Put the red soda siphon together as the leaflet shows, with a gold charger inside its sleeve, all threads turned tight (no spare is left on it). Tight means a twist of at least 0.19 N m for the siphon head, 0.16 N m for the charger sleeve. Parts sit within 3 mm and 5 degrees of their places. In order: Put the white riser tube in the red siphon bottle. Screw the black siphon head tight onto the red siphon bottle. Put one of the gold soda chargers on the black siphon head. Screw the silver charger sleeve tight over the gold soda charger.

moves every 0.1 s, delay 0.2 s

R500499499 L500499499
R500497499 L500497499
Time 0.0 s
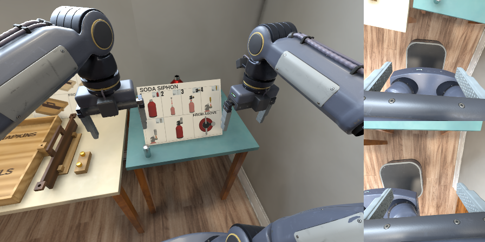C543 R545586336500600500596500528110e569538262 L460578322500600500596500528110e431535251

R500492499e500493500 L500493499e500493500
R499486498e500485499 L500486498e499485499
R499479498e500479500 L499479498e500479499
R500474499e500479500 L499474498e500479500
R500472499e500479501 L500473499e501479501
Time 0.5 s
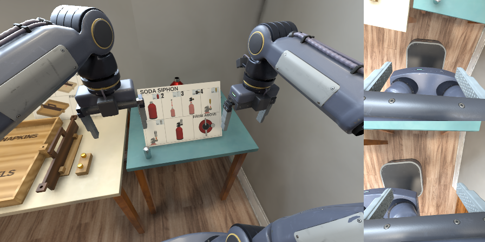C543 R545586336500600500596500528110e569538262 L460578322500600500596500528110e431535251

R500475499e500479500 L500475499e501479501
R500478498e500479500 L500478499e500479500
R500479499e500479500 L500479499e500479500
R499479498e500479500 L500479499e500479500
R499479499e500479500 L500479498e500478499
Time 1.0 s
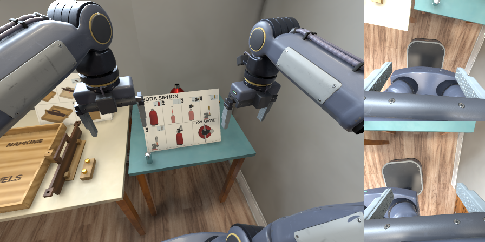C543 R545584336500600500596500528110e569538263 L460576322500600500596500528110e431535252

R500480498e500479500 L499480498e499479499
R500479498e500479500 L499479498e499479500
R500478498e500479500 L500478499e500479500
R500478499e500479500 L500478499e500479500
R500480499e500479500 L500480499e500478499
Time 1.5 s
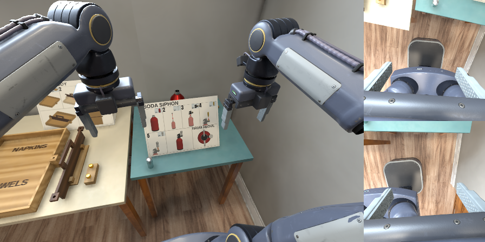C543 R545585336500600500596500528110e569538262 L460576322500600500596500528110e431535252

R500486499e500479499 L499486498e499479498
R499492498e500487499 L500492498e499487499
hold
hold
hold
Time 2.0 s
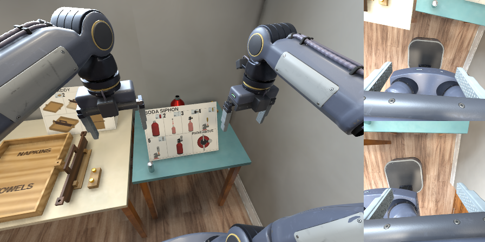C543 R545587336500600500596500528110e569538262 L460578322500600500596500528110e431535251

R500499499
hold
B503498500
B509494500
L500500500 B518488499
B526482498
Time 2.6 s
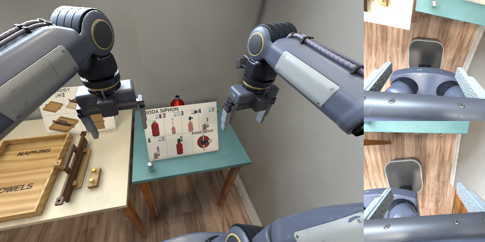C543 R545586336500600500596500528110e569538263 L460578322500600500596500528110e431535252

B534478498
B541473498
B546469498
B552465498
B555463498
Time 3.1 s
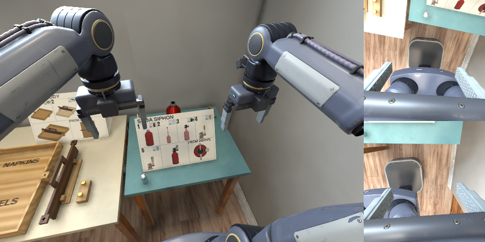C543 R545586336500600500596500528110e570538263 L460578322500600500596500528110e432535252

B558461497
B558461497
B557462497
B557462497
B555464497
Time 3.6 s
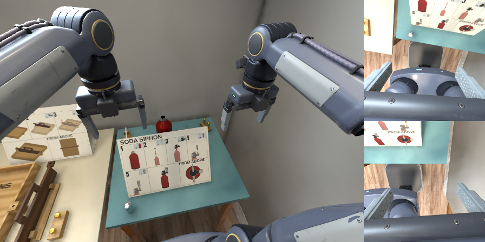C543 R545586336500600500596500528110e569538262 L460578322500600500596500528110e431535251

B550467498
B545470498
B538475498
B531479499
B522485499
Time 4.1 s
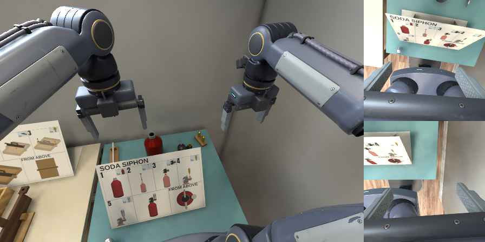C543 R545586336500600500596500528110e569538261 L460578322500600500596500528110e431535250

B515490499
hold
hold
hold
hold
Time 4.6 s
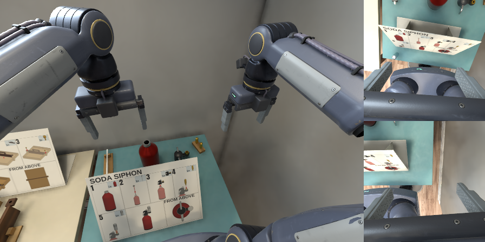C543 R545586335500600500596500528110e569538261 L460578322500600500596500528110e431535250

hold
hold
hold
hold
R493512505500497500463 L495510505500509500460
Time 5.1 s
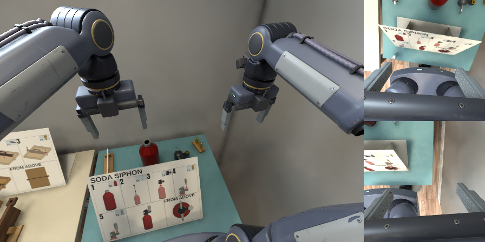C543 R545586336500600500596500528110e569538262 L460578322500600500596500528110e431535251

R486527513500494500500 L490522513500519500460
R479540519500491500500 L484535521500529500460
R476545523500490500500 L481542526500536500500
R474550525501489500500 L478547528500541500500
R474550525501489500500 L478548529501543499460
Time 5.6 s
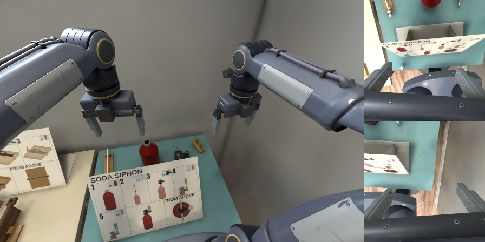C543 R537602344500600499592500539097e569538273 L454592331500600499599500489097e430537257

R474550524501489500500 L477549529501544499460
R474549524501489501500 L477549528501543500464
R473550524501489501500 L475550525501544500500
R473550525501489500500 L472551520501545500500
R474550525501488500500 L468551511501545500500
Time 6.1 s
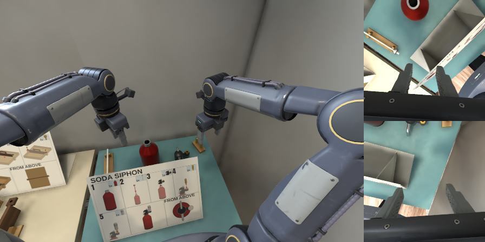C543 R524629357500600499583500556073e566544296 L442618346500600499562499422032e425543271

R474551526501488500500 L465551504501545500500
R474549525501489500500 L463549498501543500500
R473550525501489500500 L461550495501544500500
R475549525501489501500e481537542 L462548495500543500500
R475550525501489501500e480541540 L463549495500544500500
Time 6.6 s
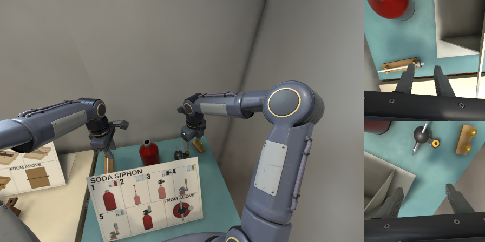C543 R510655370500600500569500572073e557558321 L424645348500600500487500401032e414552279

R476549525501489500500 L466550495501543500500
R476547524501489500500 L469552495501544500500
R481537520501492500500 L478552496501542500500
R487526514501494500500 L487550498501538500500
R493513507 L495540498501530500500
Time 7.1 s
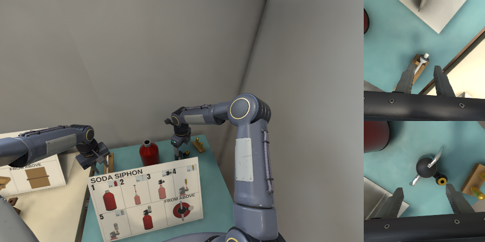C543 R498680383500600499554501584073e546578338 L408673346500600499420500440032e400566285

L499528499500521500500
R501499500 L501512499500510501500
L501503499
hold
hold
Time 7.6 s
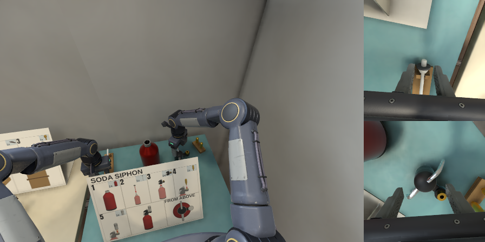C543 R496684385500600500552500586073e543582340 L406686346500600499405500469032e396574289

hold
hold
hold
R501498499
L501498499
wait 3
L499512500
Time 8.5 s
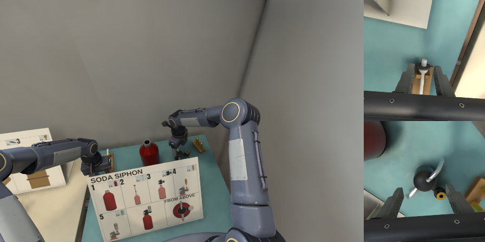C543 R496684385500600500552500586073e543581340 L406686346500600499405499469032e396574289

L498524501501501499500
L498526500
L499520499
L501515499500501501500
L501511499500502501467
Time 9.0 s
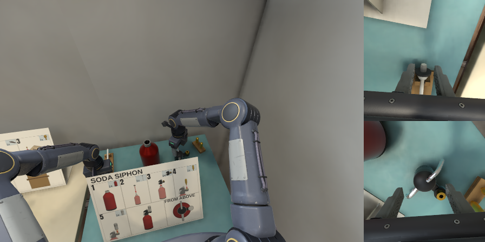C543 R496684385500600500552500586073e544581340 L406695347501600500405501470032e395580292

L501505500500501500500
L500501499500499500500
L500500499500498500500
hold
hold
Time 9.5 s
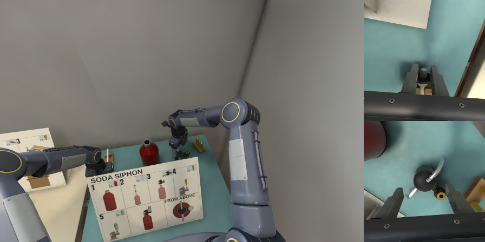C543 R496684385500600500552500586073e544581340 L406698347500600500405500470011e395582294

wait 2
L500487499
L500473499
L501461499
L501455499
L501449499500499499500
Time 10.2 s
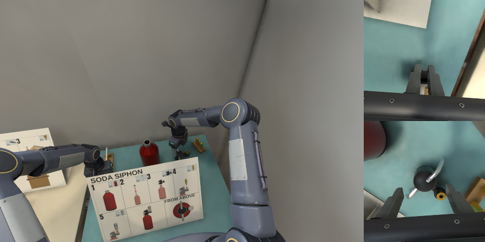C543 R496684385500600500552500586073e544581340 L406691347500600500405500470010e395576290

L501445500500497496500
L502444500501492491500
L504446500502487486500
L509450502501483481500
L515454505500480478500
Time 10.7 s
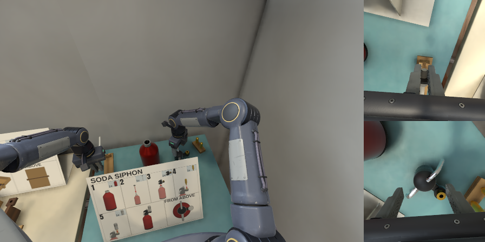C543 R496684385500600500552500586073e543582340 L406664347509600502408509462010e394564277

L521459508498480476500
L527461511497480475500
L531463514496481475500
L534463516494481475500
L535463516492482474500
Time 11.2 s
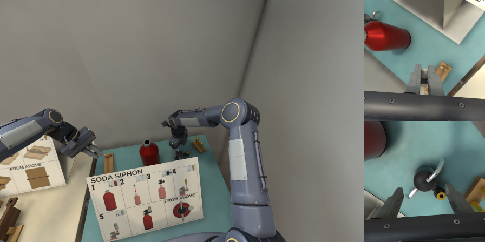C543 R496684385500600500552500586073e544582340 L416641351546588509438540433010e391564271

L535464515491484474500
L534464515490486474500
L535462516489486474500
L535462516488488474500
L535461516486489473500
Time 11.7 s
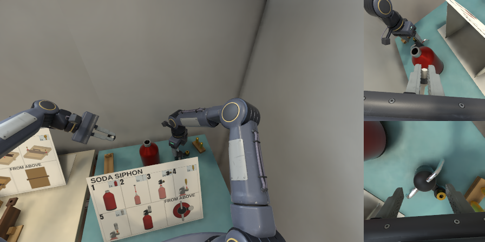C543 R496684385500600500552500586073e544582340 L434622360578561515482545413010e389568275

L533462515486491473500
L532462515486493473500e502511514
L531463514486495474500
L527467512486496476500
L522472510488498480500
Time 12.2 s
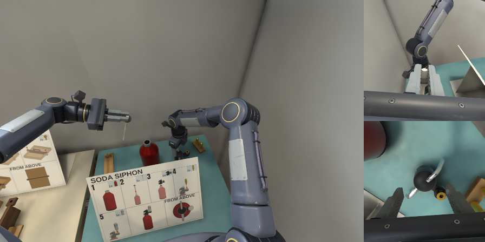C543 R496684385500600500552500586073e544581340 L452602369595523519515521403010e390573281

L516479507492499486500
L509489503496499492500
L503496500
L500499499500500500500
hold
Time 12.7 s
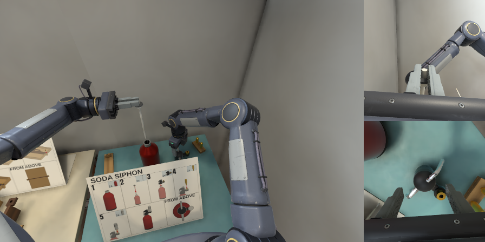C543 R496684385500600500552500586073e543581339 L460591373598500521521500402010e390576284

hold
hold
hold
L500500498
L501500498
hold
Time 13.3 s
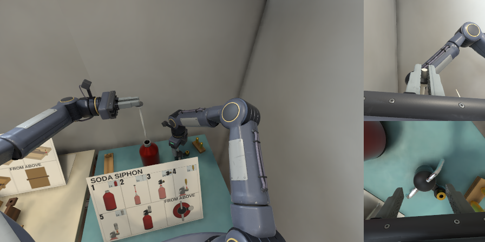C543 R496684385500600500552500586073e543581340 L460591373598500520520500402010e390576285

hold
hold
L500507499
L499514499
L499519499500499500500
L500520499
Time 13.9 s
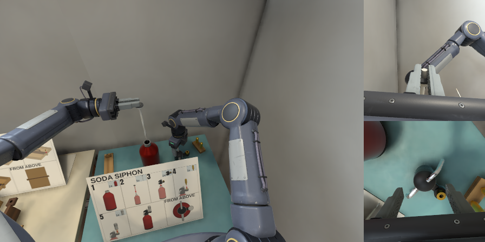C543 R496684385500600500552500586073e543581340 L460594373598500520520500402010e390577285

L501524498
L500528499
L500534499
L501540499
L501544499
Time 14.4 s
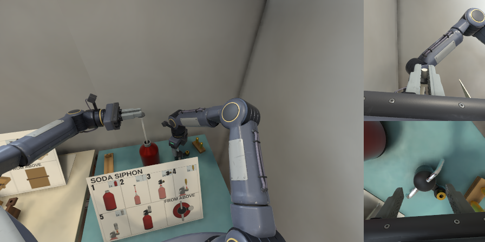C543 R496684385500600500552500586073e543581340 L460608373598500521521500402010e387584287

L500544499
L500544498
L501543498
L501539499
L500530500
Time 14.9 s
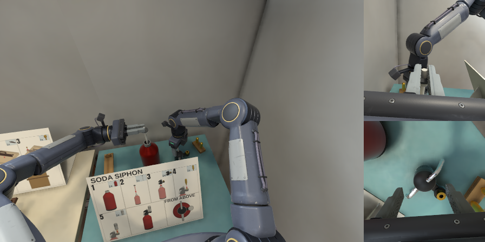C543 R496684385500600500552500586073e544581340 L460632373598500521521500402010e385598292

L500522499
L500515498
L501510499
L501509499
L501508499501500501500
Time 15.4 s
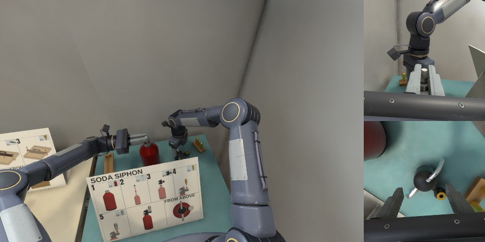C543 R496684385500600500552500586073e544581340 L460643373598500521521500402010e385606294

L500507499502500501522
L500504499501500500500
L501501499499500499500
hold
hold
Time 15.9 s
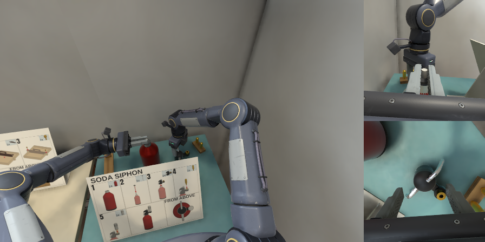C543 R496684385500600500552500586073e544581339 L460647373598500521521501402020e385608294

hold
hold
hold
R500512499 L497488498
R500525500 L492481496500500501540
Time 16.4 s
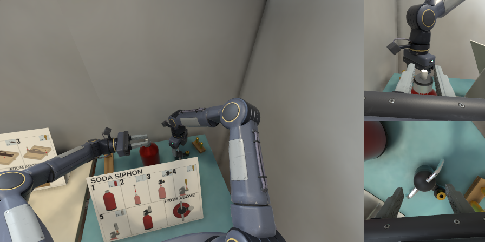C543 R496684385500600500552500586073e544581340 L460647373598500521521500402032e385608294

R500531500 L486493495499500503540
R500531500 L481513495499501505540e500497499
R500526499 L478534495499501507540
R500519499 L479545494498500508540
R500513499500501500500 L478549494498500509539
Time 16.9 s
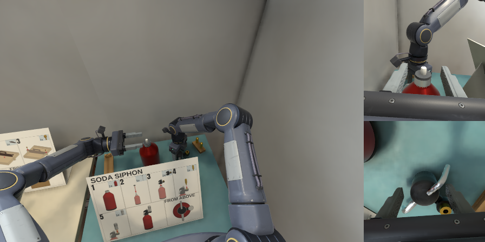C543 R496698385500600500552500586073e541590343 L452649371598507520520501402071e384605292

R500510499500502500460 L479547494498500509500
R501505500500500500460 L484537496499501507500
R501501499500498500460 L490525497499500505500
L495513498
R500499499500500501460 L499504498500500501500
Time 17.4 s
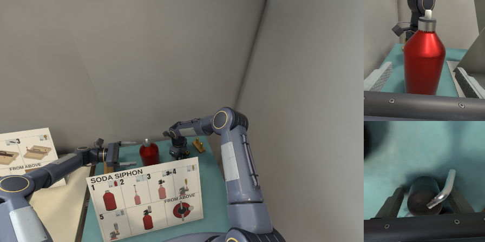C543 R496703385500600500552500586069e540594344 L443671369596520520520500402110e384613293

R500499499500500500460
R500499499500500500490
R501499499500500500490
R501499499500500500490
hold
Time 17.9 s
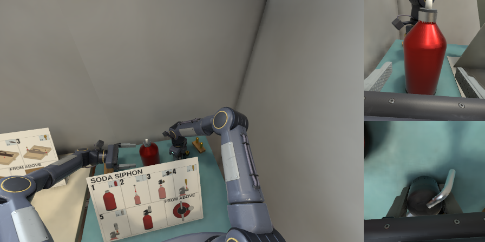C543 R496703385500600500552500586049e540594344 L442672369596521520520500402110e384614293

hold
L500499499
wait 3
R500490499 L514499502
R499481499500498500500 L528499505
R495473501500492500500 L536499506
R490469504500485500500e503492497 L535499506
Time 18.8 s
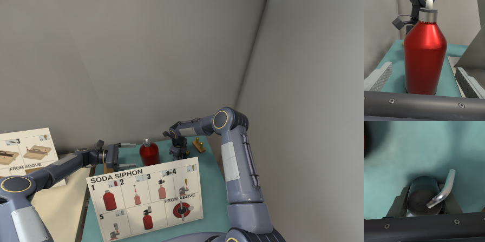C543 R496701385500600500551500586049e540591343 L446672370596521520520500402110e385614295

R485466505500478500500 L529499505
R481463507500473501500 L524499504
R479462507500470500500 L518499502501500500500
R478460507500468500500 L514499501502500500469
R476457508501466500500 L508499501500500500500
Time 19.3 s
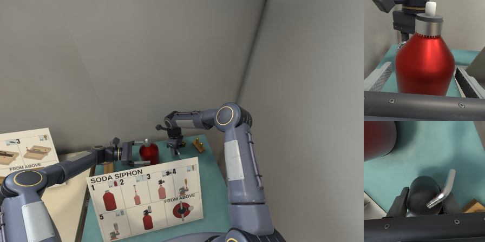C543 R488684388500600499518501598049e539587342 L461672373596521519520500402110e390614299

R476457508501466500500
R478457506500466500500 L500500499499500500500
R478457503500465500500
R480457498500465500500
R483458492500466500500
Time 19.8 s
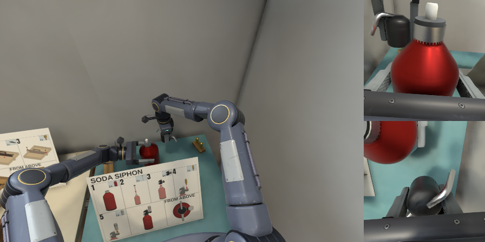C543 R476662392500600500457500590049e532584340 L464672373596521519520500402095e391614300

R485456486500466501500
R488456481500466501500
R489457477500465500500e498487493
R490457476500465500500
R490459477500466500500
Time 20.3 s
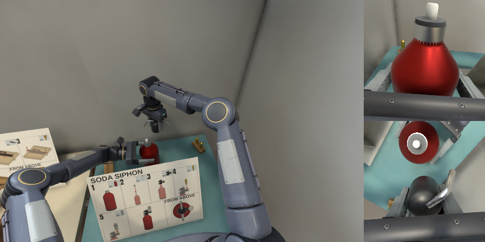C543 R468639386499600500412500548049e529577336 L464672373596521519520500402095e391614300

R490460477500467500500
R491466478500467500500
R492476480500466500500
R494493486500467500500
R496509490500467500500
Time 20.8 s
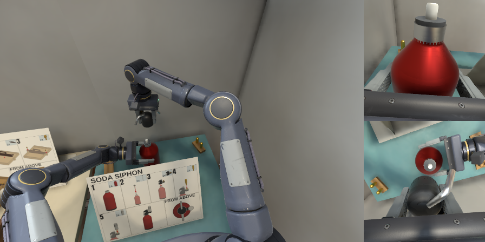C543 R462620375500600500401500487049e528570332 L464672373596520519520500402095e391614300

R499526494500466500500
R500536496500467501500e509517512
R500538498500472501500e507519513
R500534499500477500500e504517510
R499526500501485500500e500512507
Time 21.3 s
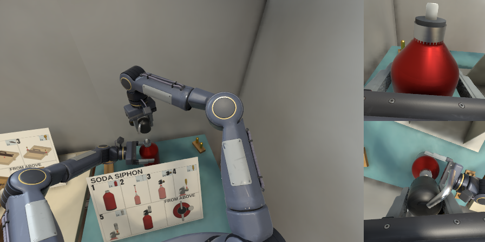C543 R460630371500600500425500433049e531575335 L464672373596521519520500402095e391614300

R499518500501493500500e499510505
R499508500
R499504499
hold
hold
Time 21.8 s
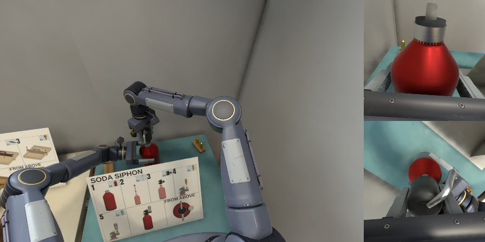C543 R460641371500600500439500421049e531579337 L464671373596521519520500402095e391614300

hold
R500507500499500500500
R499515501498500500500
R499517501498500499500
R499512500
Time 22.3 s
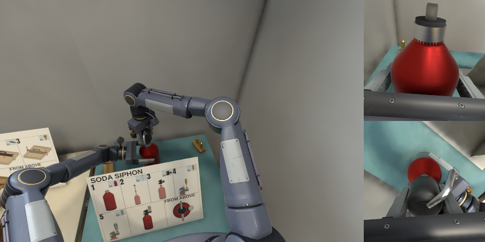C543 R459644372501600499439499421049e530581338 L464671373596520519520500402095e391614300

R500507499
R501504499
R501503500
R500503499
R500502499
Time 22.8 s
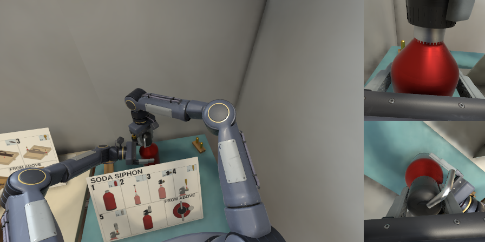C543 R459649372501600498439499421049e529583339 L464671373596520519520500402095e391614300

hold
hold
R501500499 L501500499
R501500499499502501500
R501500499499512501500
R500500499499525501500
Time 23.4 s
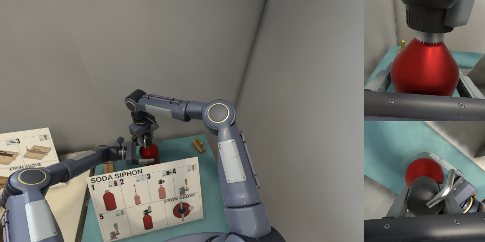C543 R459650372501600499438500421049e529583339 L464672374596521519520500402095e391614300

R500500499499540501500
R500500499499552501500
R500500499500556501500e499496498
R499500499500557501500
R500500500500557501500
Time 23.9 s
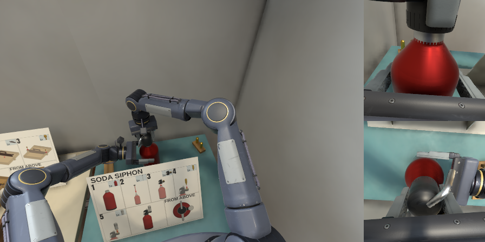C543 R459650372500600498401500485049e528580338 L464671374596521519520500402095e391614300

R499500500500556501500
R499500500500557501500
R500500500501558501500
R500500500501557501500
R500500500501557501500e496494496
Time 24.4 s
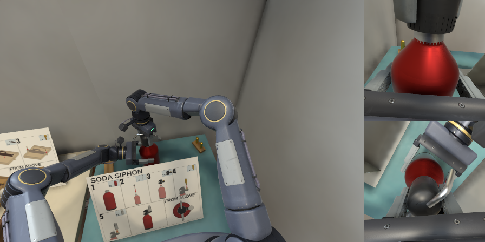C543 R459650372499600499437500577049e526575335 L464671374596521519520500402095e391614300

R500500500501556501500
R500500501501557500500
R500500501501556500500
R501500501501557500500
R501500500501557500500
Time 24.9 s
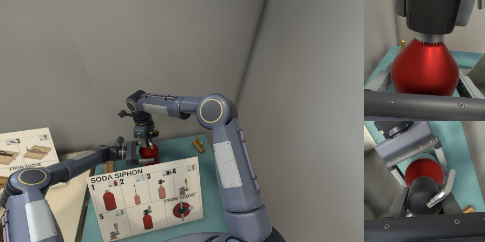C543 R459650373499600501535500594049e523571331 L464671374596520519520500402095e391614300

R501500500501558500500
R501500500501557499500
R501500500501556499500e489497495
R502500500501557499500
R502500500500558499500
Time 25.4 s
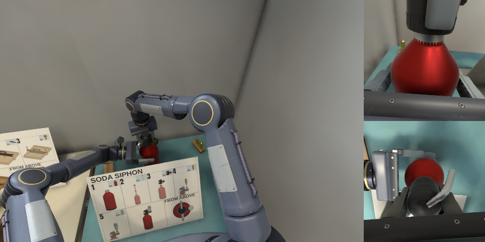C543 R459650373500600502599499517049e518567327 L464672374596520519520500402095e391614300

R502500500500558499500
R502500499500558499500
R502500499500558499500
R502500499500556499500
R501500499500556499500
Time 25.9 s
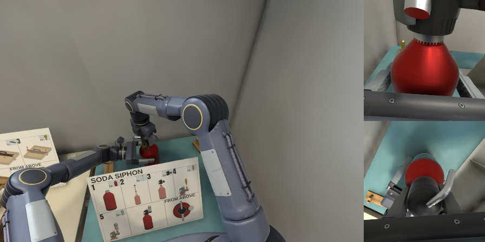C543 R459651373501600501563499422049e513565323 L464672374596521519520500402095e391614300

R501500499500556500500
R501500499499556500500e491502496
R501500498499555500500
R501500498499547500500
R500500498499536500500
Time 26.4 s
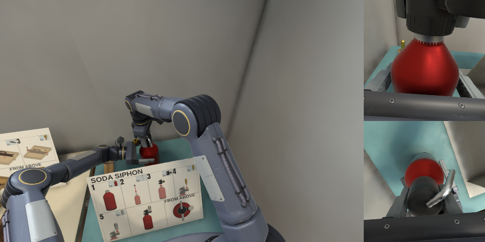C543 R459650373501600499466499406049e507564318 L464672374596521519520500402095e391614300

R500500499499521500500
hold
R501500499
hold
R501500499499500500510
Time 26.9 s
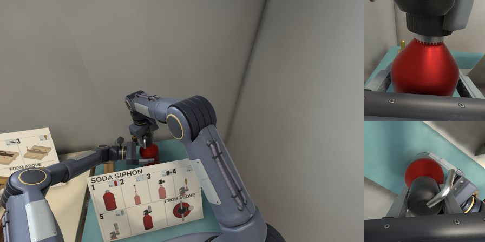C543 R459651372501600499436500423049e505563317 L464672374596520519520500402095e391614300

R501500499499500500506
hold
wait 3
R501498499500500501515
R501489499500500500500
R501478500
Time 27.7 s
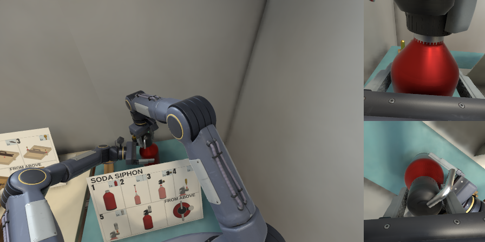C543 R459651372501600498436499423055e506563317 L464672373596520519520500402095e391614300

R501467500
R501462499501499500500
R501467499501493501500
R501480499501485501500
R501491500501472501500
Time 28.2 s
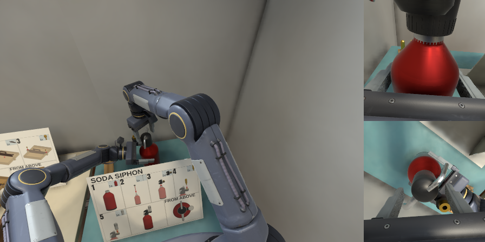C543 R459637372501600499438500422070e508559314 L464672374596520519520500402095e391614300

R500497499500460501500
R501500499500452500500
R501500499500446500500
R501499499500444500500
R501499499500445500500
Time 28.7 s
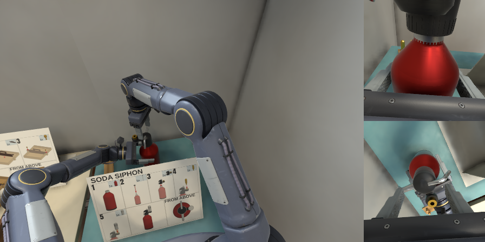C543 R459633373500600500499500400070e511559316 L464672373596520519520500402095e391614300

R501499499500444500500
R501500499500443500500
R501500499500443501500
R501499499500443500500
R501499499500444500500
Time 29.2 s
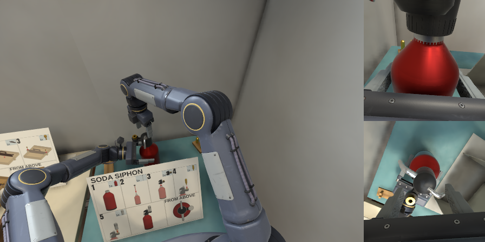C543 R459633373501600500585500447070e516560320 L464672373596520519520500402095e391614300

R501500499500444500500
R501500499500444500500
R501499499500444500500
R501499499500444500500e507509511
R501499499500444500500
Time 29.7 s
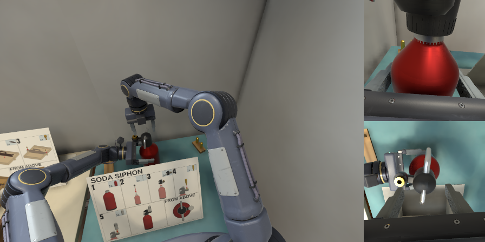C543 R459633373500600500589500545070e519563323 L464672373596520519520500402095e391614300

R501499500500445500500
R501499499500443500500
R501500499500443500500
R501500499500443500500
R501500499500445500500
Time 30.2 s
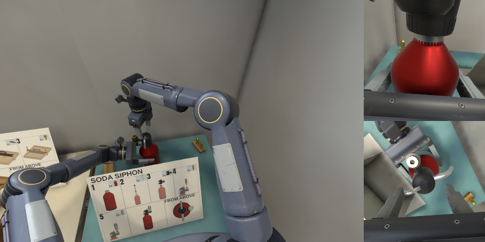C543 R459633373500600500496500600070e523566328 L464672373596520519520500402095e391614300

R501499499500444500500
R501499499500444500500
R501500499500444500500e504511509
R501500498500444500500
R501500499500444501500
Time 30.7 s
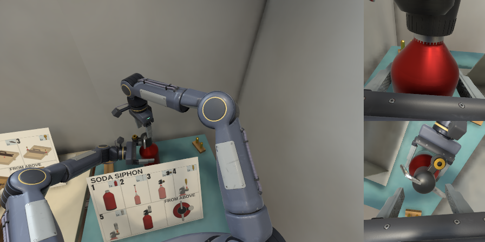C543 R459633373500600500418500558070e525570331 L464672373596520519520500402095e391614300

R501499499500444501500
R501499499500444500500
R501499499501448500500
R500500499500454500500
R501500499500466500500
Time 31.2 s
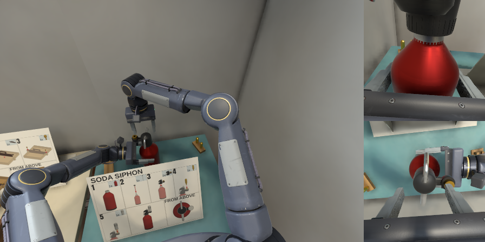C543 R459633372500600499408500461070e527573334 L464672373596520519520500402095e391614300

R501501499500478500500
R501511499500489501500
R501523499e503512508
R501529499e502514508
R501529499e500513507
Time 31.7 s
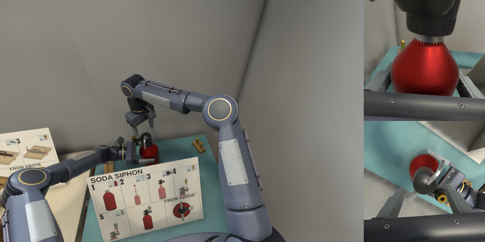C543 R459637373500600500435500424070e528576336 L464672374596520519520500402095e391614300

R501522499500502500500e499510505
R501516499500502500471
R501508499
R501502499501499500500
hold
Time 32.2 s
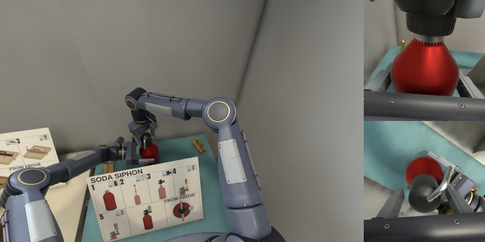C543 R459649372500600499433499425070e529580338 L464671373596520519520500402095e391614300

R501499499500499500500
hold
hold
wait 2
R501499500500513500500
R501499500500527500500
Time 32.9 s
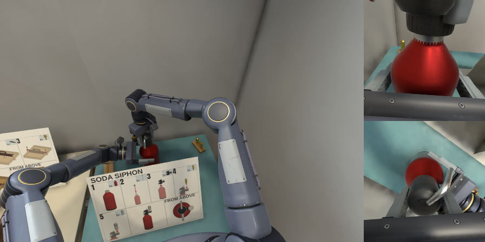C543 R459649372500600500434500424049e529580338 L464671373596520519520500402095e391614300

R500499500500541500500
R500499499500551500500
R500499499500556500500
R500499499500558500500e496495497
R500499499500557500500
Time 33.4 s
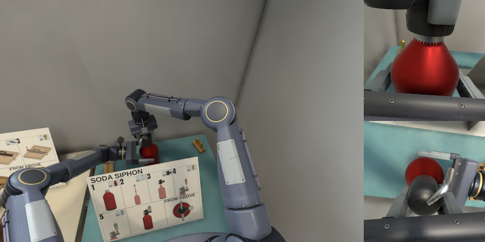C543 R459649372500600500402500480049e527577336 L464671374596520519520500402095e391614300

R500499500500557500500
R500499500500556500500
R500499500500558500500
R500499500501558500500
R500499500501557500500
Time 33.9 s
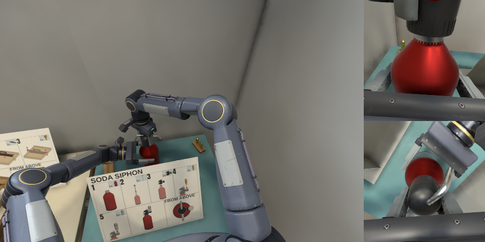C543 R459650373500600500433500574049e524573333 L464672374596520519520500402095e391614300

R500499500501557500500
R500499500501557500500e493496495
R500499500501558500500
R501499500500557500500
R501499500500558500500
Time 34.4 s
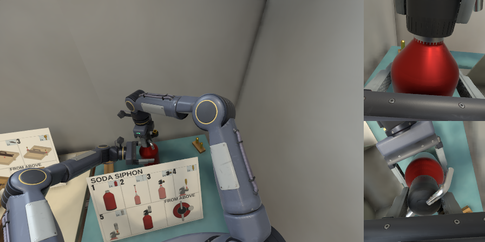C543 R459650373500600500531500595049e521569329 L464672374596520519520500402095e391614300

R501499500501557500500
R501499500501558500500
R501499500500556500500
R501499500500557500500
R501499500500557500500
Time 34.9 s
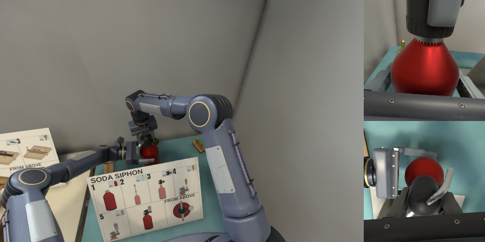C543 R459650373500600500598500520049e516566325 L464672374596520519520500402095e391614300

R501499500500557500500
R501499500500556500500
R501499500500558500500e490499494
R501499499500557499500
R501499499500557500500
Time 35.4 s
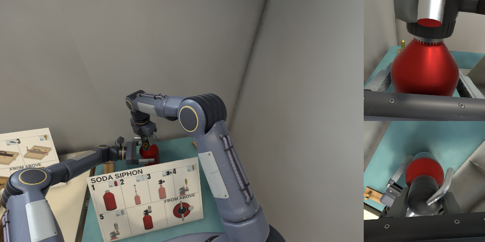C543 R459650373500600500567500426049e511564320 L464672374596520519520500402095e391614300

R501499499500557500500
R501499499500557500500
R501499499500555499500
R501499499500547500500
R501499499500536500500
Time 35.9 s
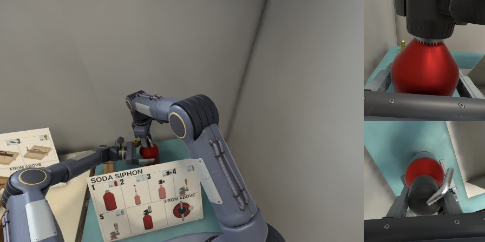C543 R459650373500600500469500405049e505562315 L464672374596521519520500402095e391614300

R501499499500520500500
R501499499500507500500
hold
hold
R501499500500500500510
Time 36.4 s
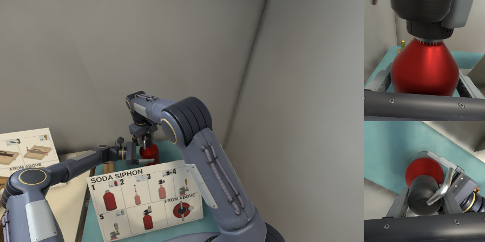C543 R459650372500600500432500427049e502562313 L464672374596520519520500402095e391614300

R501499500500500500506
hold
R501499499
R501494498500500500511
R501485498
R501475499
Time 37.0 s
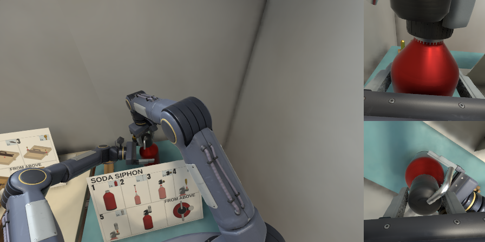C543 R459649372500600500432500427055e502562313 L464672373596520519520500402095e391614300

R501467499
R501468499500496500500
R501476500500489500500
R501487500500479500500
R501495500500466500500
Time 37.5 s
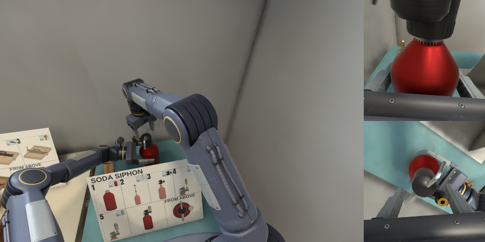C543 R459635373500600500437500422070e505558311 L464672374596520519520500402095e391614300

R501499499500455500500
R502500499500448500500
R501500499500445500500
R501499499500445500500
R501499499500444500500
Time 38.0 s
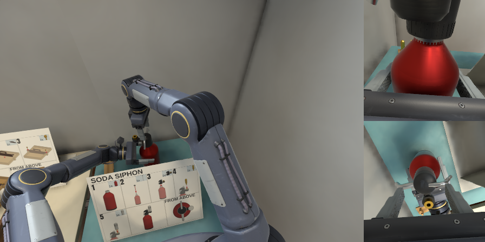C543 R459634373500600500513500401070e509559314 L464672374596520519520500402095e391614300

R501499499500444500500
R501499499500443500500
R501499499500444500500
R501499499500445500500
R501500499500445500500
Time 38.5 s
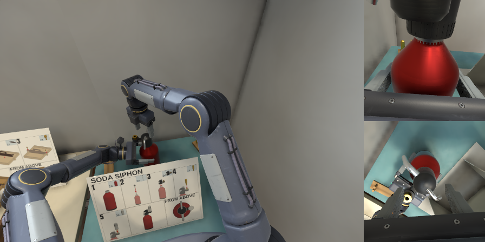C543 R459634373500600500592500461070e514560318 L464672373596520519520500402095e391614300

R501500499500443500500
R501500499500444500500
R501499499500443500500
R501499499500443500500
R501499499500443500500
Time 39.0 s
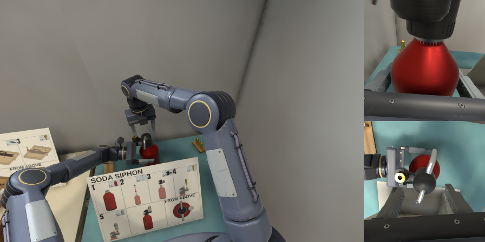C543 R459634372500600500581500558070e518562322 L464672373596520519520500402095e391614300

R501499499500444500500e508509510
R501500499500444500500
R501500500500443500500
R501499499500443500500
R501499499500444500500
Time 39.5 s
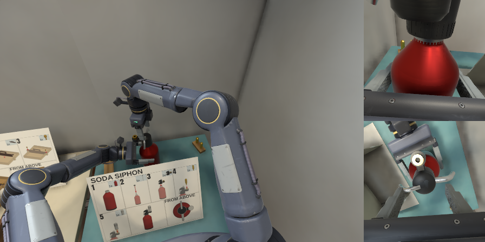C543 R459634373500600500491500600070e522565326 L464672373596520519520500402095e391614300

R501500499500443500500
R501500499500443501500
R501499499500443501500
R501499499500444500500
R501500499501443500500
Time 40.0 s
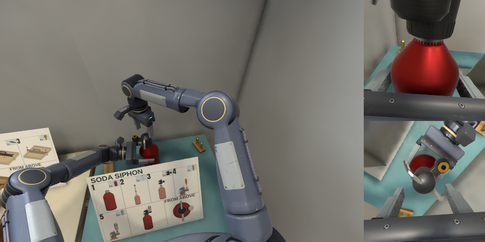C543 R459634373500600499410500544070e525568330 L464672373596520519520500402095e391614300

R500500498500442500500
R501499499500445500500e504511508
R501499499500451500500
R501500499500461500500
R501500499500472500500
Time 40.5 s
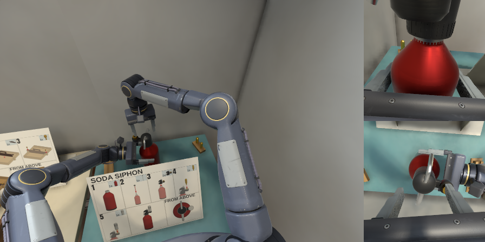C543 R459634373500600500414500449070e527572333 L464672373596520519520500402095e391614300

R501506499500484501500
R501517499
R501526499500499500500
R501529499
R501526499
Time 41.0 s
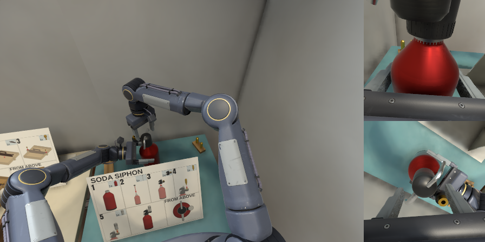C543 R459641373500600500432500427070e527575335 L464672373596520519520500402095e391614300

R501520499500502500500
R501512499500501500460
R501505499500499500460
R501501499500498500460
hold
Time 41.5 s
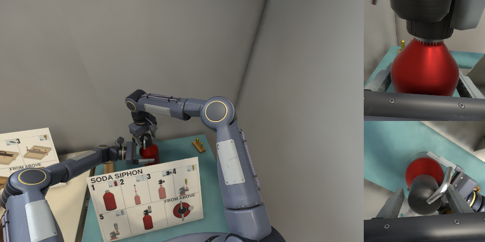C543 R459650372500600499431500427070e527578337 L464672373596520519520500402095e391614300

R500499499500500500460
R501498499501500500460
R501499500501500500490
R501499500500500500490
R501499500500500500490
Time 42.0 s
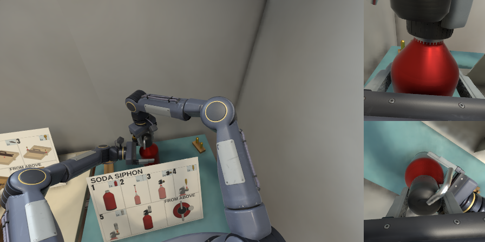C543 R459650372500600499432500427049e527578337 L464672373596520519520500402095e391614300

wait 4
R501499499500513500500
R501499499501528500500
R501499499501543500500
R501499500500553500500e496496497
R501499500500557500500
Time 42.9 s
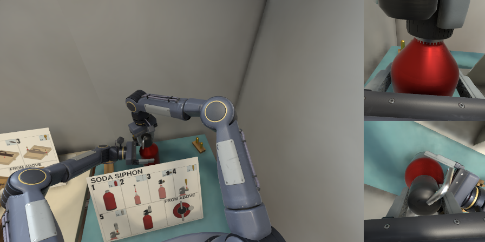C543 R459650372500600499415500448049e527576335 L464672373596520519520500402095e391614300

R501499499500560500500
R500499499501559500500
R500499499500559500500
R500499500500559500500
R500499500500559500500
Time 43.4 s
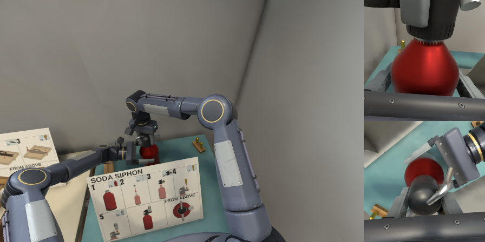C543 R459650372500600500413500549049e524572332 L464672373596520519520500402095e391614300

R500499500500559500500
R500499499500559500500
R500499499500560500500e492496494
R501499499500559500500
R501499500500560500500
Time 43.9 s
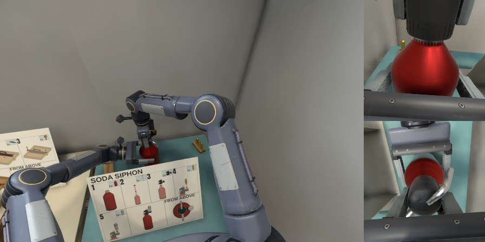C543 R459650373500600500503500600049e520568328 L464672374596520519520500402095e391614300

R500499500500559500500
R500499500500560500500
R501499500500560500500
R501499500500560500500
R501499500500559500500
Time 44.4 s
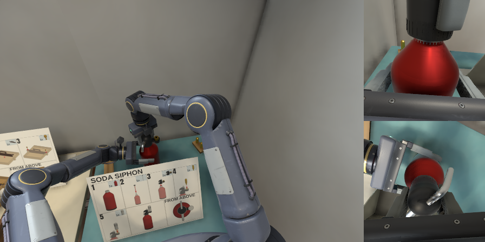C543 R459650373500600500590500544049e514565324 L464672374596520519520500402095e391614300

R501499499500561500500
R501499499500559500500
R501499500500559500500
R501499500500560500500
R501499500500560500500e490500494
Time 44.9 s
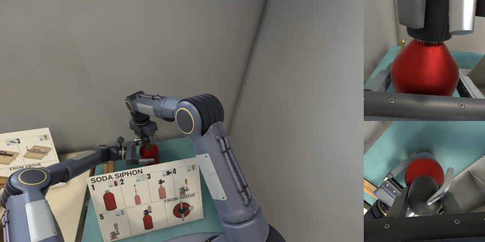C543 R459651373500600500581500441049e508563319 L464672374596520519520500402095e391614300

R501499499500559500500
R501499499500554500500
R501499499501549500500
R501499499500539500500
R501499500500531500500
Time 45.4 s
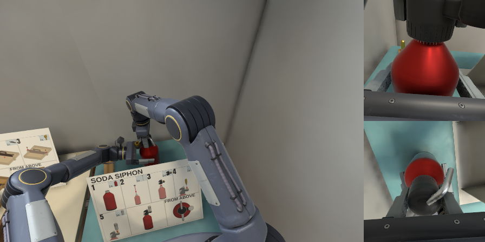C543 R459651373500600499490500400049e503563314 L464672374596520519520500402095e391614300

R501499500500525500500
R501499499500519500500
R501499499500511500500
hold
hold
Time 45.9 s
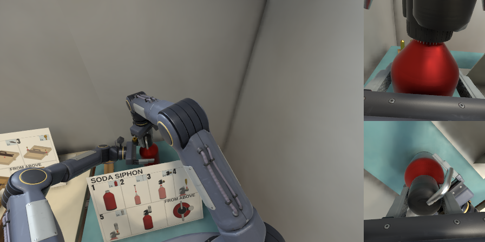C543 R459651372500600500446500416049e500563312 L464672373596520519519500402094e391614300

R501498500500501500523
R501498500500502500500
hold
hold
hold
hold
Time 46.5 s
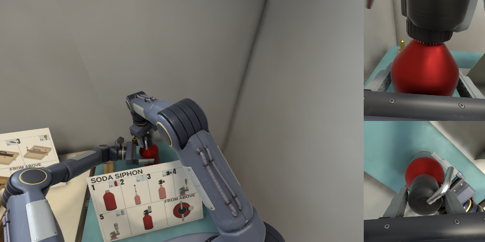C543 R459651373500600500444500417070e500563312 L464672373596520519519500402095e391614300

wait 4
R502500499
hold
hold
hold
R501486499
R502473499
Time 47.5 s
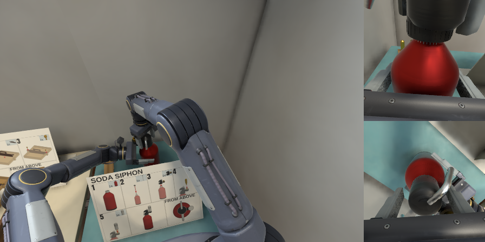C543 R459651373500600500444500417072e500563312 L464672373596520519519500402094e391614300

R502463499
R502462499500500500469
R503459500
R509461503499499500500
R526484509499493500500
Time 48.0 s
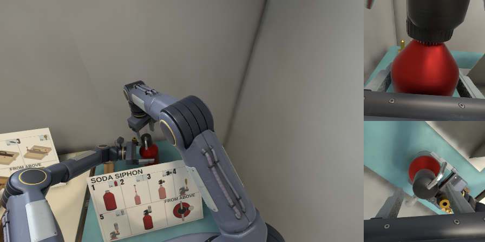C543 R459635373500600500444500417072e503558309 L464672373596520519519500402094e391614300

R542511516500485500500
R549527519500471500500
R548529518500459500500
R546527517500454500500
R547528517500451500500
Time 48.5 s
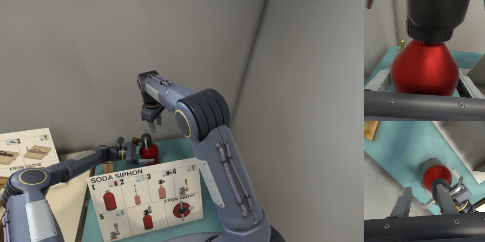C543 R476635380500600499471499404041e515556314 L464672373596520519519500402094e391614300

R545527517501451501500
R545528517500450501500
R546528518500449500500
R545527518500450500500
R545527517501450500500
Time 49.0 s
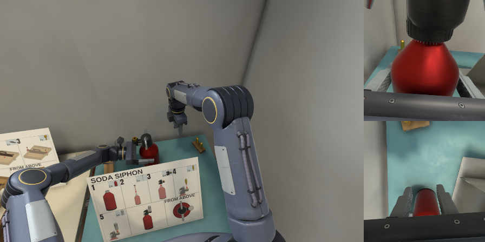C543 R500651389500600499557499418041e530560324 L464672373596520519519500402094e391614300

R544527517501450500500e533521519
R543529516500450500500
R540530515500451500500
R530533511500453500500
R519534507500458500500
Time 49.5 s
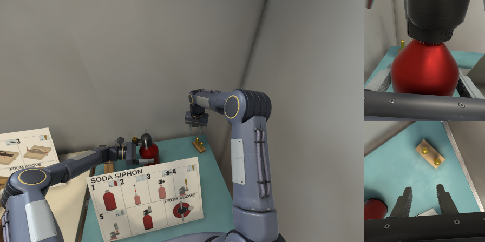C543 R523666398500600500600500494041e547571333 L464672373596520519520500402094e391614300

R509530502500467500500
R503522500501477500500
R500511499501488500500
R500504499
hold
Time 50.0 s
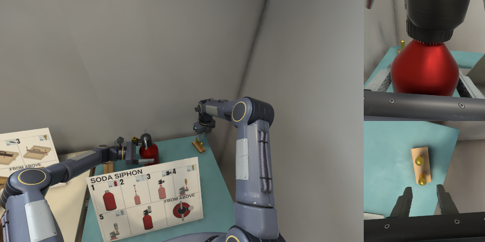C543 R530681401500600500585500552041e552580338 L464672373596520519520500402094e391614300

hold
hold
hold
R499498499
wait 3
R499512499500502500500
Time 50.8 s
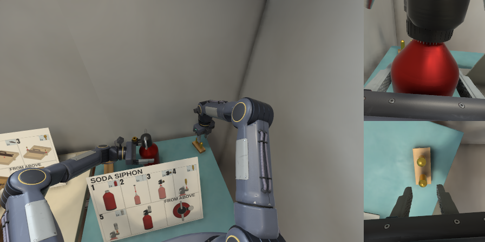C543 R530681401500600500585500553041e551579338 L464672373596520519520500402094e391614300

R499523498500503500500
R499526498
R500519499500501500500
R500515499500502500500
R501511499500502500460
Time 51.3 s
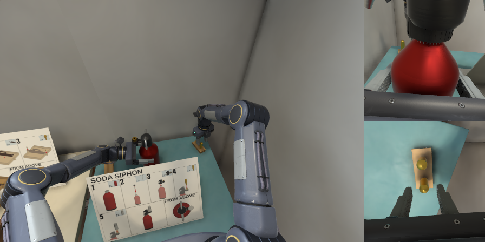C543 R529689401500600500586500551041e550585341 L464672373596520519520500402094e391614300

R500506499
R500502499501499500500
R500499499
R500498499500499500500
R500499499
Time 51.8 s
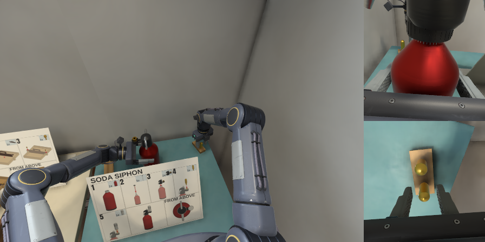C543 R529694401500600501587499550030e550587341 L464672373596520519520500402094e391614300

hold
hold
hold
R501486499
R501472499
R500460499
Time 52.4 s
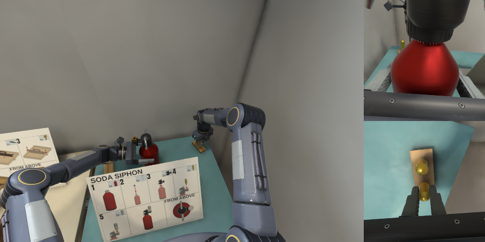C543 R529693401500600500586500550016e550586341 L464672373596520519520500402094e391614300

R500456499
R500448499
R498445498
R487449495500498500500
R475454491500496500500
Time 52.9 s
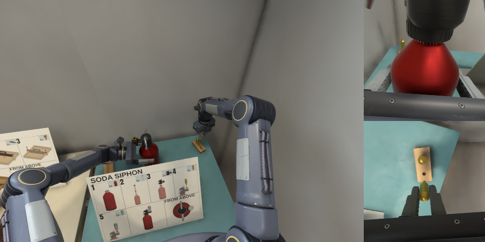C543 R529670401500600500586499550016e551572334 L464672373596520519520500402094e391614300

R462463486500493500500
R456470483499491500500
R451472482499489500500
R451472482500489500500
R452473482500490500500
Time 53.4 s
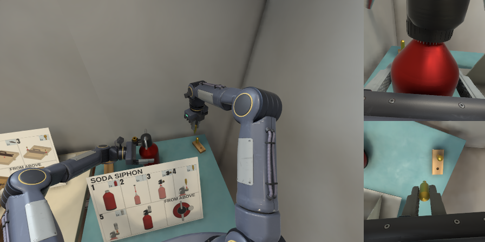C543 R509648394500600500579500561016e544563328 L464672373596520519520500402094e391614300

R452472482500490500500
R452472482500489500500
R451472482500489501500
R453473482500490500500
R452473482500490500500
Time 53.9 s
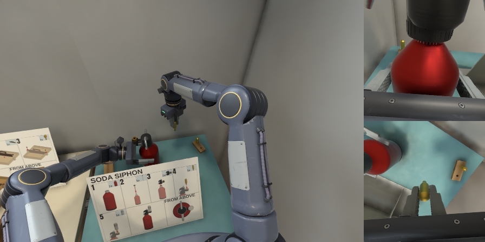C543 R486635386501600500567499574016e532560325 L464672373596520519520500402094e391614300

R451472482500489500500
R451473482500489500500
R451473482500489500500
R453478482500489501500
R461495484500488501500
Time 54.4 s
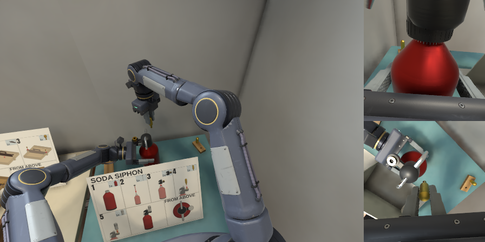C543 R460621377501600500551500586016e515563322 L464672373596520519520500402094e391614300

R471513488500488500500
R486522493500492500500
R498522497500496500500
R504514499
R504507499
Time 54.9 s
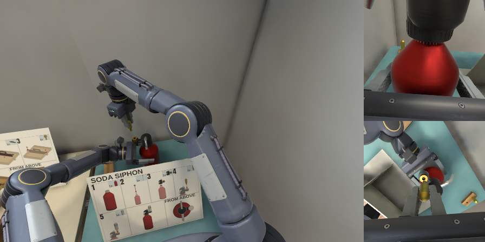C543 R445623371501600500535500594016e506569322 L464672373596520519520500402094e391614300

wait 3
R501499499
hold
R502500499
hold
R502499499
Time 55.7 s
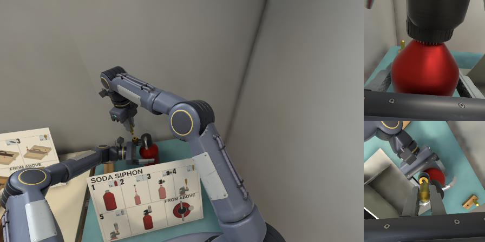C543 R445626371501600500534500594016e506568322 L464672373596520519520500402094e391614300

hold
hold
R503504498e505502504
R504509497
R504510497
R503508497
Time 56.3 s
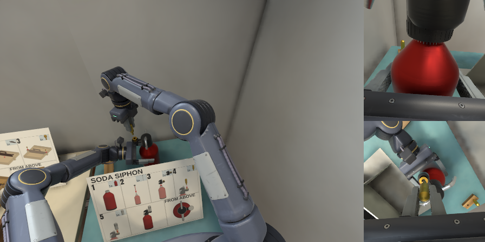C543 R446628371501600500534500594016e508568323 L464672373596520519520500402094e391614300

R502504498
R502501498
hold
R501500499
hold
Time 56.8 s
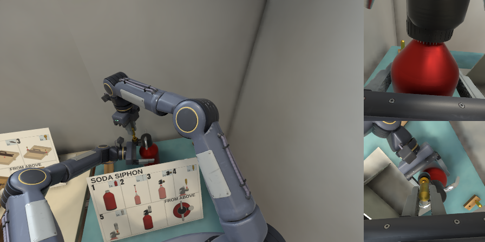C543 R446631370501600500534500594016e509568323 L464672373596520519520500402094e391614300

hold
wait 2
R502500499
R502501499
R501501499
R501502499
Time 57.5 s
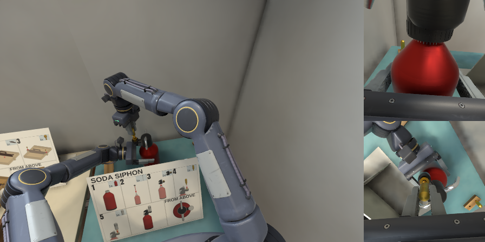C543 R446631370501600500534500594016e509568323 L464672373596520519520500402094e391614300

R501504499
R502504499
R501504499
R501504500
R501504499
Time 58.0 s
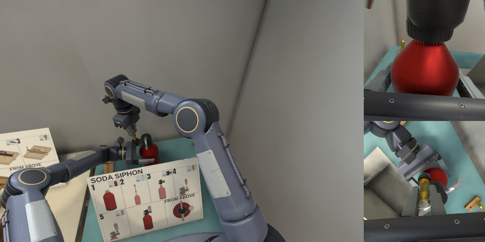C543 R446633370501600500534500594016e509568324 L464672373596520519520500402094e391614300

R502503499
R501502499501500501500
R501499499500500500500 L501499499
hold
hold
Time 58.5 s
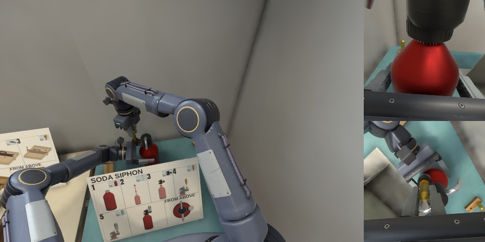C543 R446634370500600500534500594016e509568324 L464672374596520519520500402094e391614300

hold
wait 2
R502499499500500501525
R502499499500501501500
hold
hold
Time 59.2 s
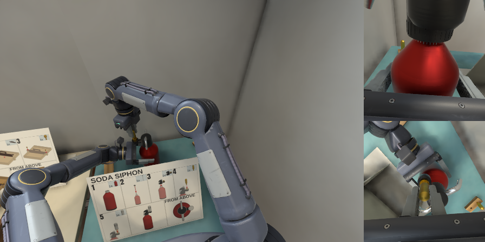C543 R446634370500600500535500594016e510568324 L464672373596520519520500402094e391614300

hold
hold
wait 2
R501487499 L501499499500500500510
R503474499501500501540
R511471500501498503540
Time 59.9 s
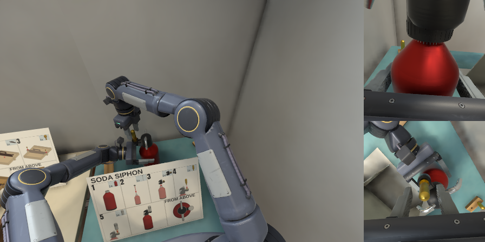C543 R447634370500600500535500594041e510568323 L464672373596520519520500402094e391614300

R522477501501497505540
R538487503501495508540
R550496503502493511540 L499499499500500500505
R557500504503493512540 L488498496
R556500503503493512536 L474497494
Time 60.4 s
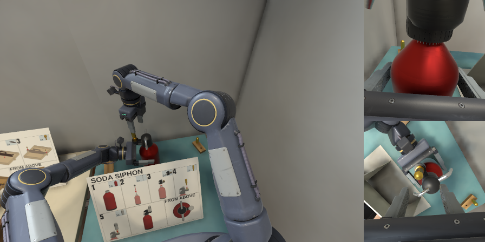C543 R458623371491600502530501595067e529557321 L464672373596520519520500402109e391614300

R555500503503493512500 L464496492
R551500503503493511500 L463495491
R541500503502494509500 L463495491
R529500502502496506500 L463493492500500501460
R515500500 L469485493497500504460
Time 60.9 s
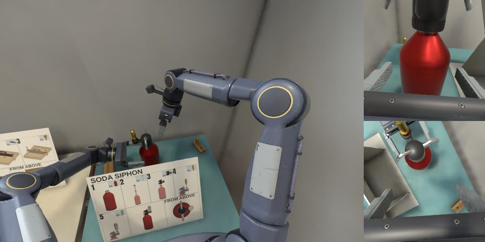C543 R485624373469595505517500599110e556550313 L448670370596520519520500402109e384613294

L479474495493499508460
R501499499 L489459497489498513460
L495448497485496517464
L498443494483494521500
L495447487483493522500
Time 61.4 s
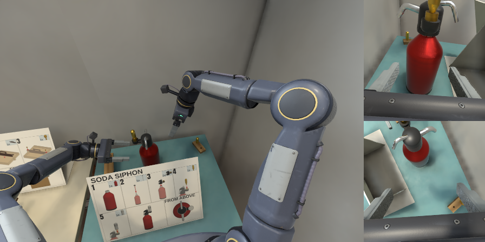C543 R491624374466594505515500599110e560550311 L436656368591536518523491403071e386591289

L489454473483491524500
L484468458483490524500
L480478446484490523500
L478488441486490521500
L477493439488489521500
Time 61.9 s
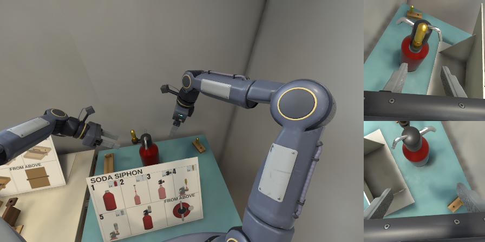C543 R491624374466594505515500599110e559550311 L430634355565575514545477414057e400556272

L477495438489489521500
L478494439489489521500
L477493439490488521500
L477493439491488521500
L479494444493489520500
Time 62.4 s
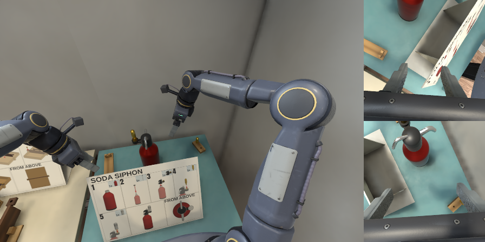C543 R491624374466594505515500599110e559550311 L418630323530595507570483431057e411541245

L483495456495491516500
L487496468496494512500
L493498483497497506500
L499499493
hold
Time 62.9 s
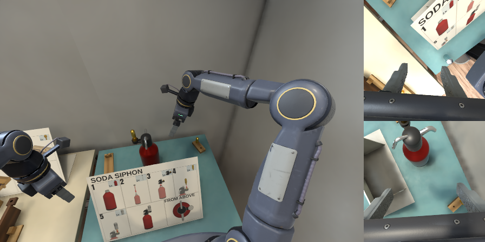C543 R491624374466594505515500599110e559550312 L409627301501600501583500445057e417538228

hold
B499499499
B492495494
R501499499500500501500 B479487485
R503498497 L502498497500500501500 B468480477
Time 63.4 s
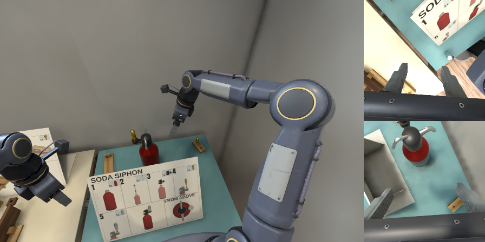C543 R491624374466594505515500599110e560550311 L409627300501600500583499445057e418538227

B466478475
B473482480
L497502503 B485490489
hold
hold
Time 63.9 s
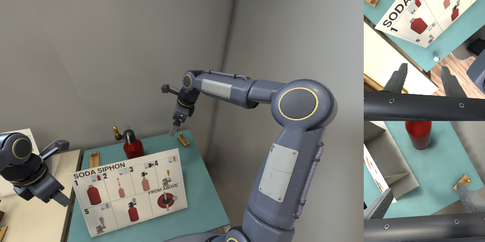C543 R490624375465593506515500599110e558550313 L408626301500600500583500445057e416538229

hold
hold
hold
hold
hold
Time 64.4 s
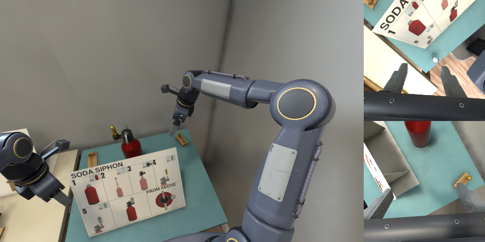C543 R491624374465594505515500599110e559550312 L409627300500600500583500445057e417538228

R490510502499497506500 L501511494500496500500
R478522504497493513500 L501524488500490500500
R468534508495490519500 L501537482500486500500
R460540510495489524500 L501545479500483500500
R457543511496489526500 L502549477500481500500
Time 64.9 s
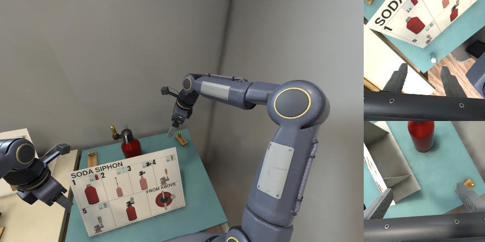C543 R485630376454589500508504600110e560558321 L409634297500600500588500453057e417538229

R455544511497489528500 L502551475500480500500
R456542511498490529500 L502550476500481501500
R457542511498491530500 L502550476500481501500
R461544511499492530500 L502549477501481500500
R468541509500493528500 L501544479501482500500
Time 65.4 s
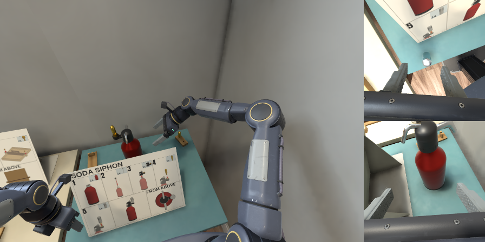C543 R461653382420557482484509598110e561597343 L409661285500600499599500486057e412540241

R480536504500496523500 L501535482500486500500
R492527501500498516500 L501524488500490500500
R499514499 L501512493
R500504499501500503500
hold
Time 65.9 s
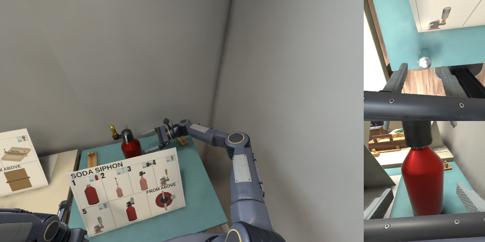C543 R450671385406521473472501596110e554630346 L410680276501600500599499512057e407545258

R500499499500500500500
hold
hold
L501500499
R494500497 L501506499
R482500493 L501516499
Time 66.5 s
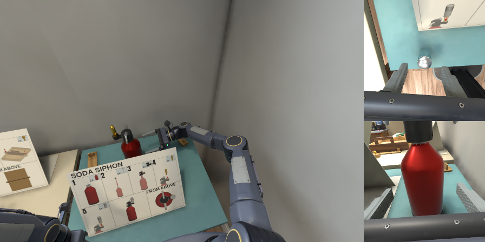C543 R450672385406521473472500596110e554631346 L410680276500600500599500512057e408545258

R471500490 L500523499
R467499489 L500524499
R470499490 L500522498
R476499492 L500516498
R482499493 L501511499
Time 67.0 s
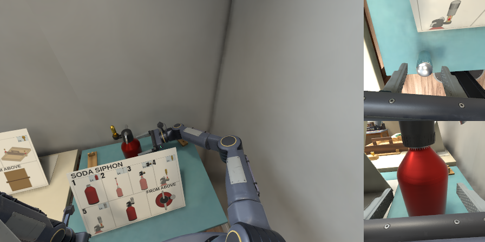C543 R438672381406521473472500596110e545632346 L410690276500600500599500512057e411554279

R486499494499501499500 L501509499500501501500
R491499496499501499469 L500507499500501501460
R496499498500500500500 L500503500500500500460
R499499499501499501500 L501500499501499500460
L501499499501499500460
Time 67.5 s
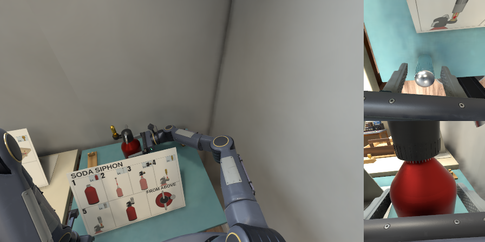C543 R430672379406521473473501596110e541632346 L410695276500600500599500511057e414559288

L501499499500499500460
hold
hold
hold
hold
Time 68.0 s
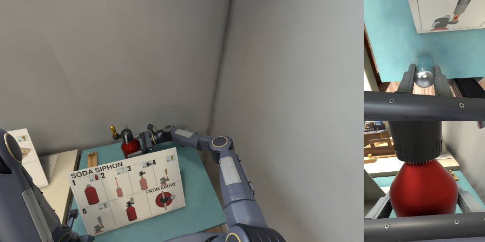C543 R430672379406521473472500596095e540632347 L410695276500600500599500512028e414559288

L501488499
L501476499
L501463499
L500456499
L498448499500499500500
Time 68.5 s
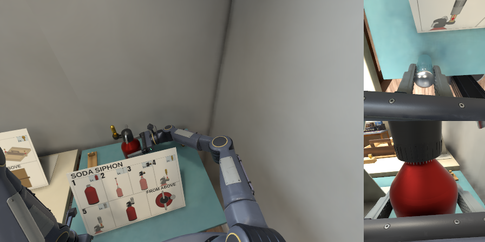C543 R430672379406521472472500596095e540632347 L410689276500600500599500512028e410549271

L499444499500498500500
L502442499500495500500
L503440500500489499500
L503444501500481499500
L503448504500473499500
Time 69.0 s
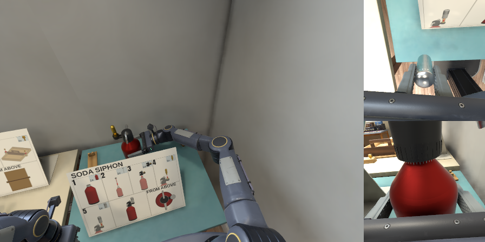C543 R429672379406520472472500596095e540632347 L410660276499600501598501518028e418538226

L507455512499468499500
L512465522499466499500
L517474534500464499500
L520482540501465500500
L522485545500464500500
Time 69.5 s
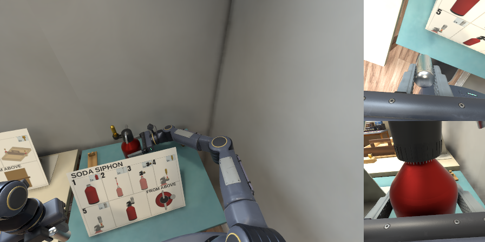C543 R429672379406521473472500596095e540632347 L413636283499600500575501566028e422539217

L524486547500464500500
L524487548501464499500
L524487547501464500500
L520487546501464500500
L517487547501464500500
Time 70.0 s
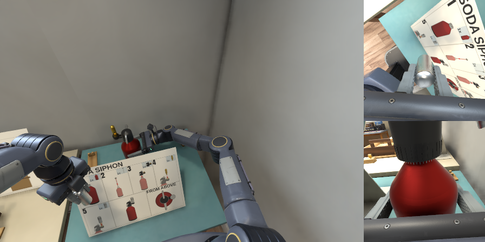C543 R429672379406521473472500596095e540632347 L425629307500600499520501598028e415539238

L510487547501465500500
L505487549501464500500
L498487550501464500500
L493487549501465500500
L489486549500465500500
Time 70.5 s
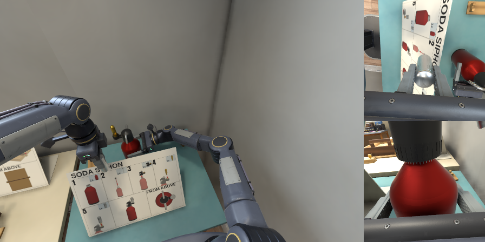C543 R429672379406521473472500596095e540632347 L431622333500600499456501590028e416542261

L488486551500464500500
L488487551501464501500
L489487550501464501500
L490488547501467500500
L490491540501472500500
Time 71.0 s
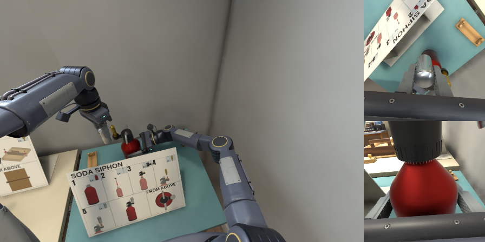C543 R430672379406521473472500596095e540632347 L425615359500600499411501545028e422552284

L493498528501481501500
L497505516500490501500
L500506507500496500500
L500503502
L500500499501500500500
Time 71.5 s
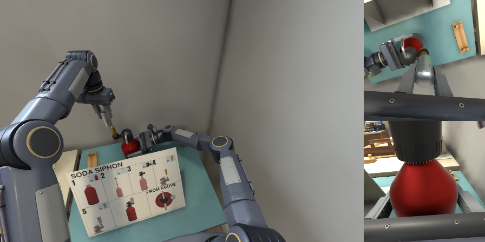C543 R429672378406521473472500596095e540632346 L422614375500600499400500509028e426564298

hold
hold
hold
L502510501
L503520503501500500500
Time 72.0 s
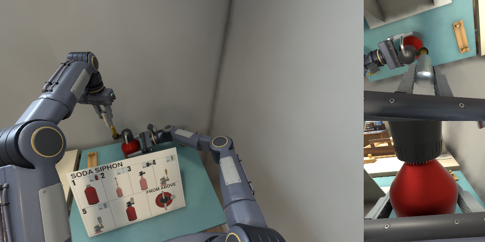C543 R429672379406521473472500596095e540632346 L422615376500600500400500509028e426563297

L502527502
L500526500
L500524499
L500519499
L501513499
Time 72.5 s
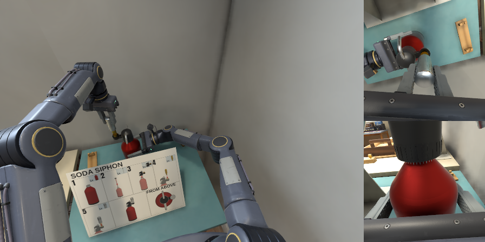C543 R429672379406521473472500596095e540632346 L422626377500600500400500509028e425564298

L501509498
L501505498
L500504499
hold
hold
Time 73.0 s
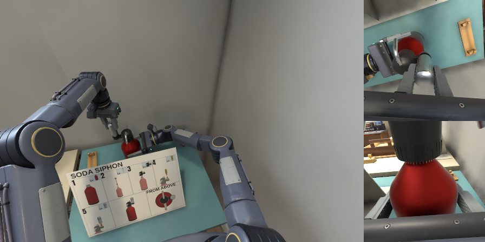C543 R429672379406521473472500596095e540632346 L422632377500600501400500509028e425564298

L500501499
L500499499
hold
L500498500
L500499500
L500500499
L500502499
L500502499
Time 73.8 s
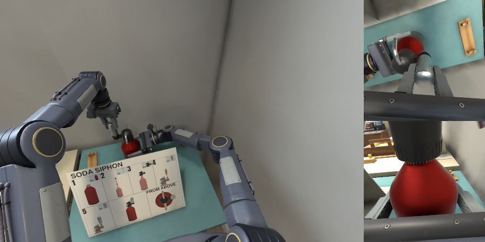C543 R430672379406521473472500596095e540632346 L422632377500600501400500509028e425565298

L500502499
hold
hold
L500501499500512500500
L500501499500527500500
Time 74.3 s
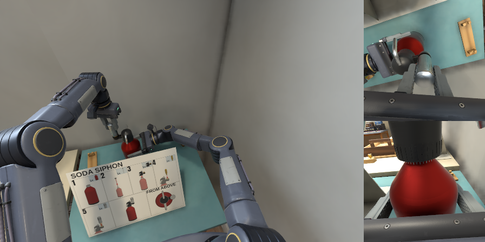C543 R429672379406521473472500596095e540632346 L422632377500600500400500509028e425565299

L500501499500542500500
L500501498500551500500
L500501498500555500500
L499501498500556500500
L499501498500556500500
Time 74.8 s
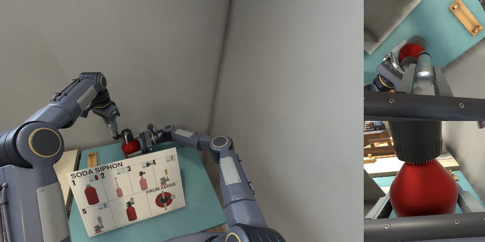C543 R429672379406521473472500596095e540632346 L422632377500600500426500567028e422566299

L499501498500558500500
L499501498500557500500
L499501499500557500500
L499501499500556500500
L499501499500558500500
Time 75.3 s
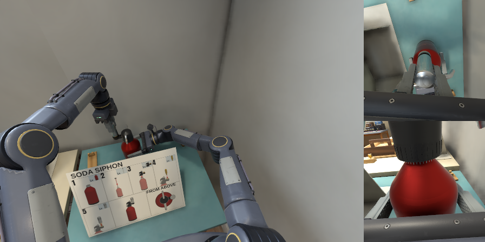C543 R429672379406521473472500596095e540632346 L422632377501600500518500598028e419568299

L499501498500557500500
L499501499500556500500e491509502
L499501499500558500500
L499501499500557500500
L499501499500557500500
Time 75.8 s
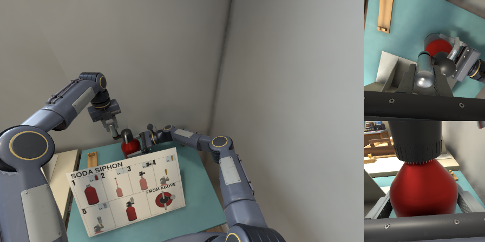C543 R429672379406521473472500596095e540632346 L422632377500600499594500535028e415571299

L500501499500558500500
L499501499500557500500
L500501499500558500500
L500501499501556500500
L500501499501557500500e492508502
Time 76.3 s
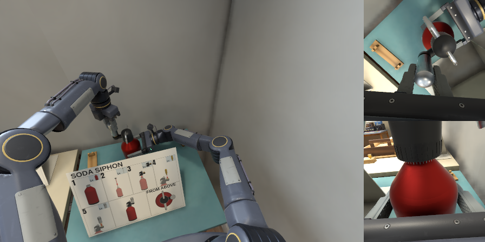C543 R429672379406521473472500596095e540632346 L422633377500600499578500438028e413573299

L500501499500557500500
L500501499500556500500
L500501499500558500500
L500501499500557500500
L500501499500557500500
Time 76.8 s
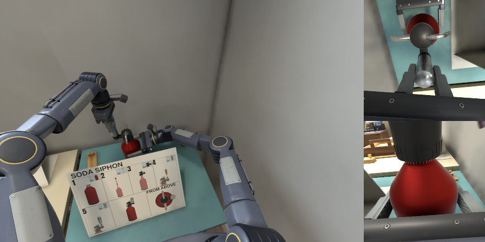C543 R429672379406520473472500596095e540632346 L422633377500600500477500403028e409575299

L500501499500557500500e494509502
L500501499500557500500
L500501499500555500500
L500501498500547500500
L500501498500536500500
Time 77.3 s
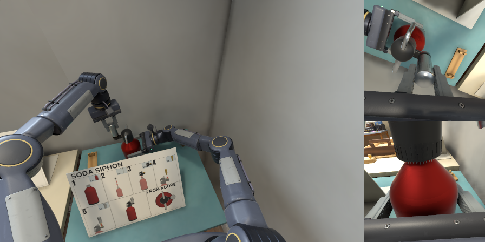C543 R430672379406520473472500596095e540632346 L422633377500600500408500460028e407578300

L500501499500521500500
L500501499
hold
hold
L500499499
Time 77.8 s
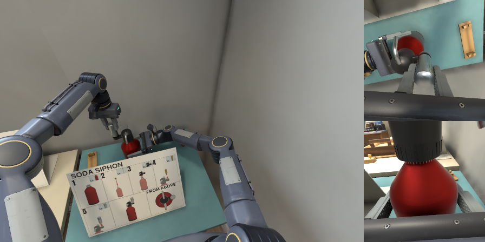C543 R429672379406520473472500596095e540632346 L422633377500600500400500503028e407579300

hold
hold
hold
L500499499500500500510
L500499499500500500507
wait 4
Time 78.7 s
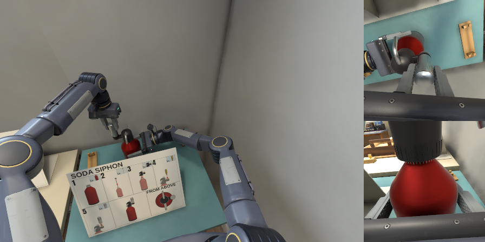C543 R430672379406520473472500596095e540632346 L422633377500600500400500503035e407579300

L501500498500495500505
L501500498500483500500
L501500498500468500500
L501499499500454500500
L501499499500444500500
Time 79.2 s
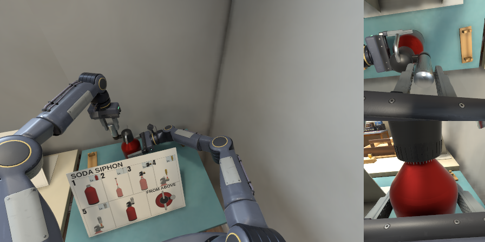C543 R430672379406520473472500596095e540632346 L422633377500600500402500480040e407578300

L500499499500440500500
L501499499500440500500e505498502
L500499499500440500500
L500499499500439500500
L500499499500439500500
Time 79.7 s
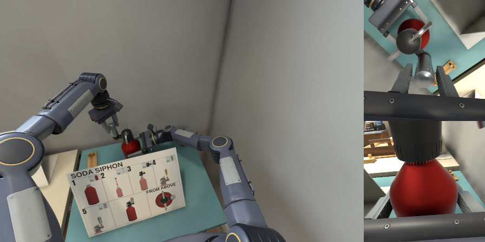C543 R430672379406520473472500596095e540632346 L422633377500600500469500405040e409575299

L501500499500440500500
L501500499500439500500
L501499499500440500500e505499502
L501499498500441500500
L500500498500440500500
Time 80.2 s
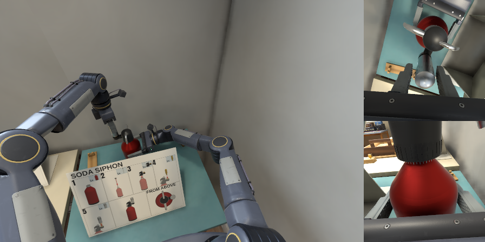C543 R430672379406520473472500596095e540632346 L422633377500600500570500429040e412572299

L500499499500441500500
L500499499500441500500
L500499499500439500500
L501499499500440500500
L501499499500440500500e505499502
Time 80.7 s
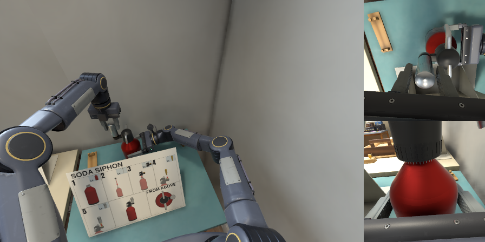C543 R430672379406520473472500596095e540632346 L422633377499600500595501530040e416569299

L501499499500441500500
L500500498500440500500
L501500499501446500500
L500499499501457500500
L500499499500472500481
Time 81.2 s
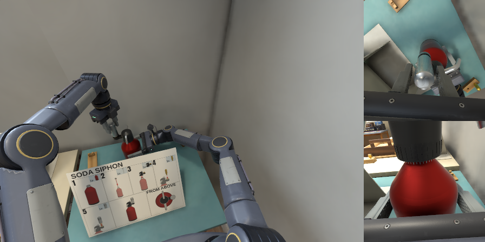C543 R430672379406520473472500596095e540632346 L422633377500600500520500598040e420568299

L500499499500486500500
L501499499500495500500
hold
hold
hold
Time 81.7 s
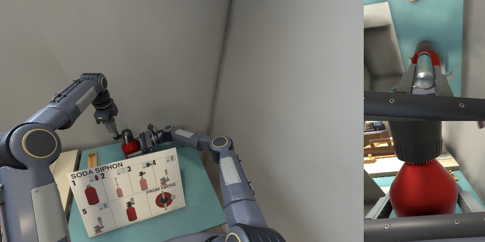C543 R430672379406520473472500596095e540632346 L422633377500600500494500600028e421567299

hold
L500499498500512500490
L500499498500527500500
L500499498500542500500
L500499498500553500500
L500499498500558500500
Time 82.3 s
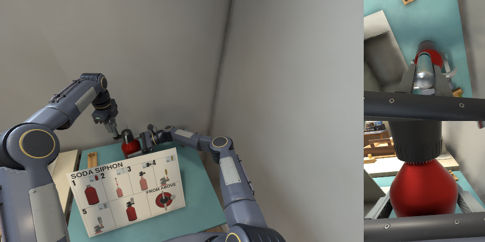C543 R430672379406520473472500596095e540632346 L422633377500600500529500596028e420567298

L500499498500558500500e491508503
L500499498500560500500
L500499498500559500500
L500499498500560500500
L500499498500558500500
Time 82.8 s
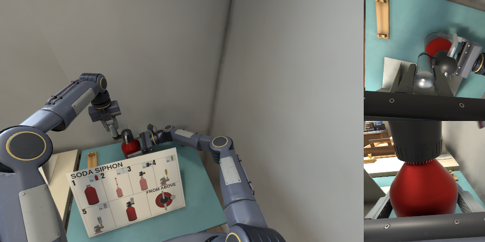C543 R430672378406521473472500596095e540632346 L422633377500600500598500520028e415569298

L500499498500559500500
L500499498500560500500e492510503
L500499498500561500500
L499499498500559500500
L499499498500560500500
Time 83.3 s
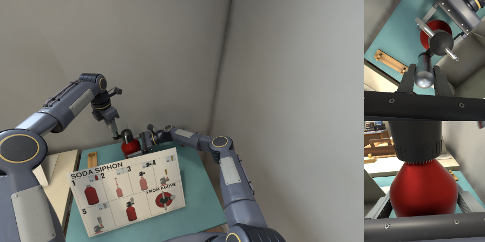C543 R430672378406521473472500596095e540632346 L422633377500600500565500424028e411572298

L499499498500560501500
L499499499500559501500
L499499499500559500500
L499499499500560500500e495510504
L500499499500559500500
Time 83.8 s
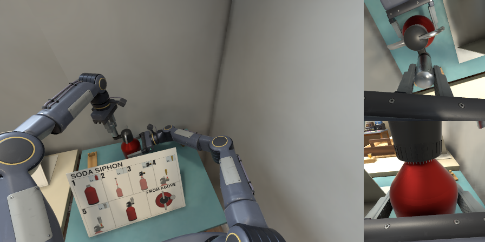C543 R429672378406521473472500596095e540632346 L422633377500600500462500407028e409575299

L500499499500560500500
L500499499500557500500
L500499499500549500500
L500499499500536500500
L500499499500521500500
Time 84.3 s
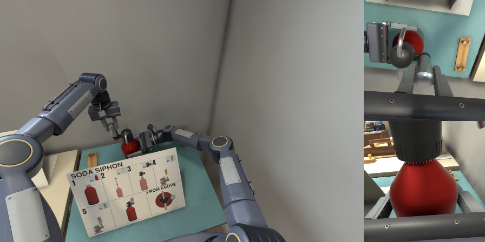C543 R429672379406521473472500596095e540632346 L422633377500600500401500484028e407578300

hold
hold
hold
L500499498500500500510
L500499498500500500506
hold
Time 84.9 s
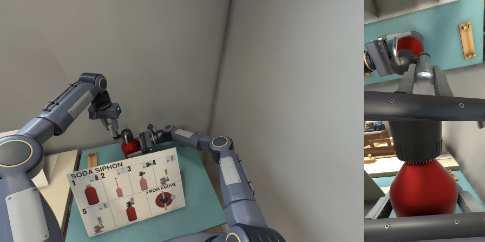C543 R429672379406521473472500596095e540632346 L422633377500600500400500503028e407579300

L500499499
hold
hold
L501500499500493500506
L502499499500480500500
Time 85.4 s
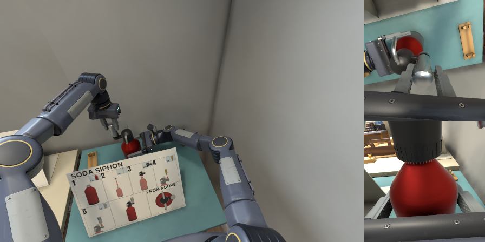C543 R430672379406521473472500596095e540632346 L422633377500600500400500502034e407579300

L502499499500466500500e502500500
L501499499500454500500
L500499499500448501500
L501499499500445501500
L501499499500445500500e503498500
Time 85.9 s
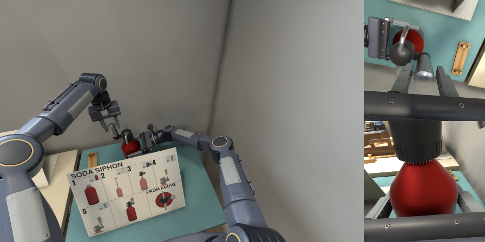C543 R430672379406520473472500596095e540632346 L422633377500600500419500442040e408577300

L501500498500446500500
L500500498500446500500
L501499499500446500500
L500498499500445500500
L501499499500446500500
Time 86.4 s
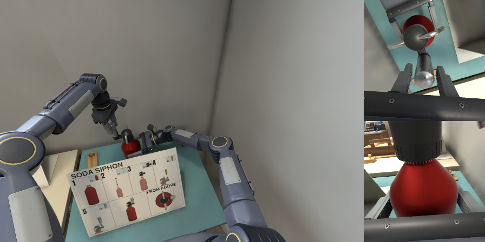C543 R430672379406521473472500596095e540632346 L422634377500600500505500400040e410574299

L500500499500447500500e504499501
L501500499500446500500
L500499499500446500500
L501498499500446500500
L500499499500446500500
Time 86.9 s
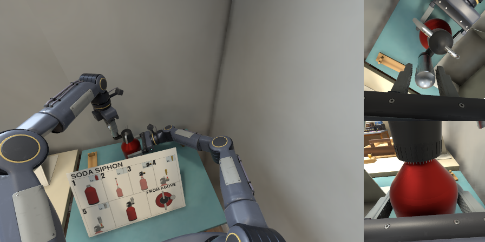C543 R430672379406520473472500596095e540632346 L422634377500600500586500450040e413572299

L501499499500446500500
L500499498500446500500e505499502
L501499498500446500500
L501500499500445500500
L501500499500446500500
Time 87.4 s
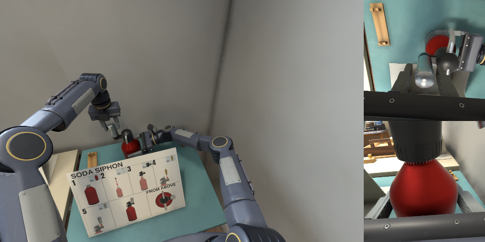C543 R430672379406521473472500596095e540632346 L422633377500600500589500545040e416569298

L500499499500446500500
L500499499500446500500
L500499499500452500500
L501499499500464500500e502501502
L500499499500476500481
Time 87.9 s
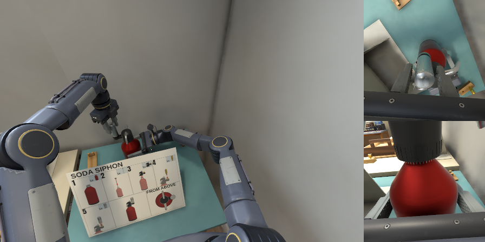C543 R430672379406520473472500596095e540632346 L422633377500600500516500599040e420567299

L500500499500487500500
hold
hold
hold
hold
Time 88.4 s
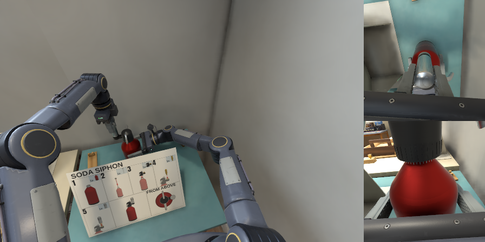C543 R430672379406520473472500596095e540632346 L422634377500600499492501600029e420568299

hold
L500499499500512500490
L500499498500527500500
L500499498501542500500
L501499498500552500500
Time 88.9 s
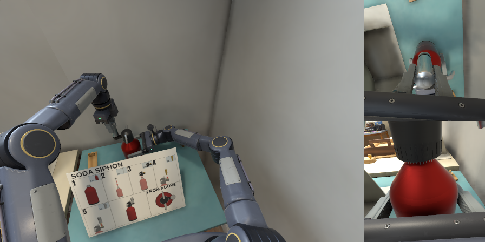C543 R430672379406521473472500596095e540632346 L422634377500600500511500599029e420568299

L501499499500559500500
L501499498500559500500
L500499498500559500500
L500499498500560500500e491508502
L500499498500559500500
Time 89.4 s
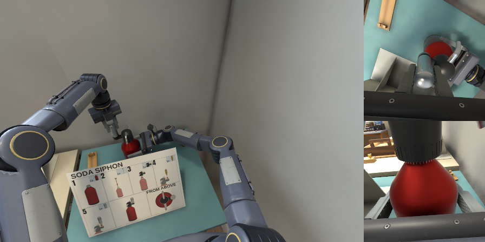C543 R430672379406521473472500596095e540632346 L422634377500600500591500542028e416569298

L500499498500559500500
L500499498500559500500
L500499498500559500500
L500499498500560500500
L499499498500560500500e493510503
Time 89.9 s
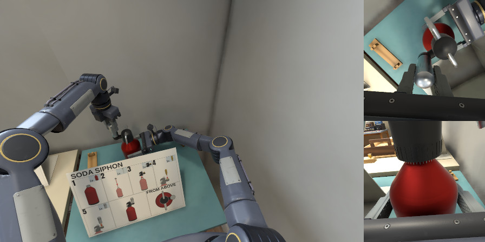C543 R429672378406521473472500596095e540632346 L422634377500600500580500439028e412572298

L499499498500560500500
L499499498500558500500
L499499498500558500500
L499499499500559500500
L499499499500561500500
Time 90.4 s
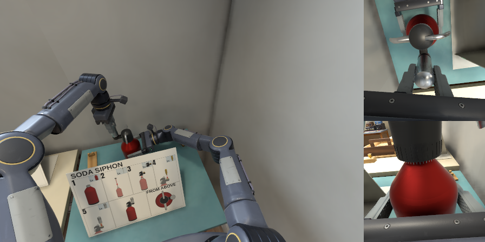C543 R429672378406521473472500596095e540632346 L422634377500600500484500401028e409575299

L499499499500560500500
L500499499500559500500e495510504
L500499499500557500500
L500499499500548500500
L500499499500538500500
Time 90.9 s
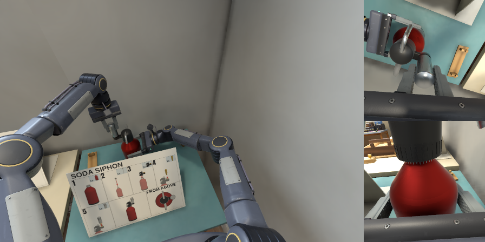C543 R430672379406521473472500596095e540632346 L422634377500600500405500467028e407579300

L500499499500521500500
hold
hold
hold
L500499498500500500510
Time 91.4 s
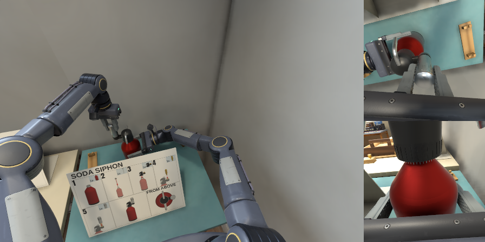C543 R429672379406521473472500596095e540632346 L422634377500600500400500503028e406579300

L500499498500500500506
hold
L500499499
hold
hold
L501500499500493500506
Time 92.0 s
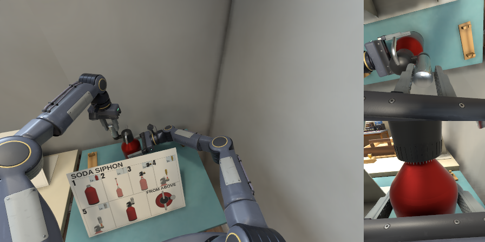C543 R430672379406521473472500596095e540632346 L422634377500600500400500503034e406579300

L502499499500480500500
L502499499500465500500
L501499499500452501500
L500499499500443501500e504498500
L501499499500440500500
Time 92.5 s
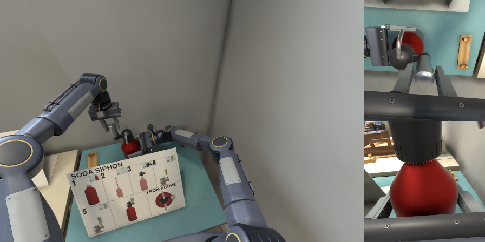C543 R430672379406521473472500596095e540632346 L422634377500600500410500457040e408578300

L501500499500439500500
L500499499500440500500
L500499499500440500500
L500499498500439500500
L501499498500441500500e505498501
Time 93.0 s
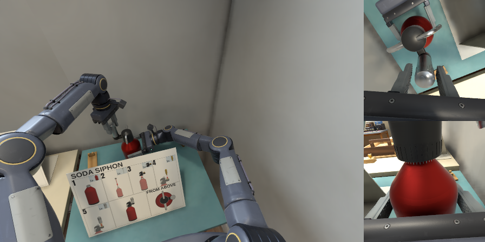C543 R430672379406521473472500596095e540632346 L422634377500600500497500400040e410575299

L501499499500441500500
L500500499500441500500
L501499499500440500500
L501499499500439500500
L501499499500439500500e506498502
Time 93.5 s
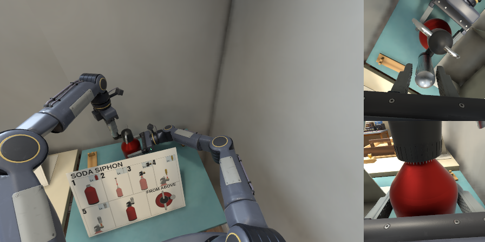C543 R430672379406521473472500596095e540632346 L422634377500600500586500450040e413572299

L500499499500440500500
L500500498500440500500
L500499499500440500500
L501499499500441500500
L500499499500439500500
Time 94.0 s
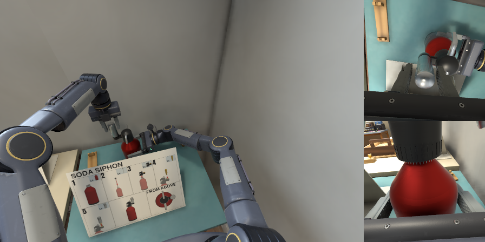C543 R430672379406521473472500596095e540632346 L422634377500600500585500553040e416569299

L501499499500440500500e506499502
L500499499500448500500
L500500499500461500500
L500499499500475500480
L501499498500488500500
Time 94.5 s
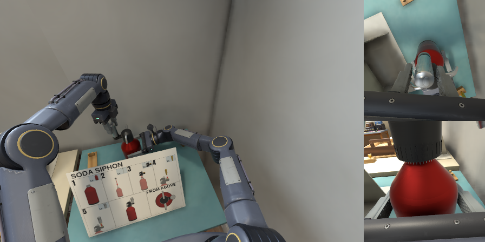C543 R430672379406521473472500596095e540632346 L422634377500600500504500600040e420568299

L501499498500496500500
hold
L500499499
hold
hold
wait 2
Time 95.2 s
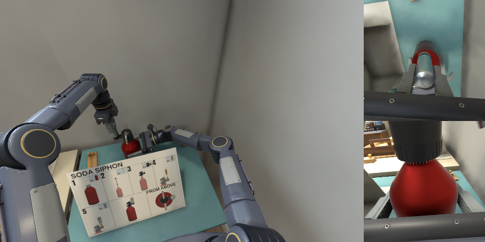C543 R430672379406521473472500596095e540632346 L422634377500600500493500600029e420567299

L500499499500512500500
L500499499500527500500
L500500499501542500500
L500500498501553500500
L500499499500558500500
L500499499500560500500
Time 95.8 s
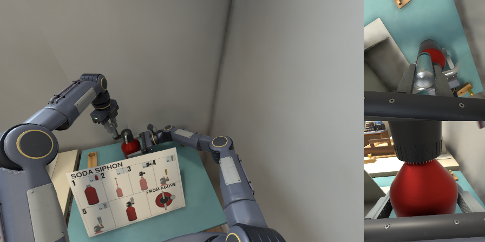C543 R429672379406521473472500596095e540632346 L422634377500600500547500588029e418568299

L500500498500559500500e490508501
L500500498500559500500
L500499498500559500500
L500499499500559500500
L500499499500559500500
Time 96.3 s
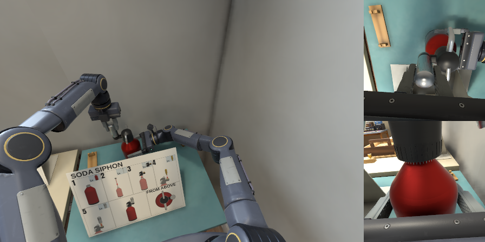C543 R430672379406521473472500596095e540632346 L422634377500600500600500499029e414571298

L499499499500559500500
L499500498500559500500
L499499498500559500500e492509503
L500499498500560500500
L500499499500560500500
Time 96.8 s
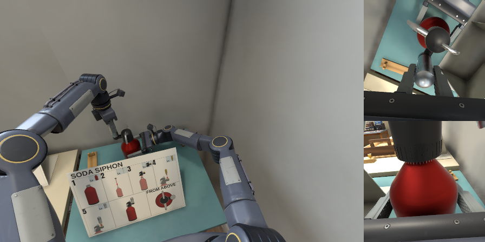C543 R429672379406521473472500596095e540632346 L422634377500600500547500412029e411573299

L500499499500560500500
L500499499500559500500
L500500499500560500500
L500500499500559500500
L500500499500560500500e496510503
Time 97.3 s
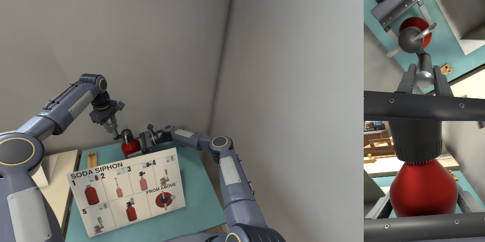C543 R429672379406521473472500596095e540632346 L422634377500600500443500418029e408576299

L500500499500558500500
L500500499500548500500
L500499499500537500500
L500499499500521500500
hold
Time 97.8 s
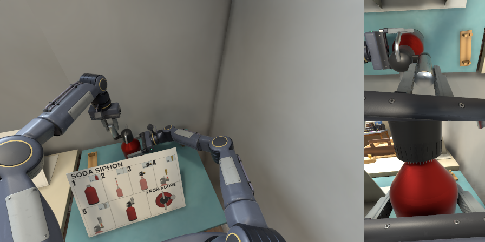C543 R429672379406521473472500596095e540632346 L422634377500600500400500497029e407579300

hold
hold
L500499498500500501510
L500499498500500501506
L500499499500500500500
hold
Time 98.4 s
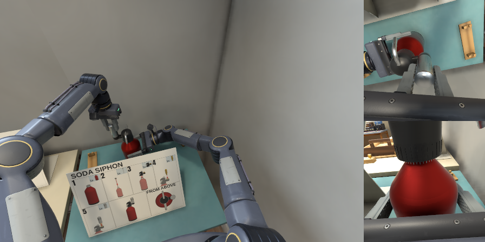C543 R429672379406521473472500596095e540632346 L422634377500600500400500503029e407579300

hold
hold
L501500498500493500506
L501500498500480500500
L501499498500466500500
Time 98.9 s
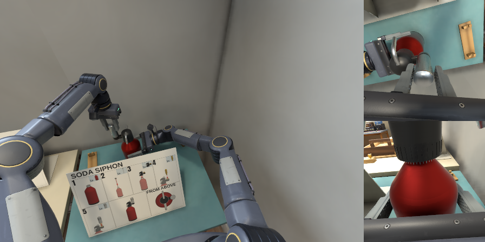C543 R430672379406521473472500596095e540632346 L422634377500600500400500499035e407579300

L502499499500454501500e503499501
L501499499500448501500
L501499499500446500500
L500499499501445500500
L501499499500446500500
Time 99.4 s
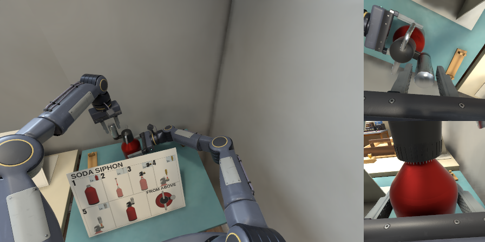C543 R430672379406521473472500596095e540632346 L422634377500600500432500427041e408577300

L501499499500445500500
L500499499500446500500e504499501
L500499499500446500500
L501500499500446500500
L501499499500446500500
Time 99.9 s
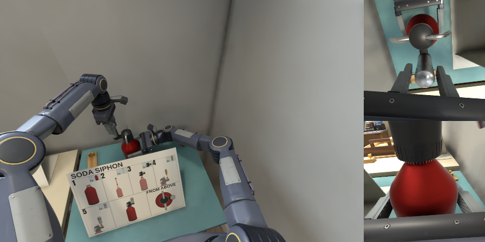C543 R430672379406521473472500596095e540632346 L422634377500600500524500403041e410575299

L500499498500446500500
L500499498500446500500
L501499499500446500500
L501499499500446500500e505500502
L501499499500445500500
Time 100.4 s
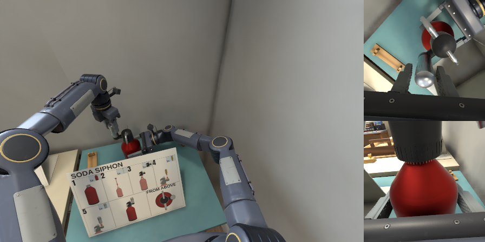C543 R430672379406521473472500596095e540632346 L422634377500600500594500467041e413571299

L500500499500445500500
L500499499500446500500
L501499499500446500500
L501499499500445500500
L500500499500445500500
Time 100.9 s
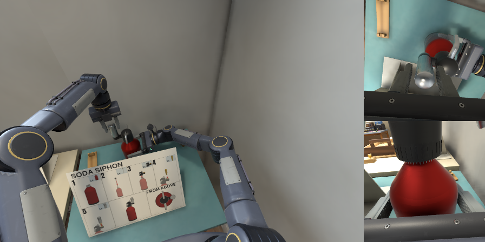C543 R430672379406521473472500596095e540632346 L422634377500600500580500561041e417569299

L500499499500446500500e504499501
L500499499500452500500
L500499498500462500500
L501500498500476500460
L501499499500488500500
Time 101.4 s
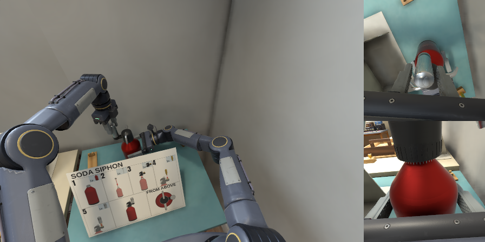C543 R430672379406521473472500596095e540632346 L422634377500600500503500600041e420568299

hold
hold
hold
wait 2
L500500499501512500500
L500500498501527500500
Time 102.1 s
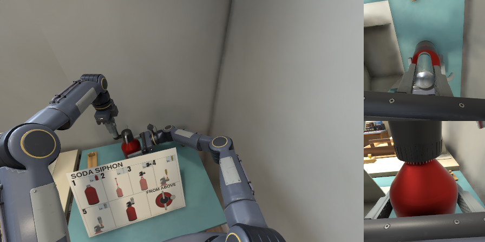C543 R430672379406521473472500596095e540632346 L422634377500600499492501600028e420568299

L500500499500540500500
L500500499500548500500
L500500498500553500500
L500500498500554500500
L500500498500555500500
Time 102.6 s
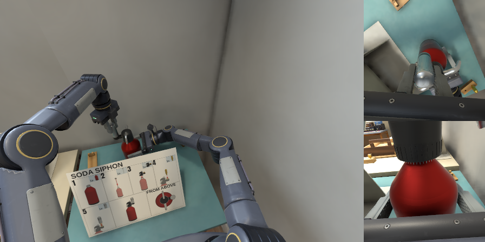C543 R429672379406521473472500596095e540632346 L422634377500600500552500586028e418569299

L500500498500555500500e491508501
L500500498500555500500
L500500498500554500500
L500500498500554500500
L500500498500554500500
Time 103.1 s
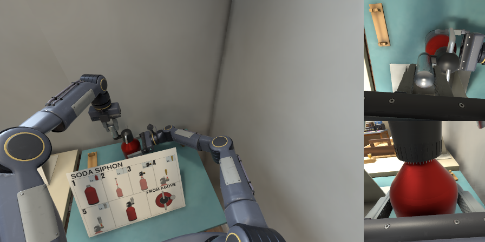C543 R430672379406521473472500596095e540632346 L422634377500600500600500504028e414571298

L500500498500554500500
L500500498500554500500
L500500498500554500500e493510503
L500500498500554500500
L499500499500555500500
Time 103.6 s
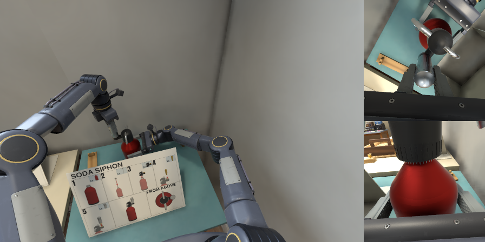C543 R429672379406521473472500596095e540632346 L422634377500600500559500419028e411573299

L499500499500554500500
L500500499500554500500
L500500498500554500500
L499500498500550500500
L499500499500545500500
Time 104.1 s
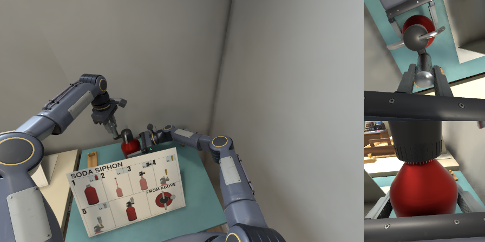C543 R429672379406521473472500596095e540632346 L422634377500600500464500407028e408576299

L499500499500539500500
L500500499500533500500e497508504
L500500499500525501500
L500500499500518500500
L500500498500511500500
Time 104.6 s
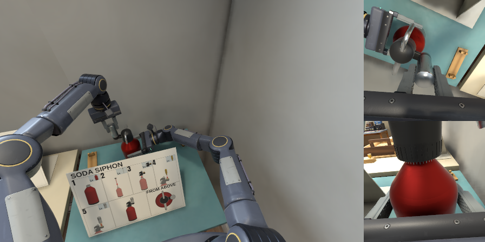C543 R429672379406521473472500596095e540632346 L422634377500600500412500453028e407578300

hold
hold
hold
L500499499500501500529
L500499499500502500500
hold
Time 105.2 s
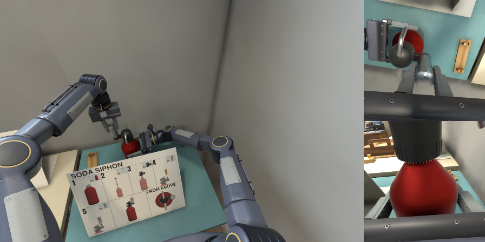C543 R429672379406521473473500596095e541632346 L422634377500600500407500464028e406579300

hold
hold
hold
hold
hold
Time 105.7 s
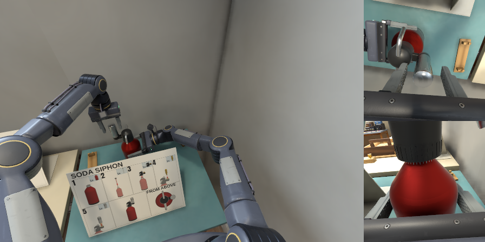C543 R430672379406521473472500596095e540632346 L422634377500600500406500466057e406579300

R501499500500500500510 L501485499500500500508
L500469499
L495460497
L489461495
L476465491
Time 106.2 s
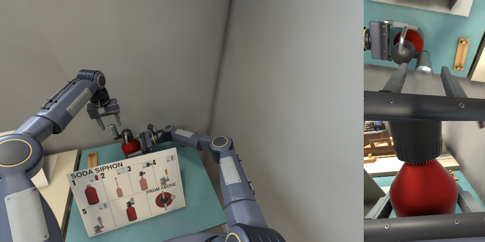C543 R430672379406521473472500596104e540632346 L422626377501600500406501466057e409576300

R501499498500500500505 L467472488
R511499501 L465478488
R522499505 L472482490
R531498508 L485490494
R534498509
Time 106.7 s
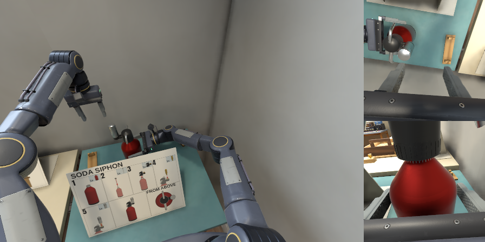C543 R433672380406521473472500596110e544632346 L408611373501600500406501466065e408572297

R534495509
R532492508
R527491506
R522492505
R511494502
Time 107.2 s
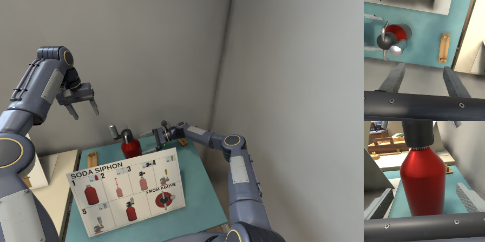C543 R450670384406521473473500596110e555629346 L405609372501600500406500466065e408572296

hold
hold
R500499499
hold
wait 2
R499499499
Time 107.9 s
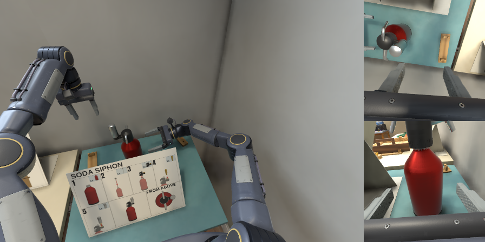C543 R454668386406521473472500596110e557628345 L405609372500600500406500466065e408572296

hold
hold
hold
hold
hold
hold
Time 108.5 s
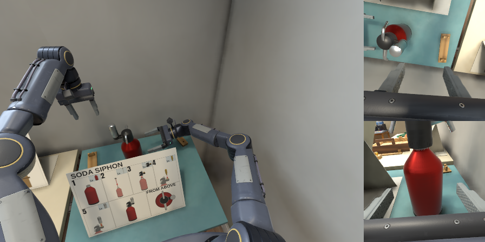C543 R453668386406521473472500596110e556628346 L405609372500600500406500466065e408572296

hold
hold
hold
hold
hold
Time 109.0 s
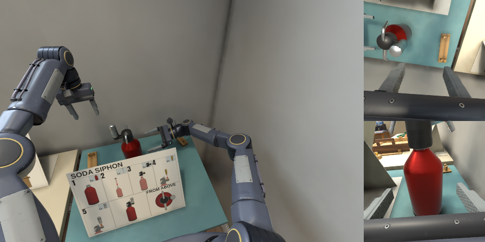C543 R453668386406521473472500596110e556628346 L405609372500600500406500466065e408572296

done
